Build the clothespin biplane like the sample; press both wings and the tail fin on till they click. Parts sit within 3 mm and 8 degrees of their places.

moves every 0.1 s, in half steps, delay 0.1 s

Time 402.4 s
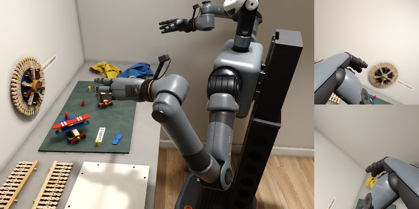C533 R511595580404521480483516597096t517487622i529606624m506607625r482607621e634593610 L468597428461538584592510538096t517513622i529394624m506393625r482393621e550662392

hold
B499500503
B497500512
B493500525
B490500539
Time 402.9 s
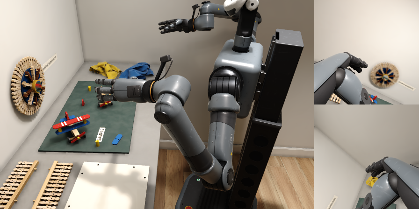C533 R509596577405521477480516597096t517487622i529606623m506607625r482607621e631593611 L471597424458538583591510541096t517513622i529394624m506393625r482393621e554662390

R502498496 L504500496 B487499550
L504500496 B485499559
R500500498 B483499565
L502498498 B481499570
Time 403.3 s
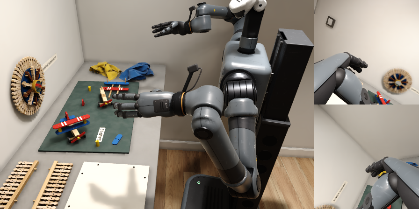C533 R501596558410521461464516592096t517487622i529606623m506607625r482607621e616593613 L491597401445538574582510556096t517513622i529394624m506393625r482393621e578662382

B480499575
B479498577
B479498578
R500500500 B480498574
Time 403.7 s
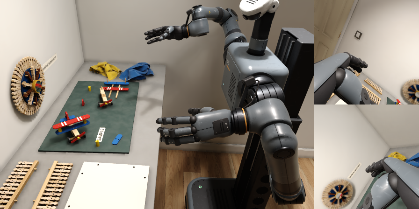C533 R497595532422521441444516581096t517487622i529606623m506607625r482607621e595593611 L523597376429538560567510573096t517513622i529394624m506393625r482393621e611662378

L499500502 B481499570
B483499563
R499500502 B485499556
B487499547
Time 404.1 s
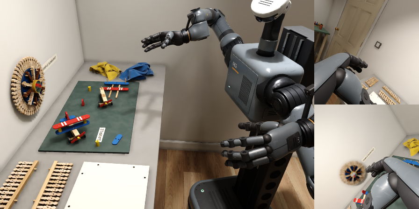C533 R498595509435521427429516568096t517487622i529606623m506607625r482607621e579593606 L554597362419538545552510585096t517513622i529394623m506393625r482393621e640662381

L497500501 B490499536
R499500502 L496500502 B494499524
B497499512
R498502503 L494500501
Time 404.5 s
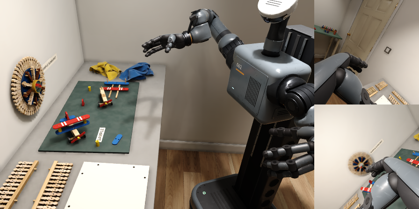C533 R500595500441521422423516562096t517487622i529606623m506607625r482607621e572593603 L567597358416538538545510589096t517513622i529394624m506393625r482393621e652662384

hold
hold
hold
B500500500
E490499
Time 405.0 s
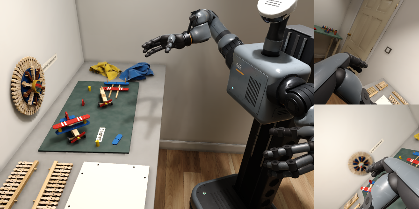C533 R500596500441521422424516562096t517487622i529606623m506607625r482607621e573593604 L567597358416538538545510589096t517513622i529394624m506393625r482393621e652662384

E466498
E433496
E400494
E378493
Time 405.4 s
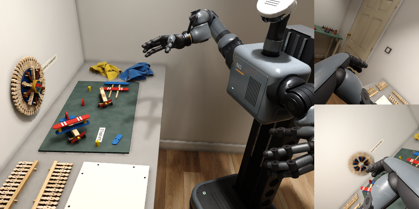C533 R500596500441521422424516562096t517487622i529606623m506607625r482607621e573593604 L566597358416538538545510589096t517513622i529394624m506393625r482393621e652662384

E372492
E382493
E408494
E443496
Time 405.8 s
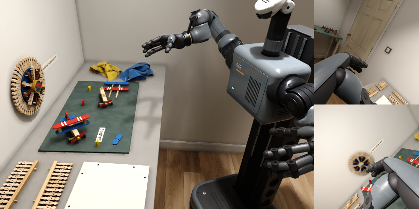C533 R500596500441521422424516562096t517487622i529606623m506607625r482607621e573593604 L567597358416538538545510589096t517513622i529394624m506393625r482393621e652662384

hold
hold
hold
hold
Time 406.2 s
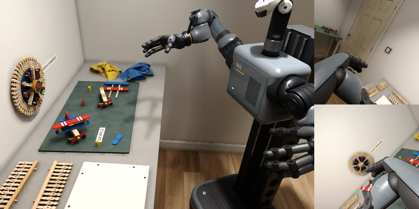C533 R500596500441521422424516562096t517487622i529606623m506607625r482607621e573593604 L567597358416538538545510589096t517513622i529394624m506393625r482393621e652662384

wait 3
Rm500493500r500499500
Rm500467495r502480501
Rm500444474r504448488
Ri500499500m500448458r505437458
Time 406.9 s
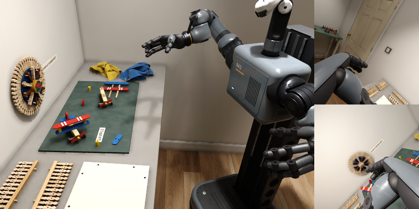C533 R500596500441521422424516562086t517487622i529606623m506574619r484584621e573593604 L567597358416538538545510589096t517513622i529394624m506393625r482393621e652662384

Rm500470460r503457448
Rr501484459
Rm500497491
Rm500500495r500500494
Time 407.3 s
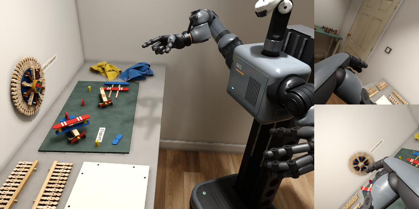C533 R500596500441521422424516562071t517487622i529605624m506544579r487540569e573593604 L567597358416538538545510589096t517513622i529394624m506393625r482393621e652662384

Rm500500496
R502502499497500497500
R503506495487498491500
R504512491474496482500
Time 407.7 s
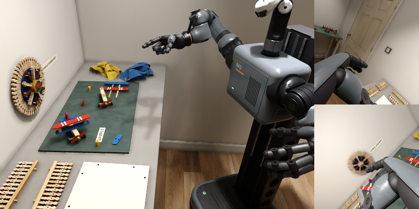C533 R500596500442520421424521561071t517487622i529605624m506544575r487540567e573593604 L567597358416538538545510589096t517513622i529394624m506393625r482393621e652662384

R509516487461494471500
R512516484446494463500
R513514480431494453500
R515508479416496442500
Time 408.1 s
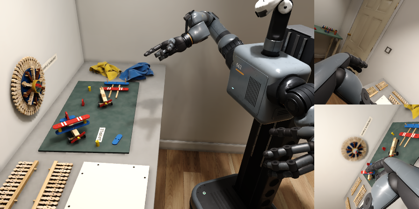C533 R503599496449502414433562541071t517487622i529605624m506544575r487540567e575597605 L567597358416538538545510589096t517513622i529394624m506393625r482393621e652662384

R512494484403498433500
R506480492390502424500e524536510
R495464504377508416500e524538510
R479454520369512409500e523540508
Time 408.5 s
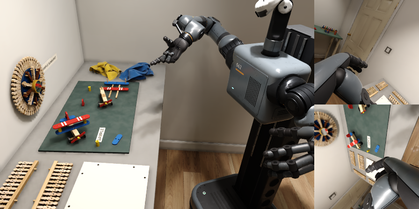C533 R503594495437466430480594473071t517487622i529605624m506544575r487540567e579604607 L567597358416538538545510589096t517513622i529394624m506393625r482393621e652662384

R462448542360514406500e527544507
R442448568353518402500e524548506
R423460598346522401500
R409482622344526406500
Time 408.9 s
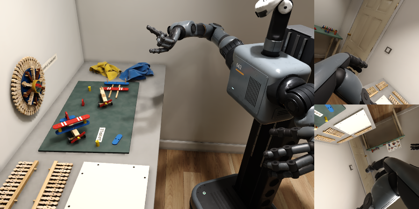C533 R491583510406475479517515403071t517487622i529605624m506544575r487540567e584614609 L567597358416538538545510589096t517513622i529394624m506393625r482393621e652662384

R403512645343528411500
R404544657344532416500e524554496
R412578663348538423500e526544495
R428610661357544432500e525544493
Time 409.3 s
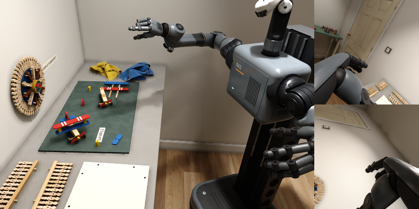C533 R470594544405531499473417451071t517487622i529605624m506544575r487540567e590624608 L566597358416538538545510589096t517513622i529394624m506393625r482393621e652662384

R448632649370548440500e523544492
R466646632383550445500e518538491
R485650610397550451500e516532491
R501644587414548459500e514526492
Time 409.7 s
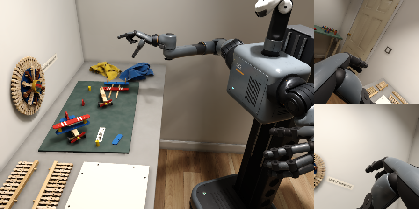C533 R462625572423562485438433542071t517487622i529605624m506544575r487540567e594633606 L566597358416538538545510589096t517513622i529394624m506393625r482393621e652662384

R512630567430544465500e512522492
R516608550446536471500e509518493
R515580533463528477500e505510496
R511550518477518485500e502504499
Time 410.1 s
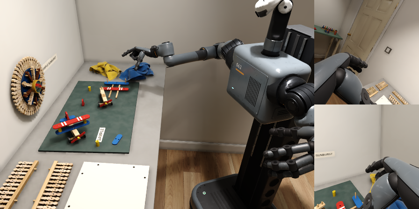C533 R466650583432569476445474579071t517487622i529605624m506544575r487540567e596637604 L567597358416538538545510589096t517513622i529394624m506393625r482393621e652662384

R506522507
R502506501499502498500
hold
hold
R492504502500506492500t500503501i499492502
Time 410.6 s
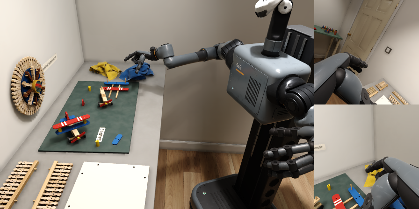C533 R466653584433570475447478582071t517487622i529605624m506544575r487540567e596638604 L567597358416538538545510589096t517513622i529394624m506393625r482393621e652662384

R485510504500514485500t500508502i499486502
R479514506499518482500t500512501i499484498
R475516507500522477500t500510501i499489495
R474518509499524475500t500510498i499490489
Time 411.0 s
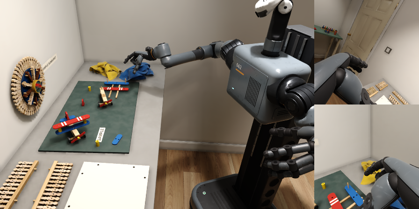C533 R463655585439577481454485587053t517497624i527589624m506544575r487540567e585633606 L567597358416538538545510589096t517513622i529394624m506393625r482393621e652662384

R474518509499524475500t500510492i499489486e427460499
R474518511499524475500t500512486i499489489
R474516511499524475500t500512486i500497494
R474516511499524475500t500510491i500498499
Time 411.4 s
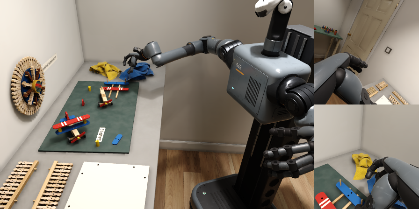C533 R458660587452587490468493595032t517511614i527575609m506544575r487540567e570626604 L567597358416538538545510589096t517513622i529394624m506393625r482393621e652662384

R474516511499524475500t500501502i500496499
R474518511499524475500t500507503i499487497m500500498r500500498
R474518511499524475500t500504498i500498500m500500499r500500499
R472518510499524475500t501512493i500495498m500500498r500500498
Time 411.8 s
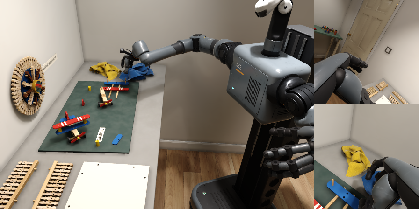C533 R452665589468595497485498599021t517518612i526568607m506544574r487540566e555626598 L567597358416538538545510589096t517513622i529394624m506393625r482393621e652662384

R472518510499522475500t501516492i499493497m500500497r500500497
R471518508499522475500t500495499i501504501m500500501r500500501
R473518507498524478500t500492502
R473518507499522480500i501509503m500500503r500500503
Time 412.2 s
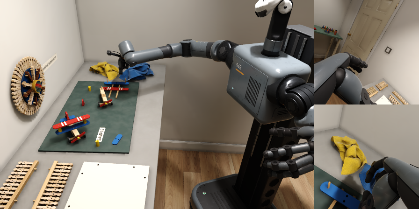C533 R447669591487599499502501600013t518526606i526567607m506544573r487540565e540630587 L567597358416538538545510589096t517513622i529394624m506393625r482393621e652662384

R477518508501518481500
R485526506500512485500
R493532504500508494500
R499522502
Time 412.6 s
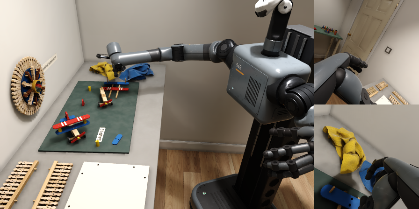C533 R443675592500600500514500599022t518520608i526573609m506544575r487540567e531631576 L566597358416538538545510589096t517513622i529394624m506393625r482393621e652662384

R501508502500500500500
hold
hold
R499516482
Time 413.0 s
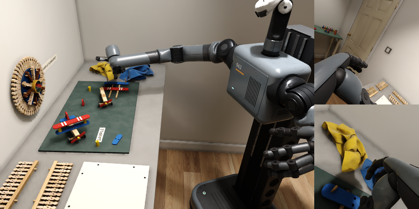C533 R443677593500600500514500599022t518519608i526573609m506544575r487540567e531632576 L567597358416538538545510589096t517513622i529394624m506393625r482393621e652662384

R498532469500498500500
R499544475e498512492
R499546488
R499538498
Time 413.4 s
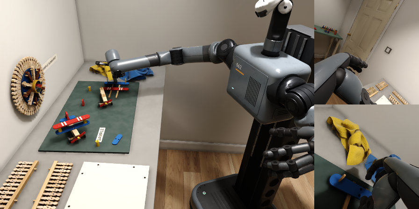C533 R443684588500600500513500599023t518519608i526573609m506544575r487540567e530635574 L566597358416538538545510589096t517513622i529394624m506393625r482393621e652662384

R500528500
R500514500
R500504500
Rt499499500
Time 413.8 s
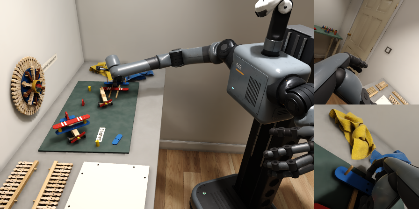C533 R443688588500600500514500599022t518520608i526573609m506544575r487540567e530636573 L567597358416538538545510589096t517513622i529394624m506393625r482393621e652662384

hold
Rt500503500i500497500
R500494500t500505500i500495500
R500488500
R500488500i500495500
Ri500495500
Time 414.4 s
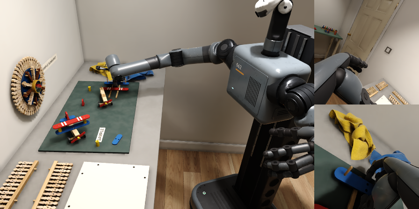C533 R443687588500600500514500599016t518523607i526569609m506544575r487540567e530636574 L566597358416538538545510589096t517513622i529394624m506393625r482393621e652662384

Rt500501500i500495500
Rt500502500i500495500
Rt500499500i500499500
Rt500502499i500498499m500500498r500500498
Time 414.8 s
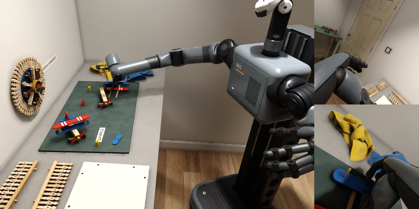C533 R443687588500600500514500599013t517524608i526564609m506544575r487540567e530636574 L567597358416538538545510589096t517513622i529394624m506393625r482393621e652662384

Rt500504499i500497498m500500497r500500497
hold
Rt501505499i500495498m500500497r500500497
Rm500500497r500500497
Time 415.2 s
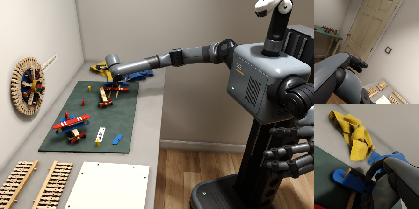C533 R443687588500600500514500599012t517526607i526564609m506544572r487540564e530636574 L567597358416538538545510589096t517513622i529394624m506393625r482393621e652662384

Rm500500497
R500498500m500500497r500500497
R500488500
R499474498m500500497r500500497
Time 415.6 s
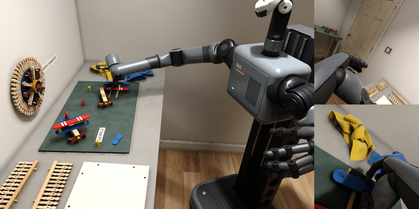C533 R443686588500600500514500599011t517526608i526564609m506544568r487540560e530635574 L567597358416538538545510589096t517513622i529394624m506393625r482393621e652662384

R498460486500496500500
R495450472500494500500m500500497r500501498
R491444453500492500500
R489446437500490500500
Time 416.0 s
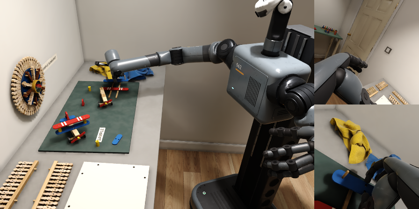C533 R442677584500600500511500599011t517526608i526564609m506544565r487541558e529633574 L567597358416538538545510589096t517513622i529394623m506393625r482393621e652662384

R485460423500486500500m500501498r500501499
R483478415499484498500
R483492409499484498500e478498465
R483498407500484500500e480498464
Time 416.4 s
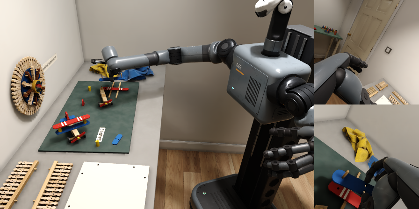C533 R439670566501600500500500600012t517526608i526564609m506545563r487542557e525632567 L567597358416538538545510589096t517513622i529394624m506393625r482393621e652662384

R481502410500482500500
R481504410500482500500
R484506417500484500500
R487506429498488501500
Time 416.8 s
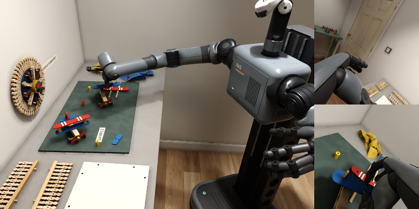C533 R435670546501600500487500599012t517526608i526564609m506545563r487542557e521632558 L567597358416538538545510589096t517513622i529394624m506393625r482393621e652662383

R492512448498490501500
R495518468
R496514487500498500500
R498504494
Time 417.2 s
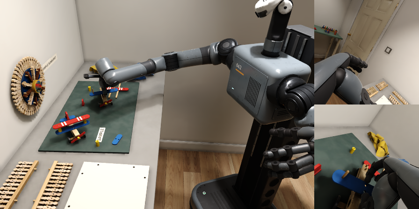C533 R433673536501600500481500598012t517526608i526564609m506545563r487542557e519633553 L567597358416538538545510589096t517513622i529394624m506393625r482393621e652662384

R500500500
hold
hold
hold
R501502504494502502500
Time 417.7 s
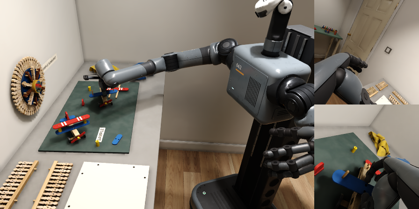C533 R433673536501600500481500598012t517526608i526564609m506545563r487542557e519633553 L567597358416538538545510589096t517513622i529394624m506393625r482393621e652662384

R502504506488504501500
R500504506487504499500
R499502504490502501500
R501502502
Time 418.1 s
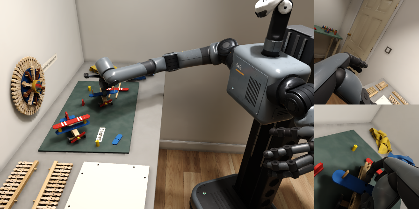C533 R433674537500600492483508598012t517526608i526564609m506545563r487542557e520634555 L567597358416538538545510589096t517513622i529394624m506393625r482393621e652662384

hold
R500500500
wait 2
R499502498
hold
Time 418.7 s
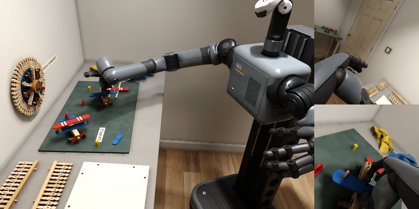C533 R433674537500600491483509598012t517526608i526564609m506545563r487542557e520634555 L567597358416538538545510589096t517513622i529394624m506393625r482393621e652662384

R499504498
R500506500
R500508500
R500506500
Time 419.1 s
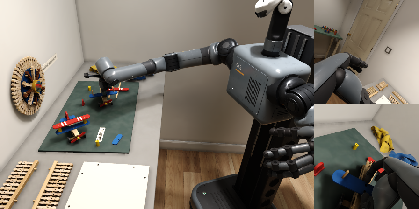C533 R433675537500600491483509598012t517526608i526564609m506545563r487542557e520635554 L567597358416538538545510589096t517513622i529394624m506393625r482393621e652662384

hold
hold
Rt500502499i500497499
Rt499500500i500499500
Rt500499500i500501500
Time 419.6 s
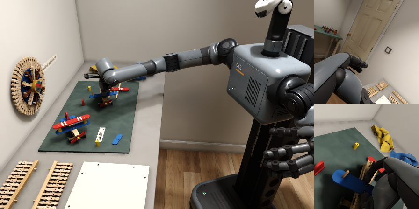C533 R433676537500600491483509598012t517526608i526564609m506545563r487542557e520635554 L567597358416538538545510589096t517513622i529394624m506393625r482393621e652662384

Rt500498500i500502500
Rt500497500i500503500
Rt500496500i500503500
Rt500495500i500506500m500499504r500499504
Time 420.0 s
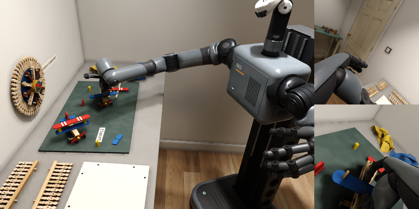C533 R433676537500600491483509598016t517524608i526567609m506545563r487542557e520635554 L567597358416538538545510589096t517513622i529394624m506393625r482393621e652662384

Rt500497500m500498507r500499505
Rm500499509r500500506
Rr500499506
R499496502502500499500m500501505r500499505
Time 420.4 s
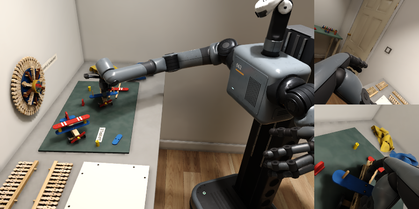C533 R433676537500600491483509598021t517520608i526572609m506543571r487541562e520635554 L567597358416538538545510589096t517513622i529394623m506393625r482393621e652662384

R498488507506500500500
R497484513513500501500
R493486521519500503500m500500501
R492494523522500504500
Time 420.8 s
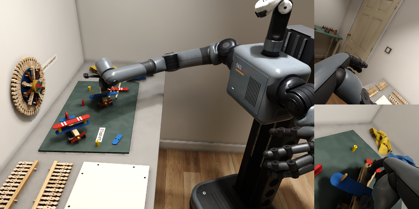C533 R432673539499600498483502599021t517520608i526572609m506544574r487540566e520633554 L567597358416538538545510589096t517513622i529394624m506393625r482393621e652662384

R493502521520500505500
R495506514513500503500
R498510507506500500500
R501512502e500498500
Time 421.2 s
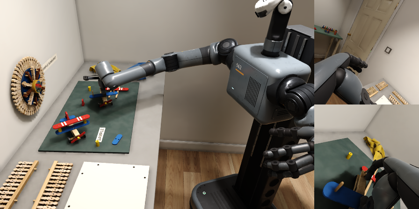C533 R431674543497599510483490598021t517520608i526572609m506544575r487540566e519634553 L566597358416538538545510589096t517513622i529394623m506393625r482393621e652662384

R502514499
R501518502
R501524502
R501528502
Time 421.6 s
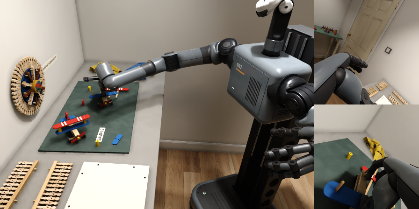C533 R431674543496599510483489598020t517521606i526572609m506544575r487540566e519633553 L567597358416538538545510589096t517513622i529394624m506393625r482393621e652662384

R499532502
R499532504
Rt500497504
Rt500496505
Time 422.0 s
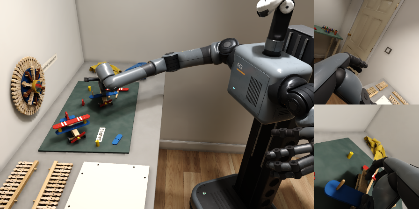C533 R431675543496599509483490598019t517523605i526572609m506544575r487540566e520634553 L568597358416538538545510589096t517513622i529394624m506393625r482393621e652662384

hold
Rt500495505
R499522504t500497503i500499500
R499508504t500497504
R501492502t500497504
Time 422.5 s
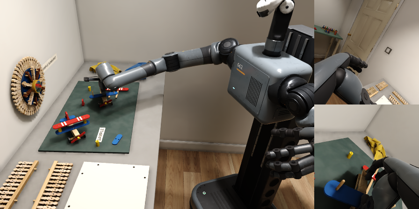C533 R431675543496600509483490598019t518522606i526572609m506544575r487540566e520633553 L567597358416538538545510589096t517513622i529394624m506393625r482393621e652662384

R501478496
R508474477502492499500
R519484449499482498500t500501499
R527498426499476498500t500501498e504506507
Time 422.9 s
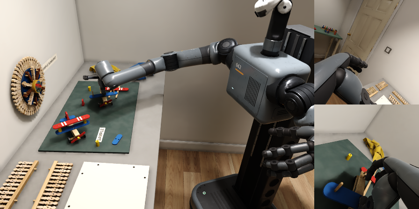C533 R432671540497599510479490597022t517519610i526571609m506544575r487540566e520633554 L566597358416538538545510589096t517513622i529394624m506393625r482393621e652662384

R530504413497472497500
R530506407497470497500
R532506404497468497500
R534506406497468497500
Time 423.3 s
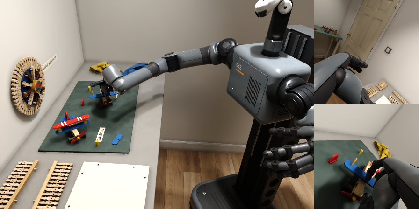C533 R439672520496600508458492591020t518521608i526571609m506544575r487540566e520636553 L566597358416538538545510589096t517513622i529394624m506393625r482393621e652662384

R533504408497470497500
R532506406496470495500e496504478
R532504406496468495500e496502476
R532504406497468497500e497504474
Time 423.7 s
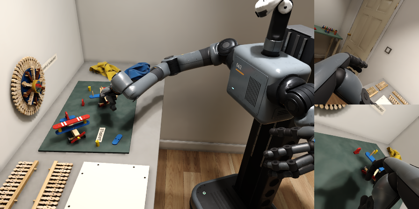C533 R446672500498600505438495578020t518521608i526571609m506544575r487540566e520638548 L567597358416538538545510589096t517513622i529394624m506393625r482393621e652662384

R532504406495468497500e496504470
R530506407495470497500e497506466
R530506407497470497500e496502462
R531504409497470497500
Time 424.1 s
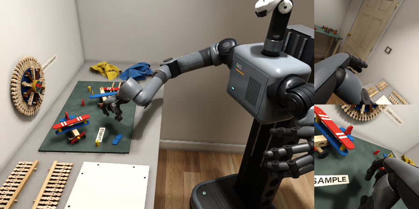C533 R453674479499600502421498562020t518521608i526571609m506544575r487540566e519638540 L567597358416538538545510589096t517513622i529394624m506393625r482393621e652662384

R529504417497472497500
R522514438498478499500
R513526463498488501500
R506528484498494499500
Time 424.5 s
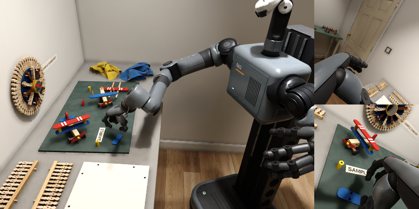C533 R459676463500600501411499546020t518521608i526571609m506544575r487540566e519640534 L567597358416538538545510589096t517513622i529394624m506393625r482393621e652662384

hold
hold
hold
R500500500
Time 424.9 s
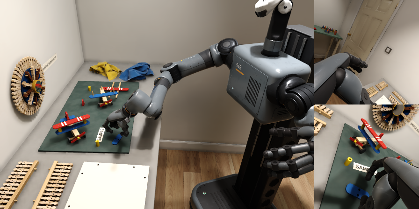C533 R460678462500600500411500545020t518521608i526571609m506544575r487540566e520640534 L567597358416538538545510589096t517513622i529394624m506393625r482393621e652662384

R499510502
R499526504
R500538506500498500500
R499538502
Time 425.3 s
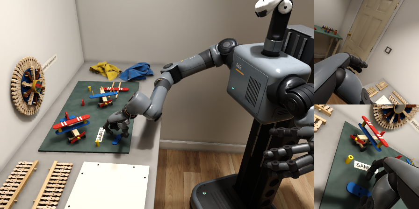C533 R459683463501600500410501544020t518521608i526571609m506544575r487540566e520642535 L567597358416538538545510589096t517513622i529394624m506393625r482393621e652662384

R501532502
R502524499e501502502
R500514500
R500508500t500501500i500501500
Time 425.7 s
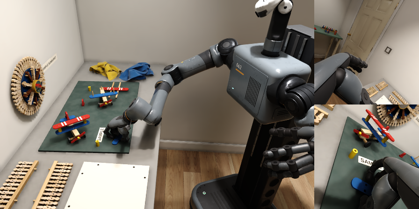C533 R459688463500600500410500544020t518520607i526571609m506544575r487540566e521643535 L567597358416538538545510589096t517513622i529394624m506393625r482393621e652662384

hold
hold
Rt500505501i500496501
R498504501
hold
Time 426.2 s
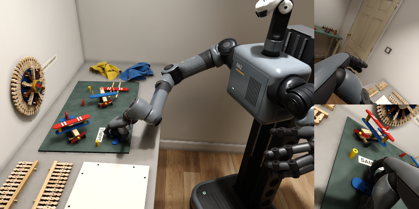C533 R459688463500600500410500544017t517523608i526570609m506544575r487540566e521643535 L567597358416538538545510589096t517513622i529394624m506393625r482393621e652662384

R501504502t500503500i500495500
Ri500495500
Ri500495500
Rt500502500i500495500
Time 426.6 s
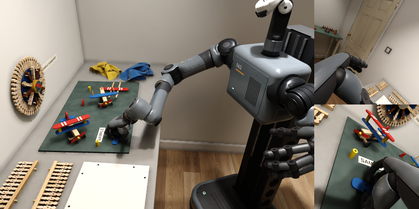C533 R459688463500600500410500544012t518526608i526564609m506544575r487540566e521643535 L567597358416538538545510589096t517513622i529394624m506393625r482393621e652662384

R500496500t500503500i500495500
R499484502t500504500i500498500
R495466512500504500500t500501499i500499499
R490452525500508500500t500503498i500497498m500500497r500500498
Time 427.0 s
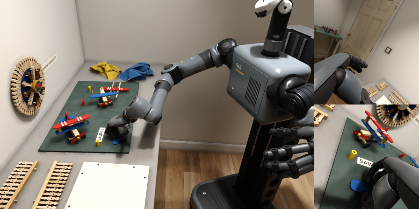C533 R459684464500600500411500545009t517528608i525562609m506544575r487540566e520642536 L566597358416538538545510589096t517513622i529394624m506393625r482393621e652662384

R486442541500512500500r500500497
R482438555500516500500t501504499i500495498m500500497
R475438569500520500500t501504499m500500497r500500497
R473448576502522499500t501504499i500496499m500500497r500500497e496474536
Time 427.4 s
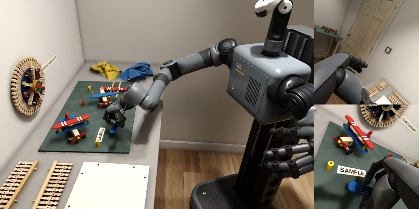C533 R455671475500600499417500555004t518530607i525558607m506544571r487540563e519638541 L567597358416538538545510589096t517513622i529394624m506393625r482393621e652662384

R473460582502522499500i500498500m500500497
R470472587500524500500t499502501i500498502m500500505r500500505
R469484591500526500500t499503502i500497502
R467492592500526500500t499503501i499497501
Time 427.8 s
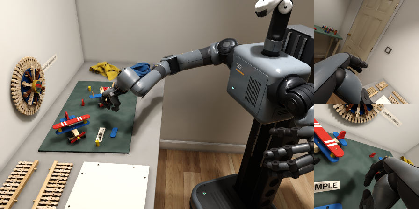C533 R448665494500600500428501569000t517533607i525555609m506544573r487540565e519635550 L567597358416538538545510589096t517513622i529394624m506393625r482393621e652662384

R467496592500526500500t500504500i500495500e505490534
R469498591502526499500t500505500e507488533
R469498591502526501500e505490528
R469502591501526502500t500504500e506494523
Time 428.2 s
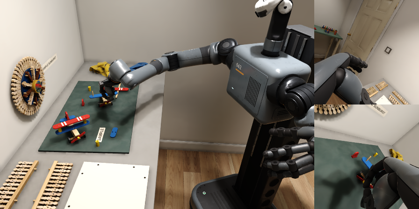C533 R441664514500600500443500582000t517538608i524551609m506544575r487540567e520633556 L567597358416538538545510589096t517513622i529394624m506393625r482393621e652662384

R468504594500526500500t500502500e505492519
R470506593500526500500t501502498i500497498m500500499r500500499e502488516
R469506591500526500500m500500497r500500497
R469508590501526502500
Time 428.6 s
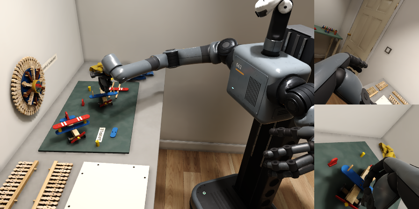C533 R434666534501600499460501592000t517539607i524550609m506544574r487540566e521631560 L567597358416538538545510589096t517513622i529394624m506393625r482393621e652662384

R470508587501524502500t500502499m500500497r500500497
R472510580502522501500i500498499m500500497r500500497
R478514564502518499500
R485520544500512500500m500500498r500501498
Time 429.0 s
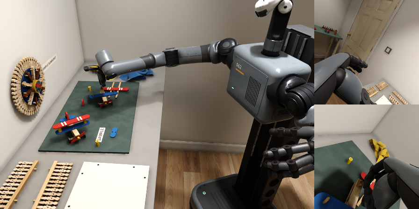C533 R428668551501600499476501597000t517539607i524550608m506544570r487540562e520629558 L567597358416538538545510589096t517513622i529394624m506393625r482393621e652662384

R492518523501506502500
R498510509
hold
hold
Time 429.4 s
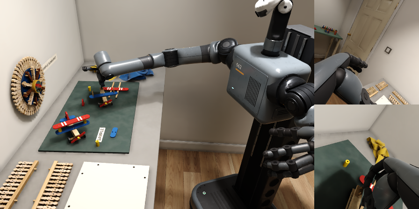C533 R427671555500600500479500598000t517539607i524550608m506544569r487541561e520630558 L567597358416538538545510589096t517513622i529394624m506393625r482393621e652662384

hold
R508500475500490500500t501500500i500500499r500500501
R515500448500480500500t501493501i501509501m500500503r500499503
R523498432500472500500t500486502i502518501m500500505r500499505e507508519
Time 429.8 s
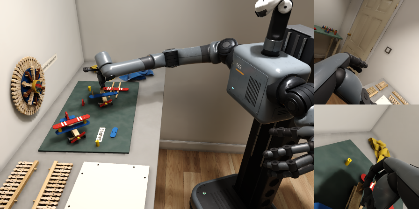C533 R429671549500600500471500596000t517538607i524552608m506544569r487541562e521631559 L566597358416538538545510589096t517513622i529394624m506393625r482393621e652662384

R526498422499468498500t500483502i502519501m500500505r500499505e509506518
R527498416499466498500e507508511
R528500413500466500500t500493500
R529500415500466500500t500498499i500502500m500500501
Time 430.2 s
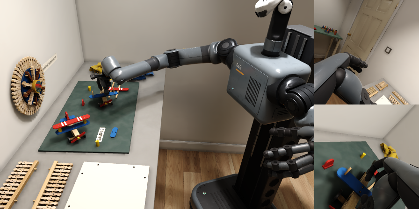C533 R435670531500600500449500586019t517521609i526571609m506544574r487540567e523633562 L567597358416538538545510589096t517513622i529394624m506393625r482393621e652662384

R528500413499466498500
R526500414499466498500t500500499
R526500414499464498500e498502492
R527500416500464500500
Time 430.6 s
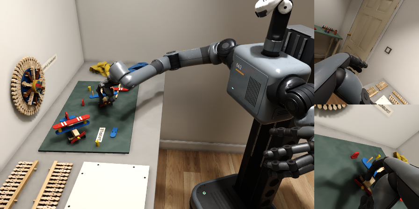C533 R441670513500600500428500569020t517521608i526571609m506544575r487540567e523635560 L567597358416538538545510589096t517513622i529394624m506393625r482393621e652662384

R529502415498466501500
R529502415498466499500
R529504415499466498500
R526504414500466500500e494500477
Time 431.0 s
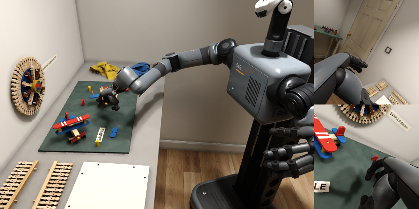C533 R447671494500600500412500548020t517521608i526571609m506544575r487540567e522637556 L567597358416538538545510589096t517513622i529394624m506393625r482393621e652662384

R527508416500466500500
R524512423500468500500
R523516432498472501500
R516526452498480499500
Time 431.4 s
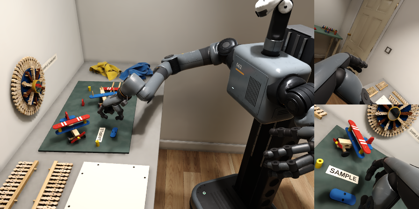C533 R453673477500600501403499526020t517521608i526571609m506544575r487540567e521638551 L567597358416538538545510589096t517513622i529394624m506393625r482393621e652662384

R508534477499488498500
R502524493
hold
hold
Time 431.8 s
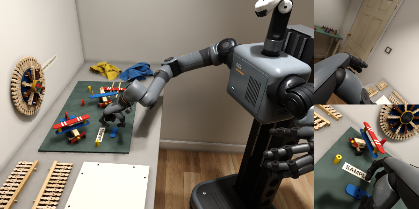C533 R454678474500600500402500521020t517521608i526571609m506544575r487540567e521639549 L566597358416538538545510589096t517513622i529394624m506393625r482393621e652662384

hold
R499518504
R498536507
R499542504
R501536502e503506503
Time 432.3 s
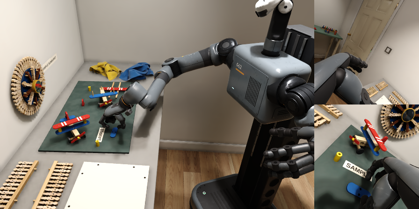C533 R453683475501600500402500521020t517521608i526571609m506544575r487540567e522642550 L567597358416538538545510589096t517513622i529394624m506393625r482393621e652662384

R500526500
R500518500
R500510500
hold
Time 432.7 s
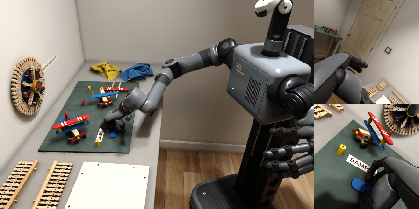C533 R453687475500600500402500521020t517521608i526571609m506544575r487540567e522642550 L567597358416538538545510589096t517513622i529394624m506393625r482393621e652662384

hold
Ri500501500
Rt500503500i500498500
Rt500505500i500495500
hold
R500502500i500496500
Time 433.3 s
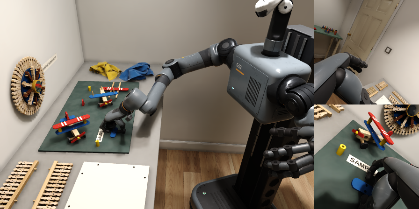C533 R453688475500600500402500521016t517524607i526569608m506544575r487540567e522642550 L567597358416538538545510589096t517513622i529394624m506393625r482393621e652662384

Ri500496500
R500504500t500502500i500496500
Rt500502500i500496500
Rt500503500i500496500
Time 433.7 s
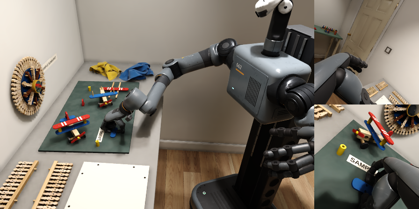C533 R453688474500600500402500521011t517526607i526564608m506544575r487540567e522642550 L567597358416538538545510589096t517513622i529394624m506393625r482393621e652662384

Rt500504500i500496500
Rt500501500i500499500r500500499
R501504502t501503499i500498499m500500497r500500497
hold
Rt501504499i500496498m500500497r500500497
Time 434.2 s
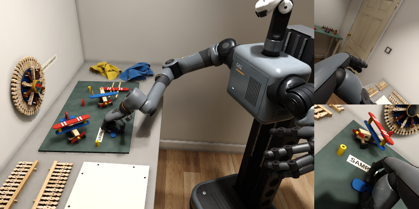C533 R453688474500600500402500521009t517527607i525562609m506544574r487540565e522642550 L567597358416538538545510589096t517513622i529394624m506393625r482393621e652662384

Rt500503499m500500497r500500497
hold
Rm500500497r500500497
hold
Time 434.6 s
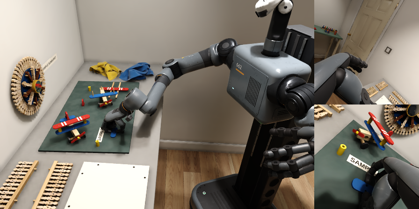C533 R453688474500600500402500521009t517528607i525563609m506544570r487540561e522642550 L567597358416538538545510589096t517513622i529394624m506393625r482393621e652662384

R501500502m500500497r500501498
R501488502
R498470507500502500500
R493452519500508500500
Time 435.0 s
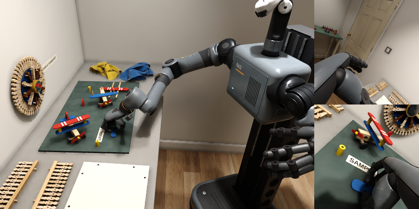C533 R453685475500600500402500522009t517528607i525562609m506544567r487541560e522641550 L566597358416538538545510589096t517513622i529394624m506393625r482393621e652662384

R487440537500516500500t501504498i500495498m500501498r500501498
R481432553500522500500
R479432566500526500500
R476442577500532500500t501504499m500500498r500501498e497472526
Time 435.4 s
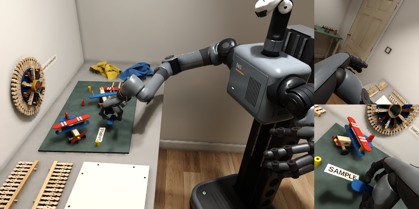C533 R450671486500600500407500536009t517528607i525562609m506545565r487542558e521637554 L567597358416538538545510589096t517513622i529394624m506393625r482393621e652662384

R473458582500534500500
R471472585502536499500
R472486587502536499500
R472494587500536500500
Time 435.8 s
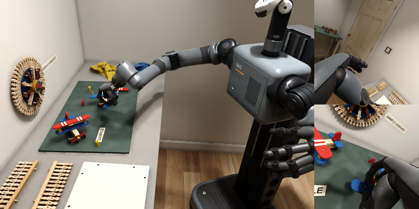C533 R444664504501600500420501559009t517528608i525562609m506545564r486543556e522633559 L567597358416538538545510589096t517513622i529394624m506393625r482393621e652662384

R472496588501536502500
R472500587502534501500e502488514
R472502587502534499500e501486510
R471504585500536500500e499490504
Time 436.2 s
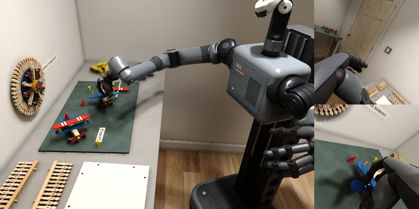C533 R437664523501600500438500579009t517528608i525562609m506545564r486543556e522631562 L567597358416538538545510589096t517513622i529394624m506393625r482393621e652662384

R472506587501536502500
R472506587501536502500
R472506587500536500500
R474510580502532499500
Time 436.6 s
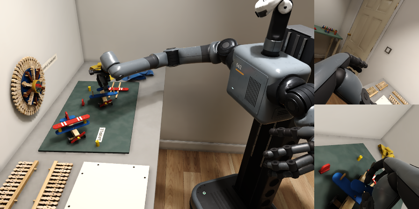C533 R431666542501600499462501593009t517528608i525562609m506545564r486543556e521630561 L567597358416538538545510589096t517513622i529394624m506393625r482393621e652662384

R478514570502528501500
R483518552501522502500
R491522534501514502500
R496516516
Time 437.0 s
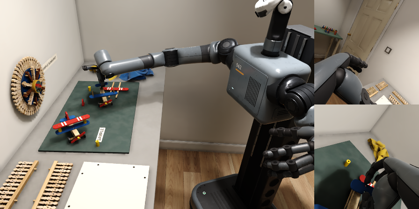C533 R427670554500600499478501598009t517528608i525562609m506545564r486543556e520629558 L566597358416538538545510589096t517513622i529394624m506393625r482393621e652662384

R499506504500502500500
hold
hold
R499502498501502502500
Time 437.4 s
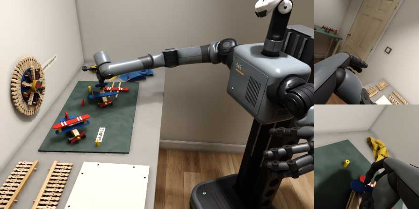C533 R427671554500600499479501598009t517528608i525562609m506545564r486543556e520630557 L567597358416538538545510589096t517513622i529394624m506393625r482393621e652662384

R499506498497506505500
R499506498497506505500
R500504500497504505500
R500502500
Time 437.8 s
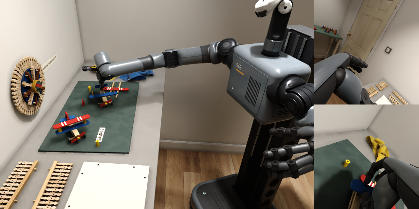C533 R427672554497600498482502598009t517528608i525562609m506545564r486543556e520631557 L567597358416538538545510589096t517513622i529394624m506393625r482393621e652662384

hold
hold
hold
R500502500499500502500
R500504500
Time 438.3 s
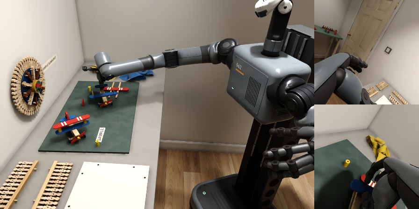C533 R427672554496600497483502598009t517528608i525562609m506545564r486543556e520631558 L566597358416538538545510589096t517513622i529394624m506393625r482393621e652662384

R500504500498500501500
R500504500
R500506500
R500506500
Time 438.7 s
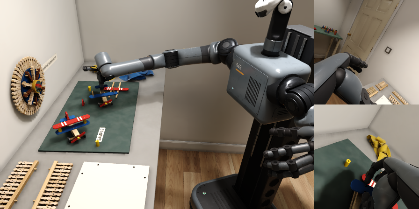C533 R426673554496600496483503598009t517528608i525562609m506545564r486543556e521631558 L567597358416538538545510589096t517513622i529394624m506393625r482393621e652662384

R500508500
R500512500
R500514500
R498508501
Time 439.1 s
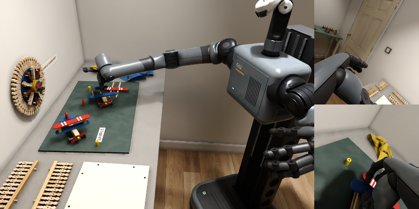C533 R426675554496600496483503598009t517528608i525562609m506545564r486543556e521632558 L566597358416538538545510589096t517513622i529394624m506393625r482393621e652662384

R500502500
hold
hold
hold
R501500496
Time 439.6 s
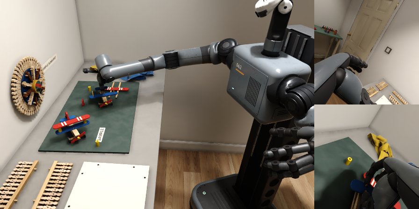C533 R426675554496600496483503598009t517528608i525562609m506545564r486543556e521632558 L567597358416538538545510589096t517513622i529394624m506393625r482393621e652662384

R505500488e501496504
R509500479
R511498472
R513500465
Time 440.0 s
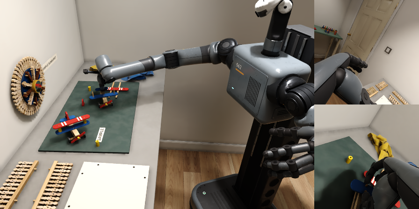C533 R428675551496600496483503598009t517528608i525562609m506545564r486543556e521632558 L567597358416538538545510589096t517513622i529394624m506393625r482393621e652662384

R513500463
R513500463
R511500466
R509500473
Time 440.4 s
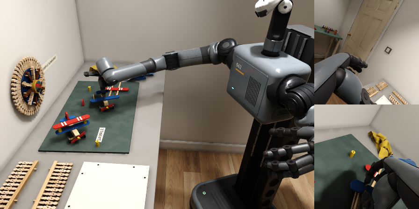C533 R430675543496600496483503598009t517528608i525562609m506545564r486543556e521634556 L566597358416538538545510589096t517513622i529394624m506393625r482393621e652662384

R507500479
hold
R501500498
hold
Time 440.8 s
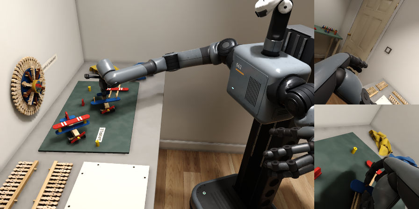C533 R432675540496600496483503598009t517528608i525562609m506545564r486543556e521634556 L567597358416538538545510589096t517513622i529394624m506393625r482393621e652662384

hold
Rt501502499i500498499
R500498500t500500499i500499500
Rt500499500i500501500
R500494500t500498500i500502500
R500478500t500497501i500503500
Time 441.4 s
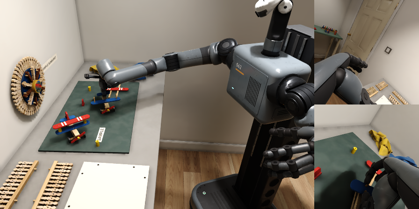C533 R432675539496600496483503598010t517527608i525562609m506545564r486543556e521634556 L567597358416538538545510589096t517513622i529394624m506393625r482393621e652662384

R500462500t500493501i501508500m500499505r500498504
R502450501t500495500m500498507r500499505
R502446501m500499508r500500506
R500464500m500500506r500499506
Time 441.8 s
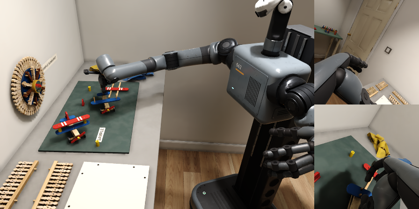C533 R432667540496600496483503598019t517521608i526570609m506543569r487542560e520631556 L567597358416538538545510589096t517513622i529394623m506393625r482393621e652662384

Rm500501504
Rm500501503r500499504
hold
Rm500500501r500500501
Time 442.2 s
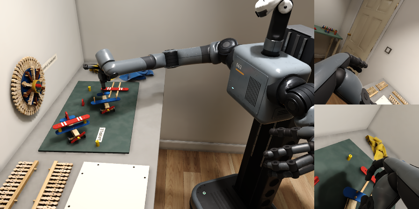C533 R432664540496600496483503598020t517521608i526571609m506544574r487541566e520630556 L566597358416538538545510589096t517513622i529394624m506393625r482393621e652662384

Rt500498504i500504506
Rt500490512i501514514
Rt500476515i502526515
Rt500471510i502529508
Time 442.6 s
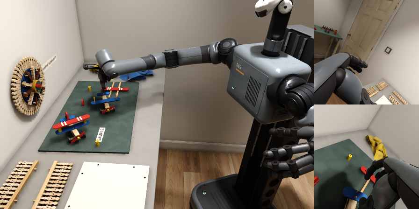C533 R432664540496600496483503598037t517511619i527586623m506544575r487541566e520630556 L567597358416538538545510589096t517513622i529394624m506393625r482393621e652662384

Rt501476502i502519501
hold
Rt500495499
hold
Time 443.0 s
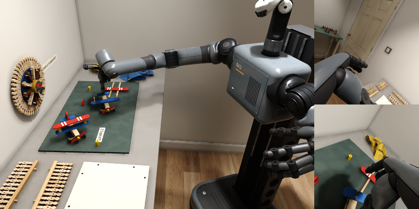C533 R432664540496600496483503598069t517488622i529602625m506544575r487541566e520630556 L567597358416538538545510589096t517513622i529394624m506393625r482393621e652662384

hold
hold
R506494478495494505500t500503501i500499500e503500512
R510492454491488511500t500508502i499493500e509508518
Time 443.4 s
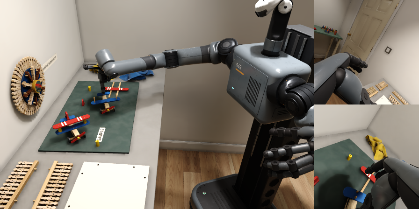C533 R432663538494600495481504598068t517488622i529601625m506544575r487541566e520630557 L566597358416538538545510589096t517513622i529394624m506393625r482393621e652662384

R514492436487482514500t500511502i499490500e511516516
R515490425483480515500t500511501i499491499e512518513
R518492420483478515500t500512500i499492499e511518511
R518494421483478515500t500510500i499489500
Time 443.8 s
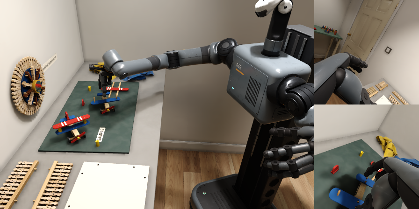C533 R435661522485597483466512593049t517501624i527589625m506544575r487541566e522634560 L567597358416538538545510589096t517513622i529394624m506393625r482393621e652662384

R517496419482478517500t500510500i499488500
R517498419482478517500t500510500i499488500
R517500419481478515500t500509500i499488500
R517502419481478515500t500508500i499489500e508520500
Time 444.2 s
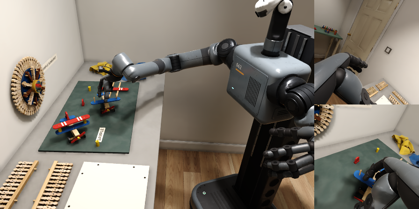C533 R439660504477592467450518585030t517513624i526575625m506544575r487541566e524639560 L567597358416538538545510589096t517513622i529394624m506393625r482393621e652662384

R517506419482478517500t500507500i500494500e508518500
R516506421482478517500t500508500i500496500
R516512421482478517500t500499500i500497500
R517520419482478517500t500503499i500494499m500500499r500500499
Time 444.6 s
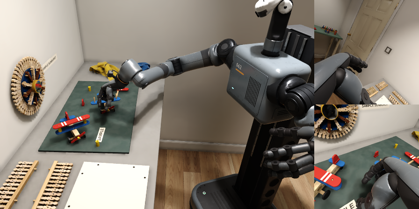C533 R442661485472583451434521572019t517521624i525567625m506544575r487541566e527644559 L567597358416538538545510589096t517513622i529394624m506393625r482393621e652662384

R516532421484478517500t500503500i500500499m500499500r500500501
R514544423483478515500t500504499i500500499m500499500
R513550434485482512500t500506499i500497499m500500499r500500499e516528491
R507550444489486511500t500507499i499494499m500500497r500500497e511524489
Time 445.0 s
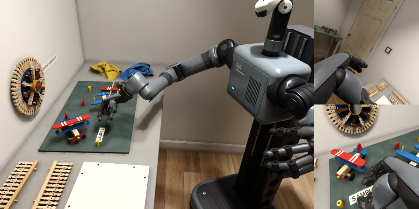C533 R445669469472573438422520559014t517524623i525565624m506543575r487541567e530651556 L567597358416538538545510589096t517513622i529394624m506393625r482393621e652662384

R499544457492492508500e505518482
R493530467497496503500t499499501i500505502m500500502r500500501
R495514483498498501500i501507502
R499504496
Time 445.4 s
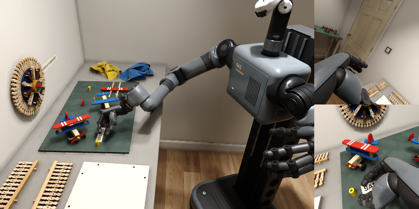C533 R445676461472570434419520555011t517526624i525565625m506543574r487541566e530654552 L566597358416538538545510589096t517513622i529394624m506393625r482393621e652662384

Rt500499500
hold
R498500501
hold
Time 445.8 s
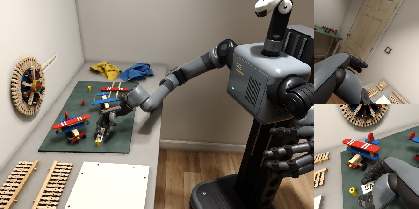C533 R445676461472570434419520555013t517525624i525567625m506543575r487541566e530654553 L567597358416538538545510589096t517513622i529394624m506393625r482393621e652662384

R494504493
R485510481
R480516472
R482522472
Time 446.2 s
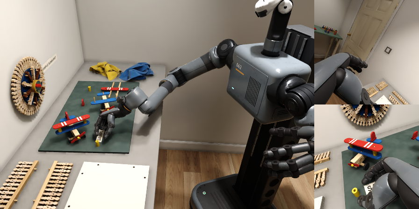C533 R442678458472570434419520555013t517525624i525567625m506544575r487541566e529654548 L567597358416538538545510589096t517513622i529394624m506393625r482393621e652662384

R488524478
R493518483
R495510491
hold
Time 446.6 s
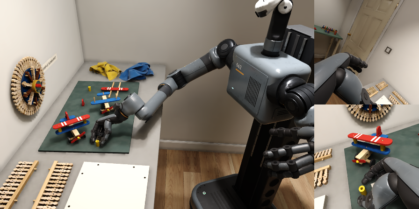C533 R440682454473570434419520555013t517525624i525567625m506544575r487541566e529654544 L567597358416538538545510589096t517513622i529394624m506393625r482393621e652662384

hold
hold
Rt500506500i499494500
R500500500
Ri499493500
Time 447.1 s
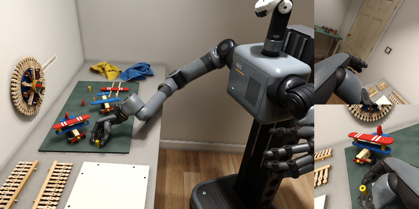C533 R440682454472570434419520555008t517529624i525563625m506544575r487541566e529654544 L567597358416538538545510589096t517513622i529394624m506393625r482393621e652662384

Rt500505500i499493499
Rt500504500i499493500
Rt500504500i499494500
Rt501503499i500496499m500500499
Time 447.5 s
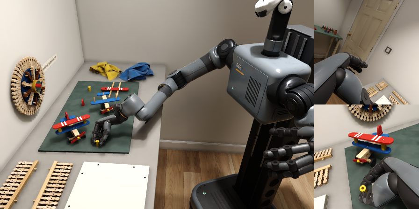C533 R440682453472570434419520555002t516532624i524558626m506544575r487541566e529654543 L567597358416538538545510589096t517513622i529394624m506393625r482393621e652662384

Ri500497498m500500497r500500498
Rr500500497
Rm500500497
hold
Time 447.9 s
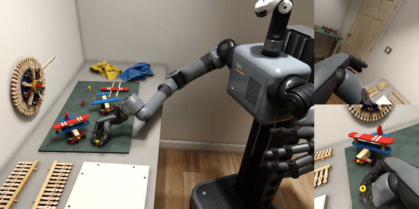C533 R440682453472570434419520555002t517532624i524558625m506544572r487541564e529654544 L567597358416538538545510589096t517513622i529394624m506393625r482393621e652662384

hold
R501484502t501504499i500496499m500500498r500500498
R499466504i500495498m500500497
R495448514500502500500t501506499i500494498r500500497
R495438526500506500500m500500498r500501498e489478520
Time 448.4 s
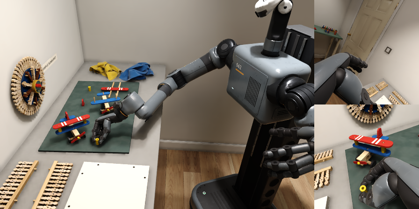C533 R440678454472570434419520555002t517532624i524558625m506544569r487541562e528653545 L566597358416538538545510589096t517513622i529394624m506393625r482393621e652662384

R493426541500508500500e487472528
R490420553500508500500m500501499
R487430566500510500500
R484446579502512499500
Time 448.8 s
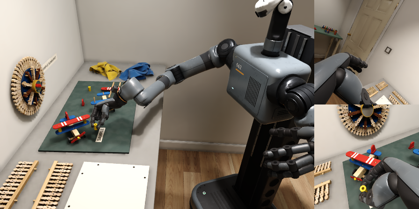C533 R438662464468570436422520560002t516533624i524558625m506544568r487542560e526648551 L567597358416538538545510589096t517513622i529394624m506393625r482393621e652662384

R481466590502514499500e507484550
R479482597500514500500e512488553
R480496601500516500500e520496550
R480502601500516500500e522496548
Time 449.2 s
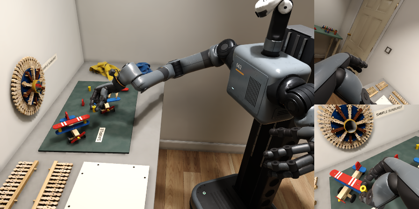C533 R433655484462570439429519567002t516533624i524558625m506545567r487542560e529645562 L567597358416538538545510589096t517513622i529394624m506393625r482393621e652662384

R480506599500516500500e523494546
R479506597500516500500e522494542
R482504592500514500500
R484504583500514500500
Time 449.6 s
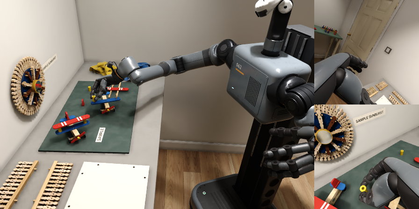C533 R428656506455570444437520575002t516533624i524558625m506545567r487542560e533644572 L567597358416538538545510589096t517513622i529394624m506393625r482393621e652662384

R488508561500510500500
R492516539502506499500
R495512518502504499500
R499504504
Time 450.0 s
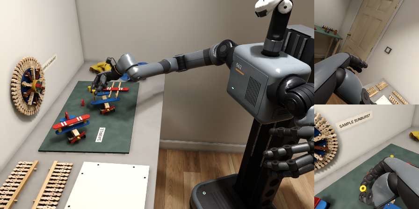C533 R426659518452570448442520579002t516533624i524558625m506545567r487542560e536644574 L567597358416538538545510589096t517513622i529394624m506393625r482393621e652662384

hold
R500500500
hold
R498504501497500497500
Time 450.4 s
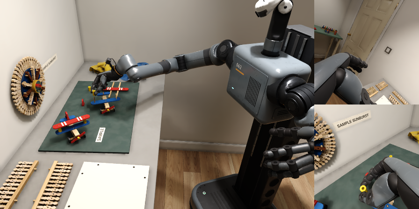C533 R426659518451570448443519580002t516533624i524558625m506545567r487542560e536644574 L567597358416538538545510589096t517513622i529394624m506393625r482393621e652662384

R496506501495500495500
R497506503495500495500
R499506502496500495500
hold
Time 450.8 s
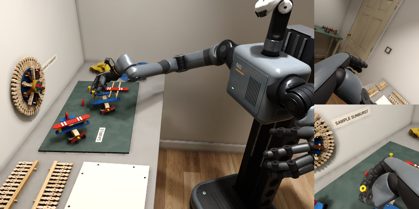C533 R425660519454570445444524579002t516533624i524558625m506545567r487542560e535644574 L567597358416538538545510589096t517513622i529394624m506393625r482393621e652662384

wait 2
R500500500
R499502502
R499504502
R500506500
hold
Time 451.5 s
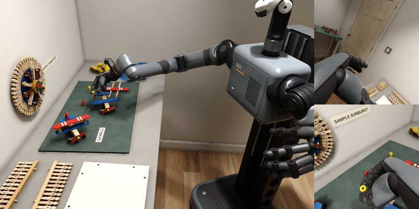C533 R425661519454570445444525579002t516533624i524558625m506545567r487542560e535645574 L567597358416538538545510589096t517513622i529394624m506393625r482393621e652662384

R500504500
R500506500
R500510500
R500510500
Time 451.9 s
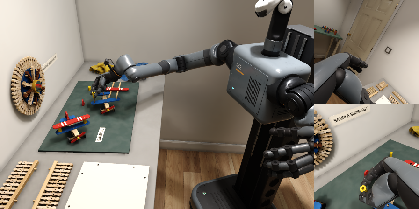C533 R425662519454570445444525579002t516533624i524558625m506545567r487542560e536645574 L567597358416538538545510589096t517513622i529394624m506393625r482393621e652662384

R500510500
R500512500
R500512500
R500510500e501498504
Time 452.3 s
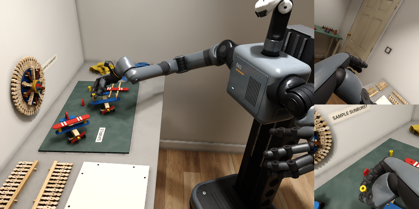C533 R425665519454570445444525579002t516533624i524558625m506545567r487542560e536646573 L567597358416538538545510589096t517513622i529394624m506393625r482393621e652662384

R500510500
R500510500
R502510499
R502510499
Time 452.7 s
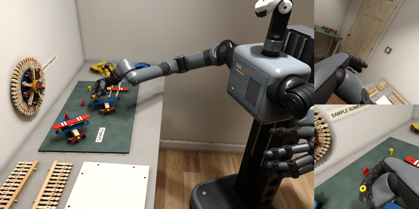C533 R425667519454570445444525579002t516533624i524558625m506545567r487542560e536646574 L567597358416538538545510589096t517513622i529394624m506393625r482393621e652662384

R500510500
R500508500
hold
hold
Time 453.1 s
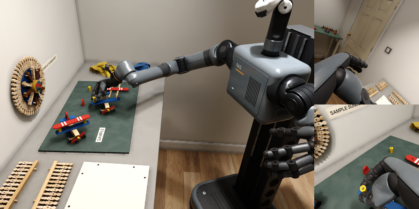C533 R425669518454570445444525579002t516533624i524558625m506545567r487542560e537647574 L567597358416538538545510589096t517513622i529394624m506393625r482393621e652662384

hold
Rt501503499i500497499
R501498502t501500500i500499500
R501496502t500499500i500501500
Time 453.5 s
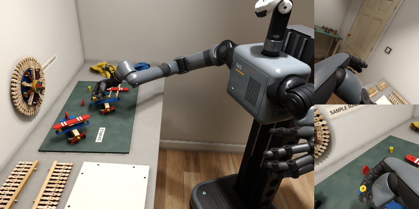C533 R425669519454570445444525579003t517532624i524558625m506545567r487542560e537647574 L566597358416538538545510589096t517513622i529394624m506393625r482393621e652662384

R501494502t500498500i500502500
R503482503t500498500i500502500
R504470507t500497500i500503500
R504464524500502500500t500494500i501507500m500500503r500499503
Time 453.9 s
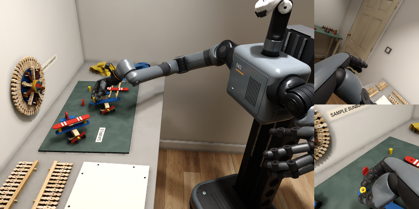C533 R426665519454570445444525579006t517530624i525560625m506545567r487542560e537646575 L566597358416538538545510589096t517513622i529394624m506393625r482393621e652662384

R502468545501506502500t500495500m500499505r500499504
R496490568502512501500t500497500m500500505r500499505
R490512584502516501500i500502500m500500504e518490526
R488524591502516501500r500500503
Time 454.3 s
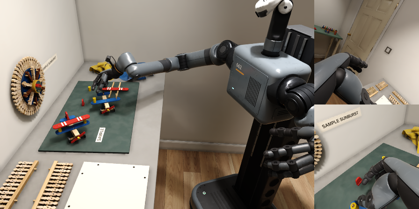C533 R425663533449570450450523583014t516525624i525567625m506544573r487540565e539644580 L567597358416538538545510589096t517513622i529394624m506393625r482393621e652662384

R487522589501516502500m500500502
R488524591502518501500
R490524590503518503500
R489522588503518503500e512496513
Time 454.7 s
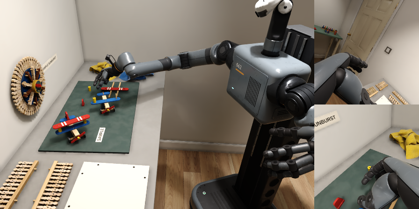C533 R422668553443570458461522589014t516525624i525567625m506544575r487540567e543644583 L567597358416538538545510589096t517513622i529394623m506393625r482393621e652662384

R488522586502518501500e507494511
R487520580502516501500e504498505
R488522568502514501500e500500500
R480522541
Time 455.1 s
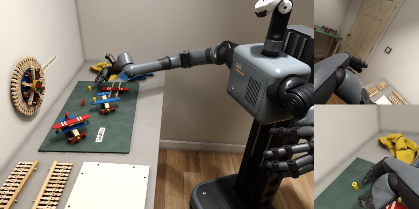C533 R419673571437570466471520594014t516525624i525567625m506544575r487540567e544643585 L567597358416538538545510589096t517513622i529394624m506393625r482393621e652662384

R477522513501504502500
R483514498
hold
hold
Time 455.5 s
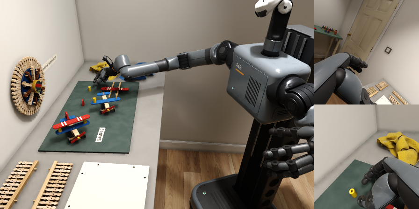C533 R415676572436570467473519594014t516525624i525567625m506544575r487540567e542644582 L566597358416538538545510589096t517513622i529394624m506393625r482393621e652662384

hold
hold
R482508497
R469516492
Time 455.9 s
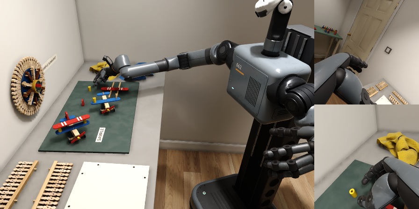C533 R414677572436570467473519594014t516525624i525567625m506544575r487540567e541644580 L567597358416538538545510589096t517513622i529394624m506393625r482393621e652662384

R466524489
R472524489
R481520491
R488514493
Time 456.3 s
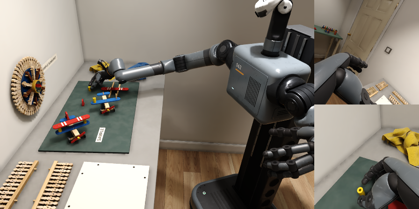C533 R408682570436570467473519594014t516525624i525567625m506544575r487540567e535645573 L566597358416538538545510589096t517513622i529394624m506393625r482393621e652662384

R493508496
hold
hold
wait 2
Rt501504500i500497500
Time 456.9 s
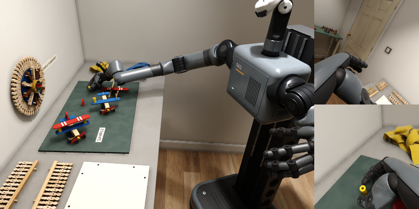C533 R407683569436570467473519594014t516525624i525567625m506544575r487540567e534645572 L567597358416538538545510589096t517513622i529394624m506393625r482393621e652662384

Rt500506500i499495500
Rt500506500i499494500
Rt500506500i500494500
Rt500505500i499494500
Rt500505500i499494500
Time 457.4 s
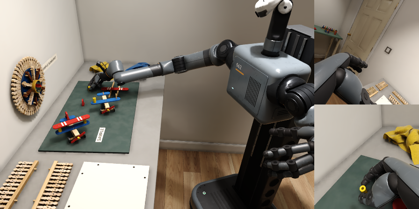C533 R407683569436570467473519594004t517532624i525560625m506544575r487540567e534645572 L567597358416538538545510589096t517513622i529394624m506393625r482393621e652662384

Rt501502499i500497499
Rt501504498i500496498m500500498r500500498
Rm500500497r500500497
hold
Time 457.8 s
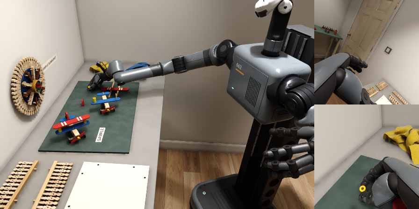C533 R407683569436570467473519594002t517533624i525559625m506544574r487541566e534645572 L567597358416538538545510589096t517513622i529394623m506393625r482393621e652662384

Rm500500497r500500498
hold
R500500500
R500498500i500496498r500500499
R500486500t501505499i500495498m500500498r500501498
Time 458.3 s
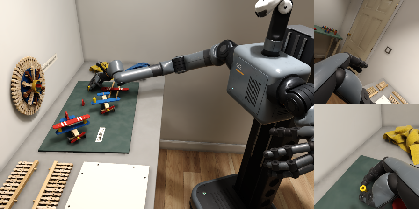C533 R407683569436570467473519594002t517533623i525559625m506544570r487541563e534645572 L567597358416538538545510589096t517513622i529394624m506393625r482393621e652662384

R503472497500502500500
R512458491500504500500m500500498r500501498
R521448480500504500500r500500498
R533442468500506500500m500500499e513490523
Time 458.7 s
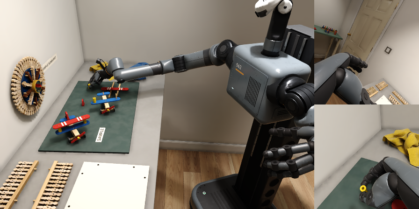C533 R408676568436570468474519595001t516534623i525559624m506544568r487542561e536644575 L566597358416538538545510589096t517513622i529394624m506393625r482393621e652662384

R543440459500510500500m500500499e510490522
R554450446500512500500
R562464439500512500500
R565480434499514498500
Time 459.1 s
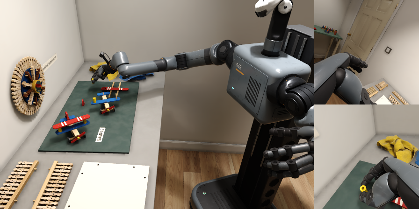C533 R419664558433569473482519596001t516534623i525559624m506544567r487541560e539644579 L567597358416538538545510589096t517513622i529394624m506393625r482393621e652662384

R566490432499516498500e507516494
R568494431500516500500
R570494431500514500500
R568490431499514498500
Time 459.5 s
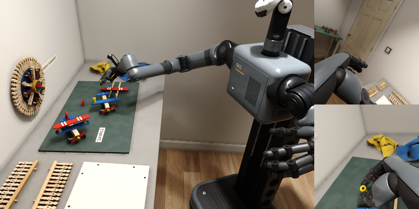C533 R433661544430569481493519598001t516534623i525559624m506544567r487541560e540649576 L566597358416538538545510589096t517513622i529394624m506393625r482393621e652662384

R567488434499514498500e491518474
R562484437500514500500e488514472
R554484446500512500500e488512470
R539494460499510498500
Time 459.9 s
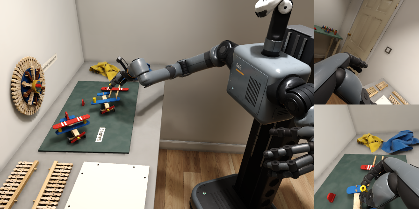C533 R447658531429569488503520598001t516534623i525559624m506544567r487541560e539652571 L567597358416538538545510589096t517513622i529394624m506393625r482393621e652662384

R526506474
R513508486500502500500
hold
hold
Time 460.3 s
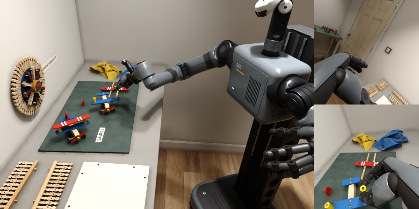C533 R452658527429570491507519598001t516534623i525559624m506544567r487541560e538654569 L567597358416538538545510589096t517513622i529394624m506393625r482393621e652662384

hold
R498506499497500497500
R498510499494500493500
R498508501494500493500
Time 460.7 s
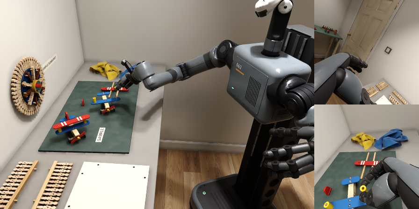C533 R452659526430571490507521597001t516534623i525559624m506544567r487541560e538654568 L567597358416538538545510589096t517513622i529394624m506393625r482393621e652662384

R499506502495500495500
hold
R500504500
hold
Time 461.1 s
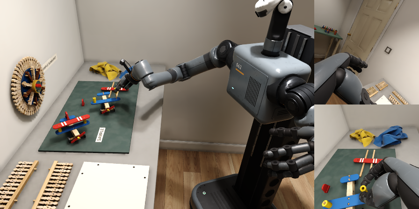C533 R452660527432572488508524597001t516534623i525559624m506544567r487541560e539655568 L567597358416538538545510589096t517513622i529394624m506393625r482393621e652662384

hold
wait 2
R499502502501500502500
R499504502
R501504502
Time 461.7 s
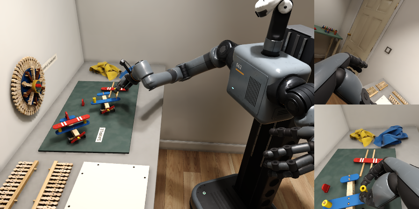C533 R451661527431572488507523597001t516534623i525559624m506544567r487541560e539655568 L567597358416538538545510589096t517513622i529394624m506393625r482393621e652662384

R500504500
R500506500
R500508500
R500508500
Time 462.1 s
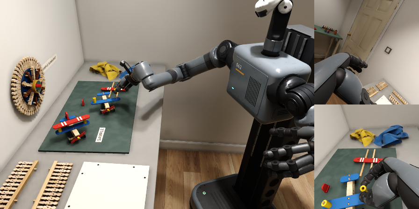C533 R451662527431572488508523597001t516534623i525559624m506544567r487541560e539655568 L567597358416538538545510589096t517513622i529394624m506393625r482393621e652662384

R500510500
R500510500
R500510500
R500510500
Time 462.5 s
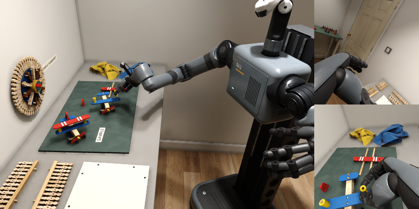C533 R451664527431572488508523597001t516534623i525559624m506544567r487541560e540656568 L567597358416538538545510589096t517513622i529394624m506393625r482393621e652662384

R502512499
R502510499
R500510500
R500510500
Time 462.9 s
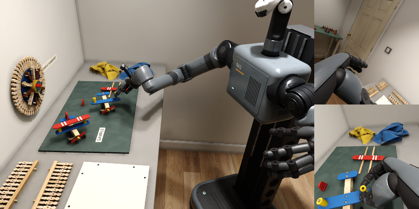C533 R452666527431572488508523597001t516534623i525559624m506544567r487541560e541657568 L567597358416538538545510589096t517513622i529394624m506393625r482393621e652662384

R500510500
R500510500
R500508500
R500504500
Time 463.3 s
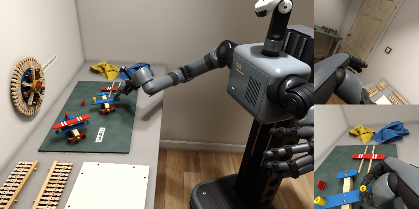C533 R451669527431572488508523597001t516534623i525559624m506544567r487541560e541657568 L567597358416538538545510589096t517513622i529394624m506393625r482393621e652662384

hold
hold
Rt501502499i500497499e502508493
R500498500t500499500i500499500e505514488
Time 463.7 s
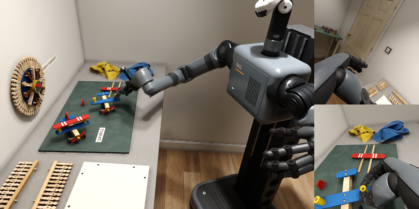C533 R451669527431572488508523597001t516534623i525559625m506544567r487541560e542658568 L567597358416538538545510589096t517513622i529394624m506393625r482393621e652662384

R502496499i500501500e505514486
R502494499t500499500i500502500e503510489
R504484501t500498500i500503500
R505470505t500497500i500503500
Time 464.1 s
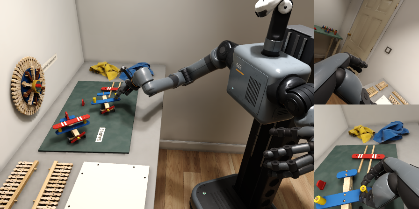C533 R452667527431572488508523597004t516532623i525561625m506544567r487541560e542660566 L567597358416538538545510589096t517513622i529394624m506393625r482393621e652662384

R505462519501502496500t501491500i501508500m500500503r500499503
R500464537504502491500t501489500i501511500m500499505r500499505
R490484561504504484500i501510500m500500506r500499505
R481506580505506480500t500494500r500500504
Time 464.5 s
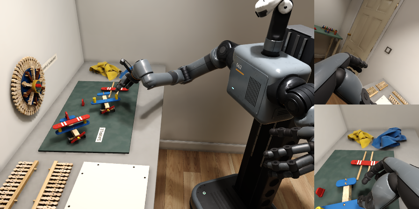C533 R452661535436576490511521597019t517522623i526571625m506544572r487540564e541658568 L567597358416538538545510589096t517513622i529394624m506393625r482393621e652662384

R477518589504506478500m500500503e497478526
R475518592504508478500e495474526
R477516589506508478500r500500501e493466527
R476516587506506478500e490464524
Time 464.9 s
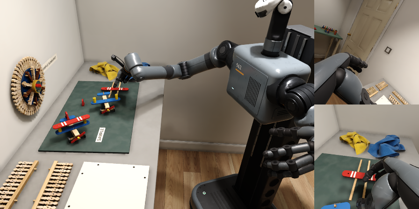C533 R447665554450586496519515597023t517519623i526573625m506543575r487540566e540652573 L567597358416538538545510589096t517513622i529394624m506393625r482393621e652662384

R479516581505506480500e490470515
R482518569504506484500
R489526544504502491500
R495530520501500496500
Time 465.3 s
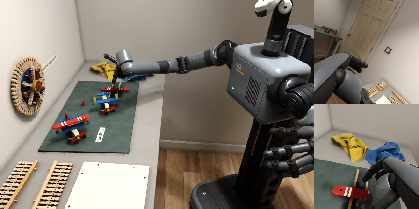C533 R443670569461592500523510597023t517519623i526573625m506543575r487540567e538647575 L566597358416538538545510589096t517513622i529394624m506393625r482393621e652662384

R500520506
hold
R500500500
hold
R500502500
R500518500
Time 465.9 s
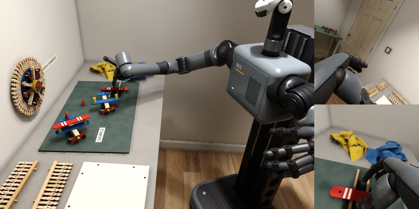C533 R443673570461592500523510597023t517519623i526573625m506543575r487540567e539648575 L567597358416538538545510589096t517513622i529394624m506393625r482393621e652662384

R499538502
R499544502
R500540500
R500530500
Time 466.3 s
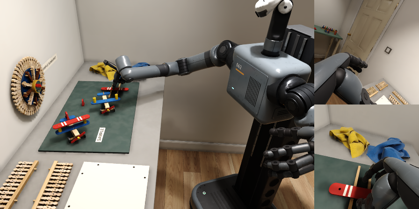C533 R443681570461592500523510597023t517519623i526573625m506543575r487540567e540651574 L566597358416538538545510589096t517513622i529394624m506393625r482393621e652662384

R500522500
R500512500
hold
hold
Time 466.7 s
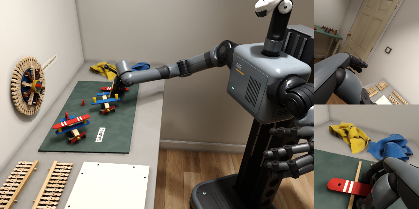C533 R443684570461592500523510597023t517519623i526573625m506543575r487540567e541652574 L567597358416538538545510589096t517513622i529394624m506393625r482393621e652662384

R500500500t500505500i500496500
R500496500
hold
Rt500504500i500496500
Rt500503500i500496500
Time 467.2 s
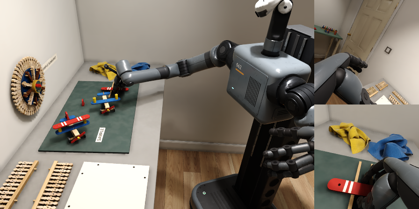C533 R443684570461592500523510597017t517523623i526570625m506543575r487540567e541652574 L566597358416538538545510589096t517513622i529394624m506393625r482393621e652662384

Rt500503500i500496500
Rt500504500i500496500
Rt500501500i500499500
Rt501505499i500495499m500500498r500500498
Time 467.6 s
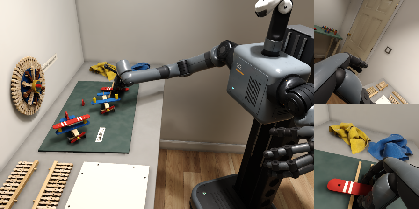C533 R443684570461592500523510597013t517526624i525567625m506543575r487540567e540652574 L567597358416538538545510589096t517513622i529394624m506393625r482393621e652662384

Rt501508498i499492498m500500497r500500497
hold
Rt501509498i499491497m500500497r500500497
Rm500500497r500500497
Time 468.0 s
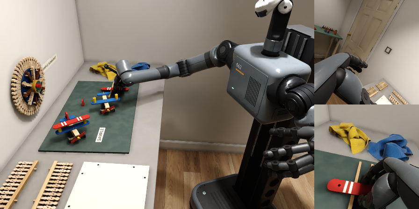C533 R443684570461592500523510597011t516527623i525566625m506544572r487540564e540652574 L567597358416538538545510589096t517513622i529394624m506393625r482393621e652662384

Rm500500497
R500492500m500500497r500500497
R502480499e496488507
R500462494500498500500t502509498m500500497r500500497
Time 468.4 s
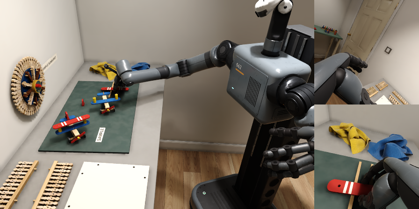C533 R443683570461592500523510597011t516527623i525565624m506544568r487540560e540651575 L566597358416538538545510589096t517513622i529394624m506393625r482393621e652662384

R498446486500496500500
R497432476500494500500m500500497r500501498
R497422466500494500500
R496422454500490500500
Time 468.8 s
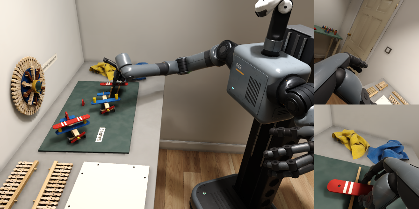C533 R443670566461592499520510597011t516527623i525565624m506544565r487541558e537647574 L566597358416538538545510589096t517513622i529394624m506393625r482393621e652662384

R494432439499486498500i499491498m500501499r500501499e471472485
R494452425499484498500e470464490
R491474413500482500500e473472485
R491494407500480500500e476490471
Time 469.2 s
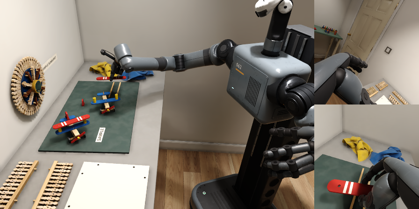C533 R441657552462592495510509599012t516527623i525566625m506545564r487542557e531641571 L567597358416538538545510589096t517513622i529394624m506393625r482393621e652662384

R490506405500480500500e479502462
R490508410500480500500e481504462
R492508417498482501500
R494512433498486501500
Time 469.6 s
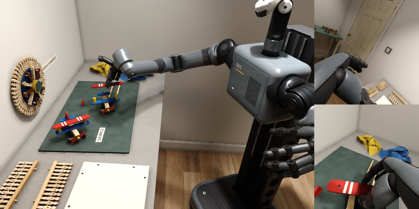C533 R439658531463592490495509599012t516527623i525566625m506545564r487542557e526641562 L566597358416538538545510589096t517513622i529394624m506393625r482393621e652662384

R496518455500490500500
R497516476500494500500
hold
R500502500
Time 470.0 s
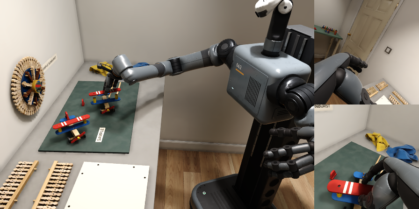C533 R439661522464592487488509599012t516527623i525566625m506545564r487542557e526643559 L567597358416538538545510589096t517513622i529394624m506393625r482393621e652662384

hold
hold
R500504500500502500500
R499508498502506499500
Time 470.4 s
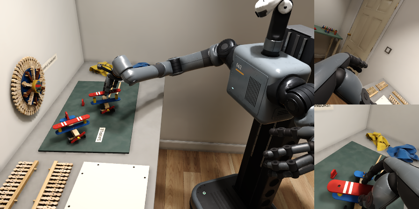C533 R439661522463592487489509599012t516527623i525566625m506545564r487542557e526643559 L567597358416538538545510589096t517513622i529394624m506393625r482393621e652662384

R499510498502506499500
R499506498502506499500
R500506500
R500504500t503509498r500501500
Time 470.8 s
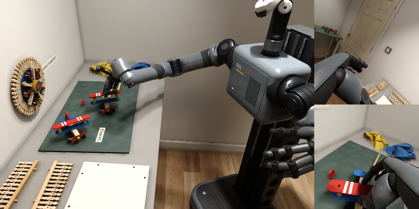C533 R439663522463593490493508599012t516527623i525566625m506545564r487542557e525643557 L566597358416538538545510589096t517513622i529394624m506393625r482393621e652662384

hold
hold
hold
R500502500
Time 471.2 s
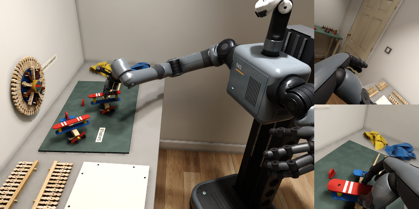C533 R439663522463593490493508599012t517527623i525566625m506545564r486543557e525643557 L567597358416538538545510589096t517513622i529394624m506393625r482393621e652662384

R502502499502500499500
R502504499
R500506500
R500508500
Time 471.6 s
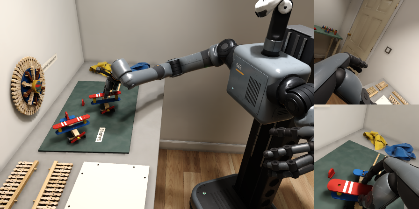C533 R439664522464593491493507600012t517527623i525566625m506545564r486543557e525644557 L567597358416538538545510589096t517513622i529394624m506393625r482393621e652662384

R500508500
hold
hold
hold
R500502500503498497500
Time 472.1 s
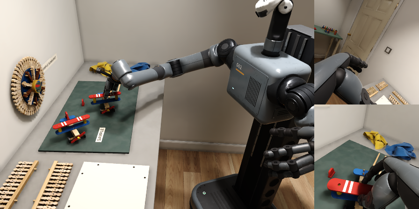C533 R439665522463593491493507599012t517527623i525566625m506545564r486543557e525644557 L567597358416538538545510589096t517513622i529394624m506393625r482393621e652662384

R500500500506496498500
R500500500506496498500
R500500500506498498500
hold
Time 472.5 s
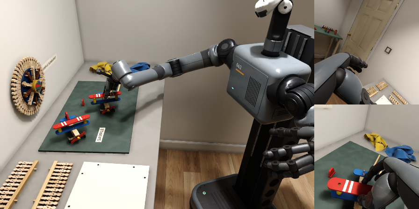C533 R439665522465593494491503600012t517527623i525566625m506545564r486543557e525643556 L567597358416538538545510589096t517513622i529394624m506393625r482393621e652662384

hold
hold
R500498500498498499500
R498496501497496497500
R499496502497496497500
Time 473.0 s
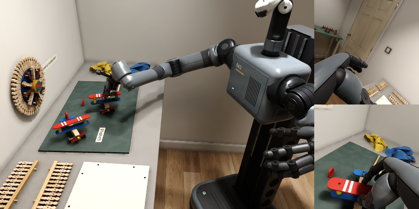C533 R439664522466594493490504599012t517527623i525566625m506545564r486543557e525643557 L567597358416538538545510589096t517513622i529394624m506393625r482393621e652662384

R501496502498496499500
hold
R500498500
hold
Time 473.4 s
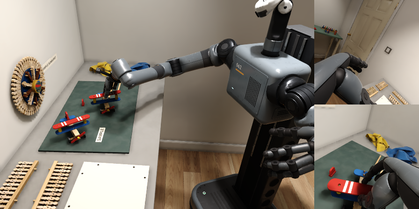C533 R439664522467594491488505599012t517527623i525566625m506545564r486543557e525643557 L567597358416538538545510589096t517513622i529394624m506393625r482393621e652662384

Rt500509498
hold
R502502499499502502500
R502504499498504507500
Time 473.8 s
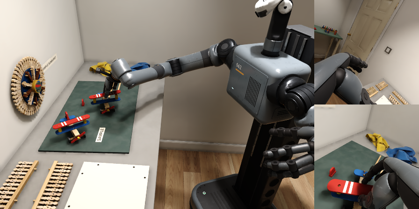C533 R439664522466594491488505599012t516527623i525566625m506545564r486543557e525643557 L567597358416538538545510589096t517513622i529394624m506393625r482393621e652662384

R502506499
R500506500t503508498
R500506500
R500508500
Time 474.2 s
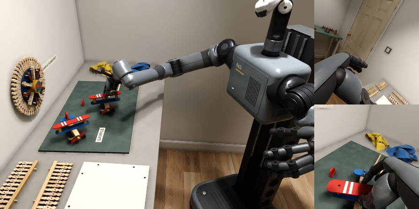C533 R439665522464593491489506599012t516527623i525566625m506545564r486543557e526644558 L567597358416538538545510589096t517513622i529394624m506393625r482393621e652662384

hold
hold
R498502501499504498500
R498498499499508496500e492490492
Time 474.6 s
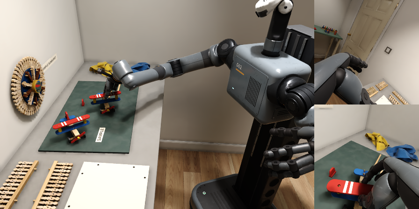C533 R439665522464593491490506599012t516527623i525566625m506545564r486543557e526644557 L567597358416538538545510589096t517513622i529394624m506393625r482393621e652662384

R496498499499508496500
R496498501499508496500
hold
hold
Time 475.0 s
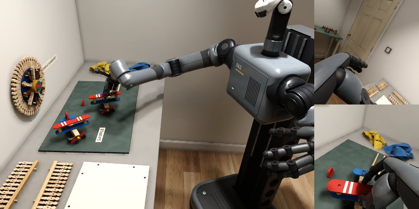C533 R438664522466594492496507600012t516527623i525566625m506545564r486543557e524642555 L566597358416538538545510589096t517513622i529394624m506393625r482393621e652662384

hold
hold
R502500499503500503500
R502498499506500507500
R502498499506500507500
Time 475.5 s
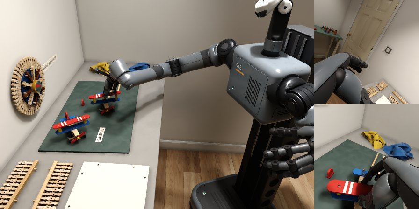C533 R439664522464593493496505600012t516527623i525566625m506545564r486543557e524643556 L566597358416538538545510589096t517513622i529394624m506393625r482393621e652662384

R502498499505500505500
R500498500503500503500
hold
hold
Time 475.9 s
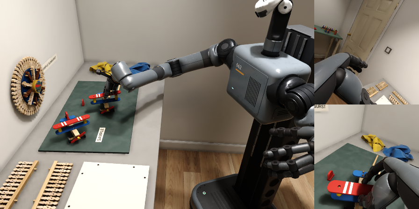C533 R439664522461592496495502600012t516527623i525566625m506545564r486543557e524643556 L567597358416538538545510589096t517513622i529394624m506393625r482393621e652662384

R501498502497500503500
R501498502493500506500
R501498502491500507500
R501498502493500504500
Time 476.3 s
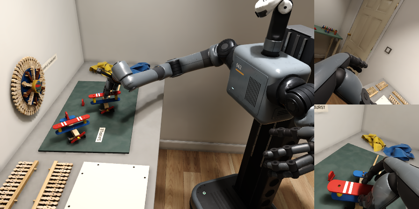C533 R438664522458591493495505600012t517527623i525566625m506545564r486543557e526644557 L567597358416538538545510589096t517513622i529394624m506393625r482393621e652662384

hold
hold
hold
R499500498
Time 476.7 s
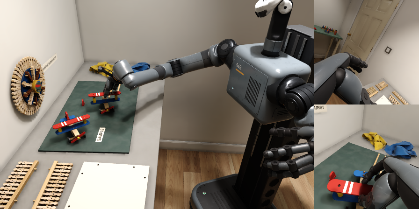C533 R438663522457590491495507600012t517527623i525566625m506545564r486543557e526644558 L566597358416538538545510589096t517513622i529394624m506393625r482393621e652662384

R499502498503498495500
R499504498
R499504498
R500506500
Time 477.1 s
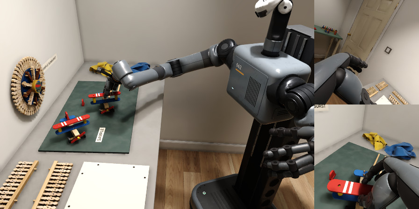C533 R438664522459591492494506600012t517527623i525566625m506545564r486543557e525644557 L566597358416538538545510589096t517513622i529394624m506393625r482393621e652662384

R501506502
R501506502
R500506500
hold
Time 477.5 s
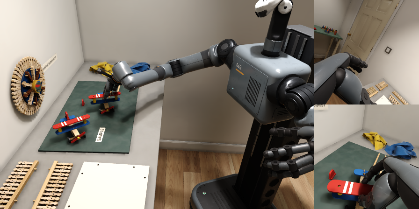C533 R438665522459591492495506600012t517527623i525566625m506545564r486543557e526644557 L567597358416538538545510589096t517513622i529394624m506393625r482393621e652662384

R500502500
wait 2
Rt501504500i500495499
Rt499500500i500499500
Rt500499500i500501500
Rt500499500i500502500
Rt500498500i500502500
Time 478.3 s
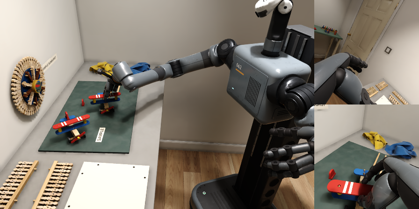C533 R438666522459591492495506600014t516525623i525567625m506545564r486543557e526644557 L567597358416538538545510589096t517513622i529394624m506393625r482393621e652662384

Rt500497500i500503500
Rt500496500i500503500
Ri500503500m500499505r500498504
Rm500500506r500498506
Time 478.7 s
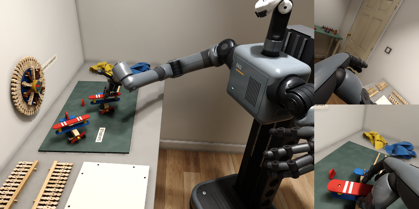C533 R438666522459591492495506600019t516522623i526571625m506544565r486543557e526644557 L567597358416538538545510589096t517513622i529394624m506393625r482393621e652662384

Rt501499500m500500506r500498507
R500494500i500501500m500500506r500499506
R500480500m500500505
R498476509504500499500m500500504
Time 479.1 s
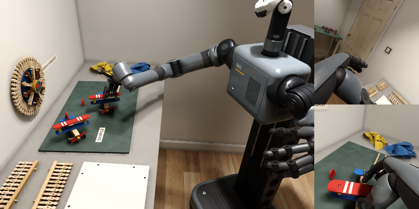C533 R438664522459591492494506600020t517521623i526572625m506544573r487540565e525644557 L566597358416538538545510589096t517513622i529394624m506393625r482393621e652662384

R496482522508500500500r500500501
R496494530510500499500r500500501
R495502528508500500500
R496508522506500500500
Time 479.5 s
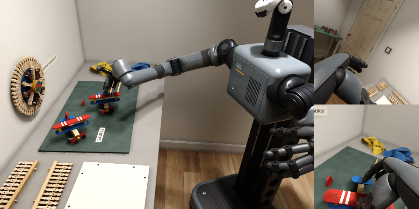C533 R437662527460592498494500600021t517521623i526572625m506544575r487540566e525642559 L567597358416538538545510589096t517513622i529394624m506393625r482393621e652662384

R499510511504500501500
R501514502
R500520500
R498524501
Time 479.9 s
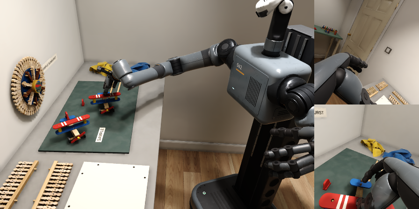C533 R438663528459591499494499600021t519521623i526572625m506544575r487540567e526643560 L567597358416538538545510589096t517513622i529394624m506393625r482393621e652662384

R496528501t498500501
R496532501t497500501e502502501
R496536501
R495538504t496499501
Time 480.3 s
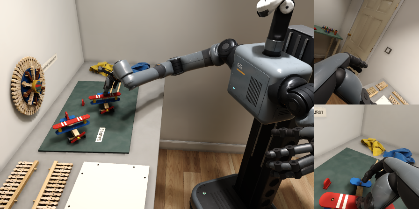C533 R438663528458591498494500600020t520522623i526572625m506544575r487540567e526642560 L568597358416538538545510589096t517513622i529394624m506393625r482393621e652662384

Rt495498501
R493538504t494498501
Rt493498500
hold
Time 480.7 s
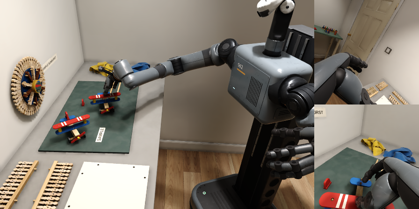C533 R438663528457590497494500600020t519522624i526572625m506544575r487540567e526643560 L568597358416538538545510589096t517513622i529394624m506393625r482393621e652662384

R494528502t496504500i499494500
R494506502t497504500
R493486504505498495500i499494500
R491472505505496496500t498506500i499496500
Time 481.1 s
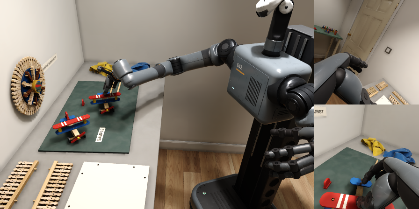C533 R437662528460592498494499600015t517524624i525567625m506544575r487540567e526642560 L566597358416538538545510589096t517513622i529394624m506393625r482393621e652662384

R487470504505486496500t500504499i499495499
R475486507504472493500t501511497i499488496m500500498r500500498
R461502511505458488500t501502499i500498499m500500501r500500501
R452508513506450486500t500499501i500503501m500500501r500500501e501474525
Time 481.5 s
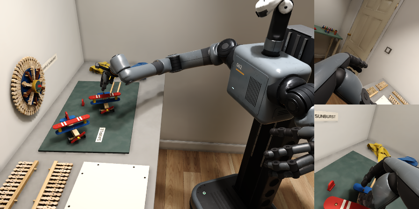C533 R432659530466594494474497597002t517532622i524557623m506544574r487540566e525638562 L567597358416538538545510589096t517513622i529394624m506393625r482393621e652662384

R450506514506448486500r500500501e500472523
R452502513506448486500e498474515
R451500511506448486500e496476507
R449502512506446486500i500501500
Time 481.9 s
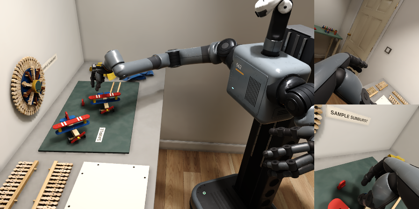C533 R422660532480597489439496579009t517528624i525563625m506544575r487540567e524632565 L567597358416538538545510589096t517513622i529394624m506393625r482393621e652662384

R447506512505446486500
R448508514505446486500
R451516511505448486500
R455528508505452488500
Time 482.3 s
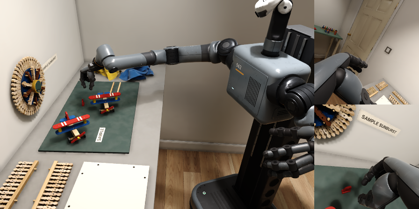C533 R411662535495599488413502549009t517528624i525564625m506544575r487540567e520627560 L567597358416538538545510589096t517513622i529394624m506393625r482393621e652662384

R466540503504464491500
R480544495503480495500
R492536492502492499500
hold
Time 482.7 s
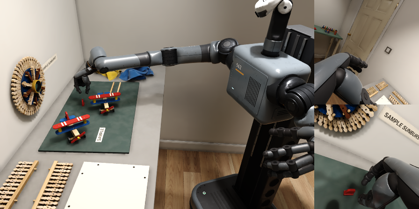C533 R406670535502600490406505533009t517528624i525564625m506544575r487540567e517627552 L566597358416538538545510589096t517513622i529394624m506393625r482393621e652662384

R500504500
hold
hold
R495516491500498500500
R491532484
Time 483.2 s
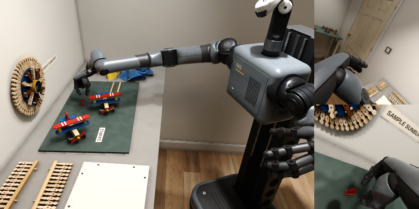C533 R406671534501600490406505533009t517528624i525564625m506544575r487540567e517627551 L567597358416538538545510589096t517513622i529394623m506393625r482393621e652662384

R493540483
R497540490
R501534498
R502524499
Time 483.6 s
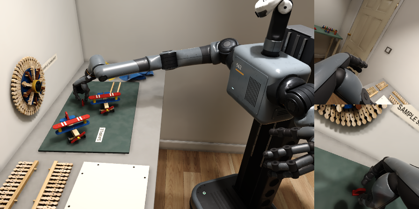C533 R405680532502600491405505532009t517528624i525564625m506544575r487540567e517630547 L566597358416538538545510589096t517513622i529394624m506393625r482393621e652662384

R500512500
hold
hold
hold
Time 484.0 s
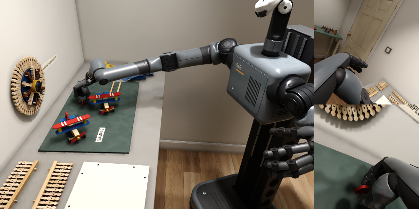C533 R405682531502600491405505532009t517528624i525564625m506544575r487540567e517630546 L566597358416538538545510589096t517513622i529394624m506393625r482393621e652662384

Rt500504500i500497500
R500500500t500506500i500495500
Rt500506500i500495500
Rt500506500i500495500
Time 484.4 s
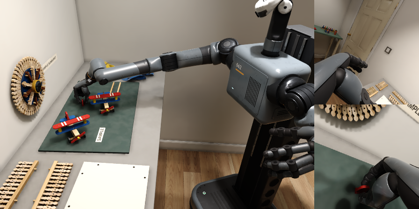C533 R405682531502600490405505532003t517533624i525560625m506544575r487540567e517630546 L567597358416538538545510589096t517513622i529394624m506393625r482393621e652662384

Rt500506500i500495500
Rt500506500i500494500
Rt500506500i499494500
Rt500503499i500497499
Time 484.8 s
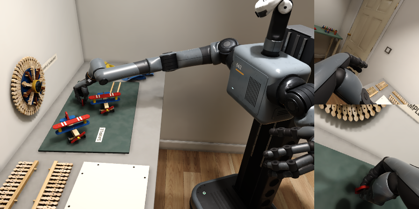C533 R405682531502600490405505532000t517538625i524556626m506544575r487540567e517630546 L567597358416538538545510589096t517513622i529394624m506393625r482393621e652662384

Rt501506497i500494497m500500498r500500498
Rt501508497i499492496m500500497r500500497
hold
Rt502509498i499491497m500500497r500500497
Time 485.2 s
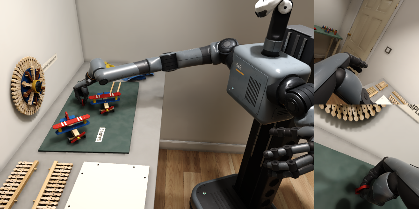C533 R405682531502600490405505532000t516539624i524555625m506544573r487540564e517630546 L566597358416538538545510589096t517513622i529394624m506393625r482393621e652662384

Rm500500497r500500497
Rm500500497
Rm500500497r500500497
R500498500
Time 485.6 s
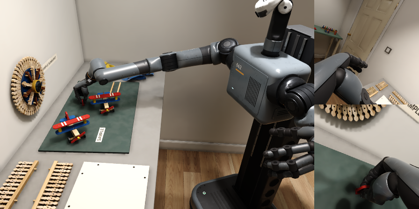C533 R405682531502600491405505532000t516540624i524555625m506544569r487540561e517630546 L567597358416538538545510589096t517513622i529394623m506393625r482393621e652662384

R500486500m500500497r500500497
R502470501
R509454502m500500497r500501498
R516442504500498500500e506482544
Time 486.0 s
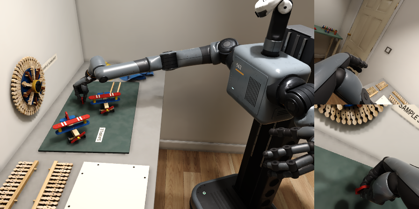C533 R406676531502600491405505532000t516540624i524555625m506544566r487541558e517629549 L566597358416538538545510589096t517513622i529394624m506393625r482393621e652662384

R527430509500496500500
R541430514499494498500t503508497m500501498r500501499
R562452520499492498500
R578476526499488498500
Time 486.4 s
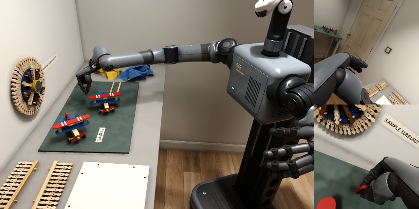C533 R414663534502600491404504528000t516540624i524555625m506545564r487542557e522627565 L567597358416538538545510589096t517513622i529394624m506393625r482393621e652662384

R582496527499488498500
R573504524499490498500
R554514516499492498500
R534518509
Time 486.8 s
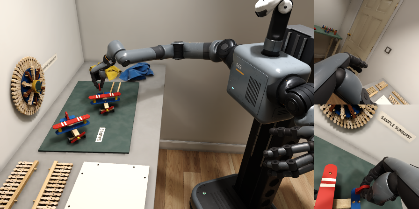C533 R430663540502600491402504521000t516539624i524555625m506545563r487542557e533627581 L567597358416538538545510589096t517513622i529394624m506393625r482393621e652662384

R516514506499498498500
hold
hold
hold
R499504498499502502500
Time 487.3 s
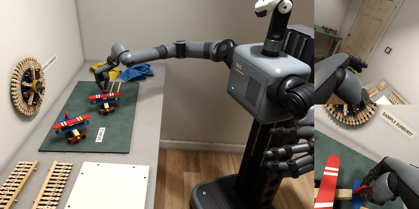C533 R432664540503600491402505520000t516539624i524555625m506545563r487542557e535628583 L567597358416538538545510589096t517513622i529394624m506393625r482393621e652662384

R499508498497504505500
R502510499498506507500
R502508499498504507500
R500504500
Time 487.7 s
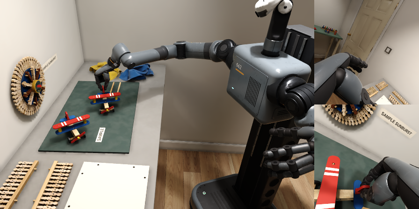C533 R432666540499599490403501523000t516539624i524555625m506545563r487542557e536629584 L567597358416538538545510589096t517513622i529394624m506393625r482393621e652662384

hold
hold
hold
R500500500500502500500
R500502500501502502500
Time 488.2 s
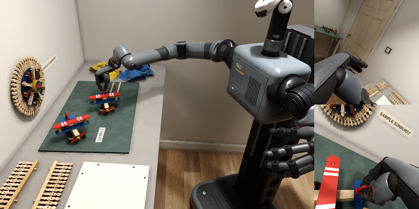C533 R431666540498599489403501523000t516539624i524555625m506545563r487542557e536629584 L567597358416538538545510589096t517513622i529394624m506393625r482393621e652662384

R500504500
R502506499
R500508500
R500508500
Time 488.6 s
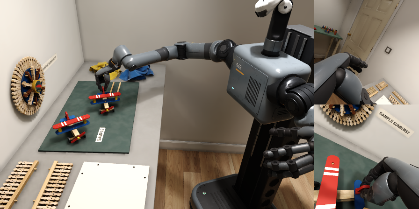C533 R432667540497599489403500524000t516539624i524555625m506545563r487542557e537630584 L567597358416538538545510589096t517513622i529394623m506393625r482393621e652662384

R500506500
hold
hold
hold
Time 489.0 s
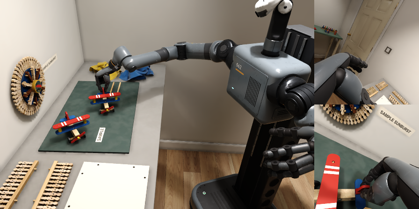C533 R431668540497599489403500524000t516539623i524555625m506545563r487542557e537630584 L567597358416538538545510589096t517513622i529394624m506393625r482393621e652662384

R500506500
R500510500
R502514499e501498502
R502520499
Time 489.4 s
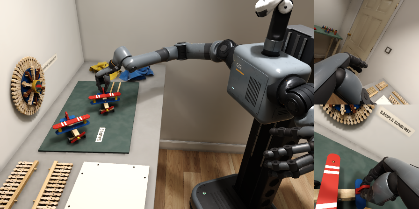C533 R432669540497599489403499524000t516540623i524555625m506545563r487542557e537630584 L567597358416538538545510589096t517513622i529394624m506393625r482393621e652662384

R500518500
R501524502501500498500
R501528502
R500532500
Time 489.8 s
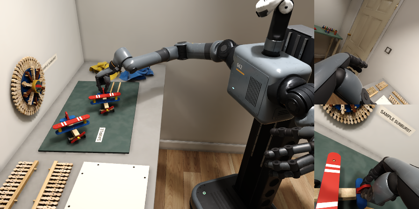C533 R432670540496599490403498524000t516540623i524555625m506545563r487542557e537630584 L567597358416538538545510589096t517513622i529394624m506393625r482393621e652662384

Rt504508498i499491496r500501500
R501532502t502508498i499492497
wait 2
R501524502
R501516502
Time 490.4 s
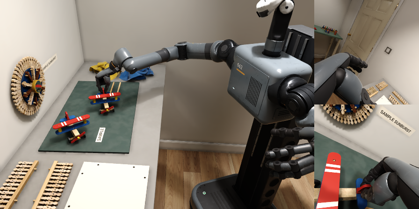C533 R432670540496599490403498524000t515540623i524555625m506545563r486543557e537630584 L567597358416538538545510589096t517513622i529394624m506393625r482393621e652662384

R501508502
R500502500
R500502500
hold
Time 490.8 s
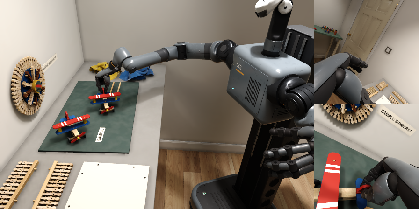C533 R432669540497599490403500524000t515540623i524555625m506545563r486543557e537630584 L567597358416538538545510589096t517513622i529394624m506393625r482393621e652662384

hold
R500500500t501504499i499496499
Rt500499500i500499500
Ri500501500
R501496502t500498500i500502500
R501482502t500498500i500502500
R501466502t500497500i500503500
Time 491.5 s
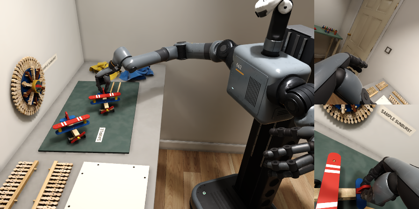C533 R432668540498599490403500524000t515537624i524557625m506545563r486543557e537629584 L566597358416538538545510589096t517513622i529394624m506393625r482393621e652662384

R509450502497502503500t501491500i501508500m500499504r500499504
R519444501492506508500t501487500i501512500m500498507r500499505
R534454501485508514500t501487500i501511500m500498507r500499505
R546468502480510518500t501491500m500500507r500499505
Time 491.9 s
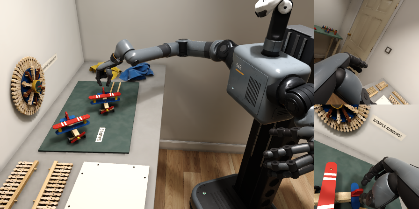C533 R435657540491598484404495528013t516526624i525568625m506543569r487542561e541626589 L566597358416538538545510589096t517513622i529394624m506393625r482393621e652662384

R552474500478512518500r500499504e564478551
R553476498477512521500m500501504r500499504
R553476496477512521500
R551478496478512518500m500500501
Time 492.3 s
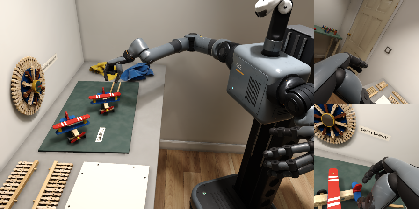C533 R446651540474592470409486538019t516521624i526571625m506544575r487541566e555622599 L567597358416538538545510589096t517513622i529394624m506393625r482393621e652662384

R551478496478512518500
R551480496476512519500
R547482497478510518500
R541482499481510515500
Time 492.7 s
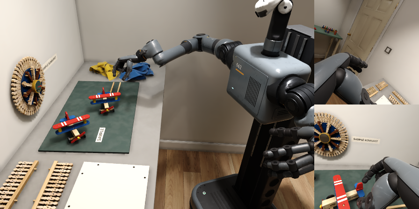C533 R457646539458580458415481549020t516521624i526571625m506544575r487541566e568627604 L567597358416538538545510589096t517513622i529394624m506393625r482393621e652662384

R533486499487508512500
R523490500490506509500
R513496501
hold
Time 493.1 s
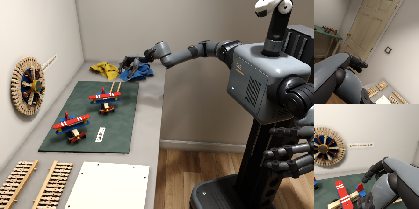C533 R462643539450574454419479554020t516521624i526571625m506544575r487541566e575634604 L567597358416538538545510589096t517513622i529394624m506393625r482393621e652662384

R500500500500500500500
hold
hold
hold
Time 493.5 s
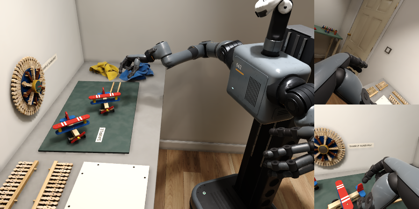C533 R462643539450574454419479554020t516521624i526571625m506544575r487541566e575634604 L567597358416538538545510589096t517513622i529394624m506393625r482393621e652662384

hold
hold
hold
hold
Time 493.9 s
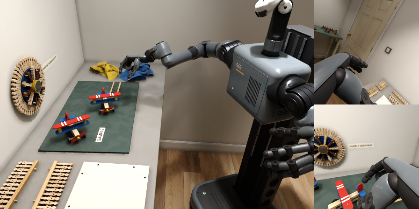C533 R462643539450574454419479554020t516521624i526571625m506544575r487541566e575634604 L567597358416538538545510589096t517513622i529394624m506393625r482393621e652662384

done
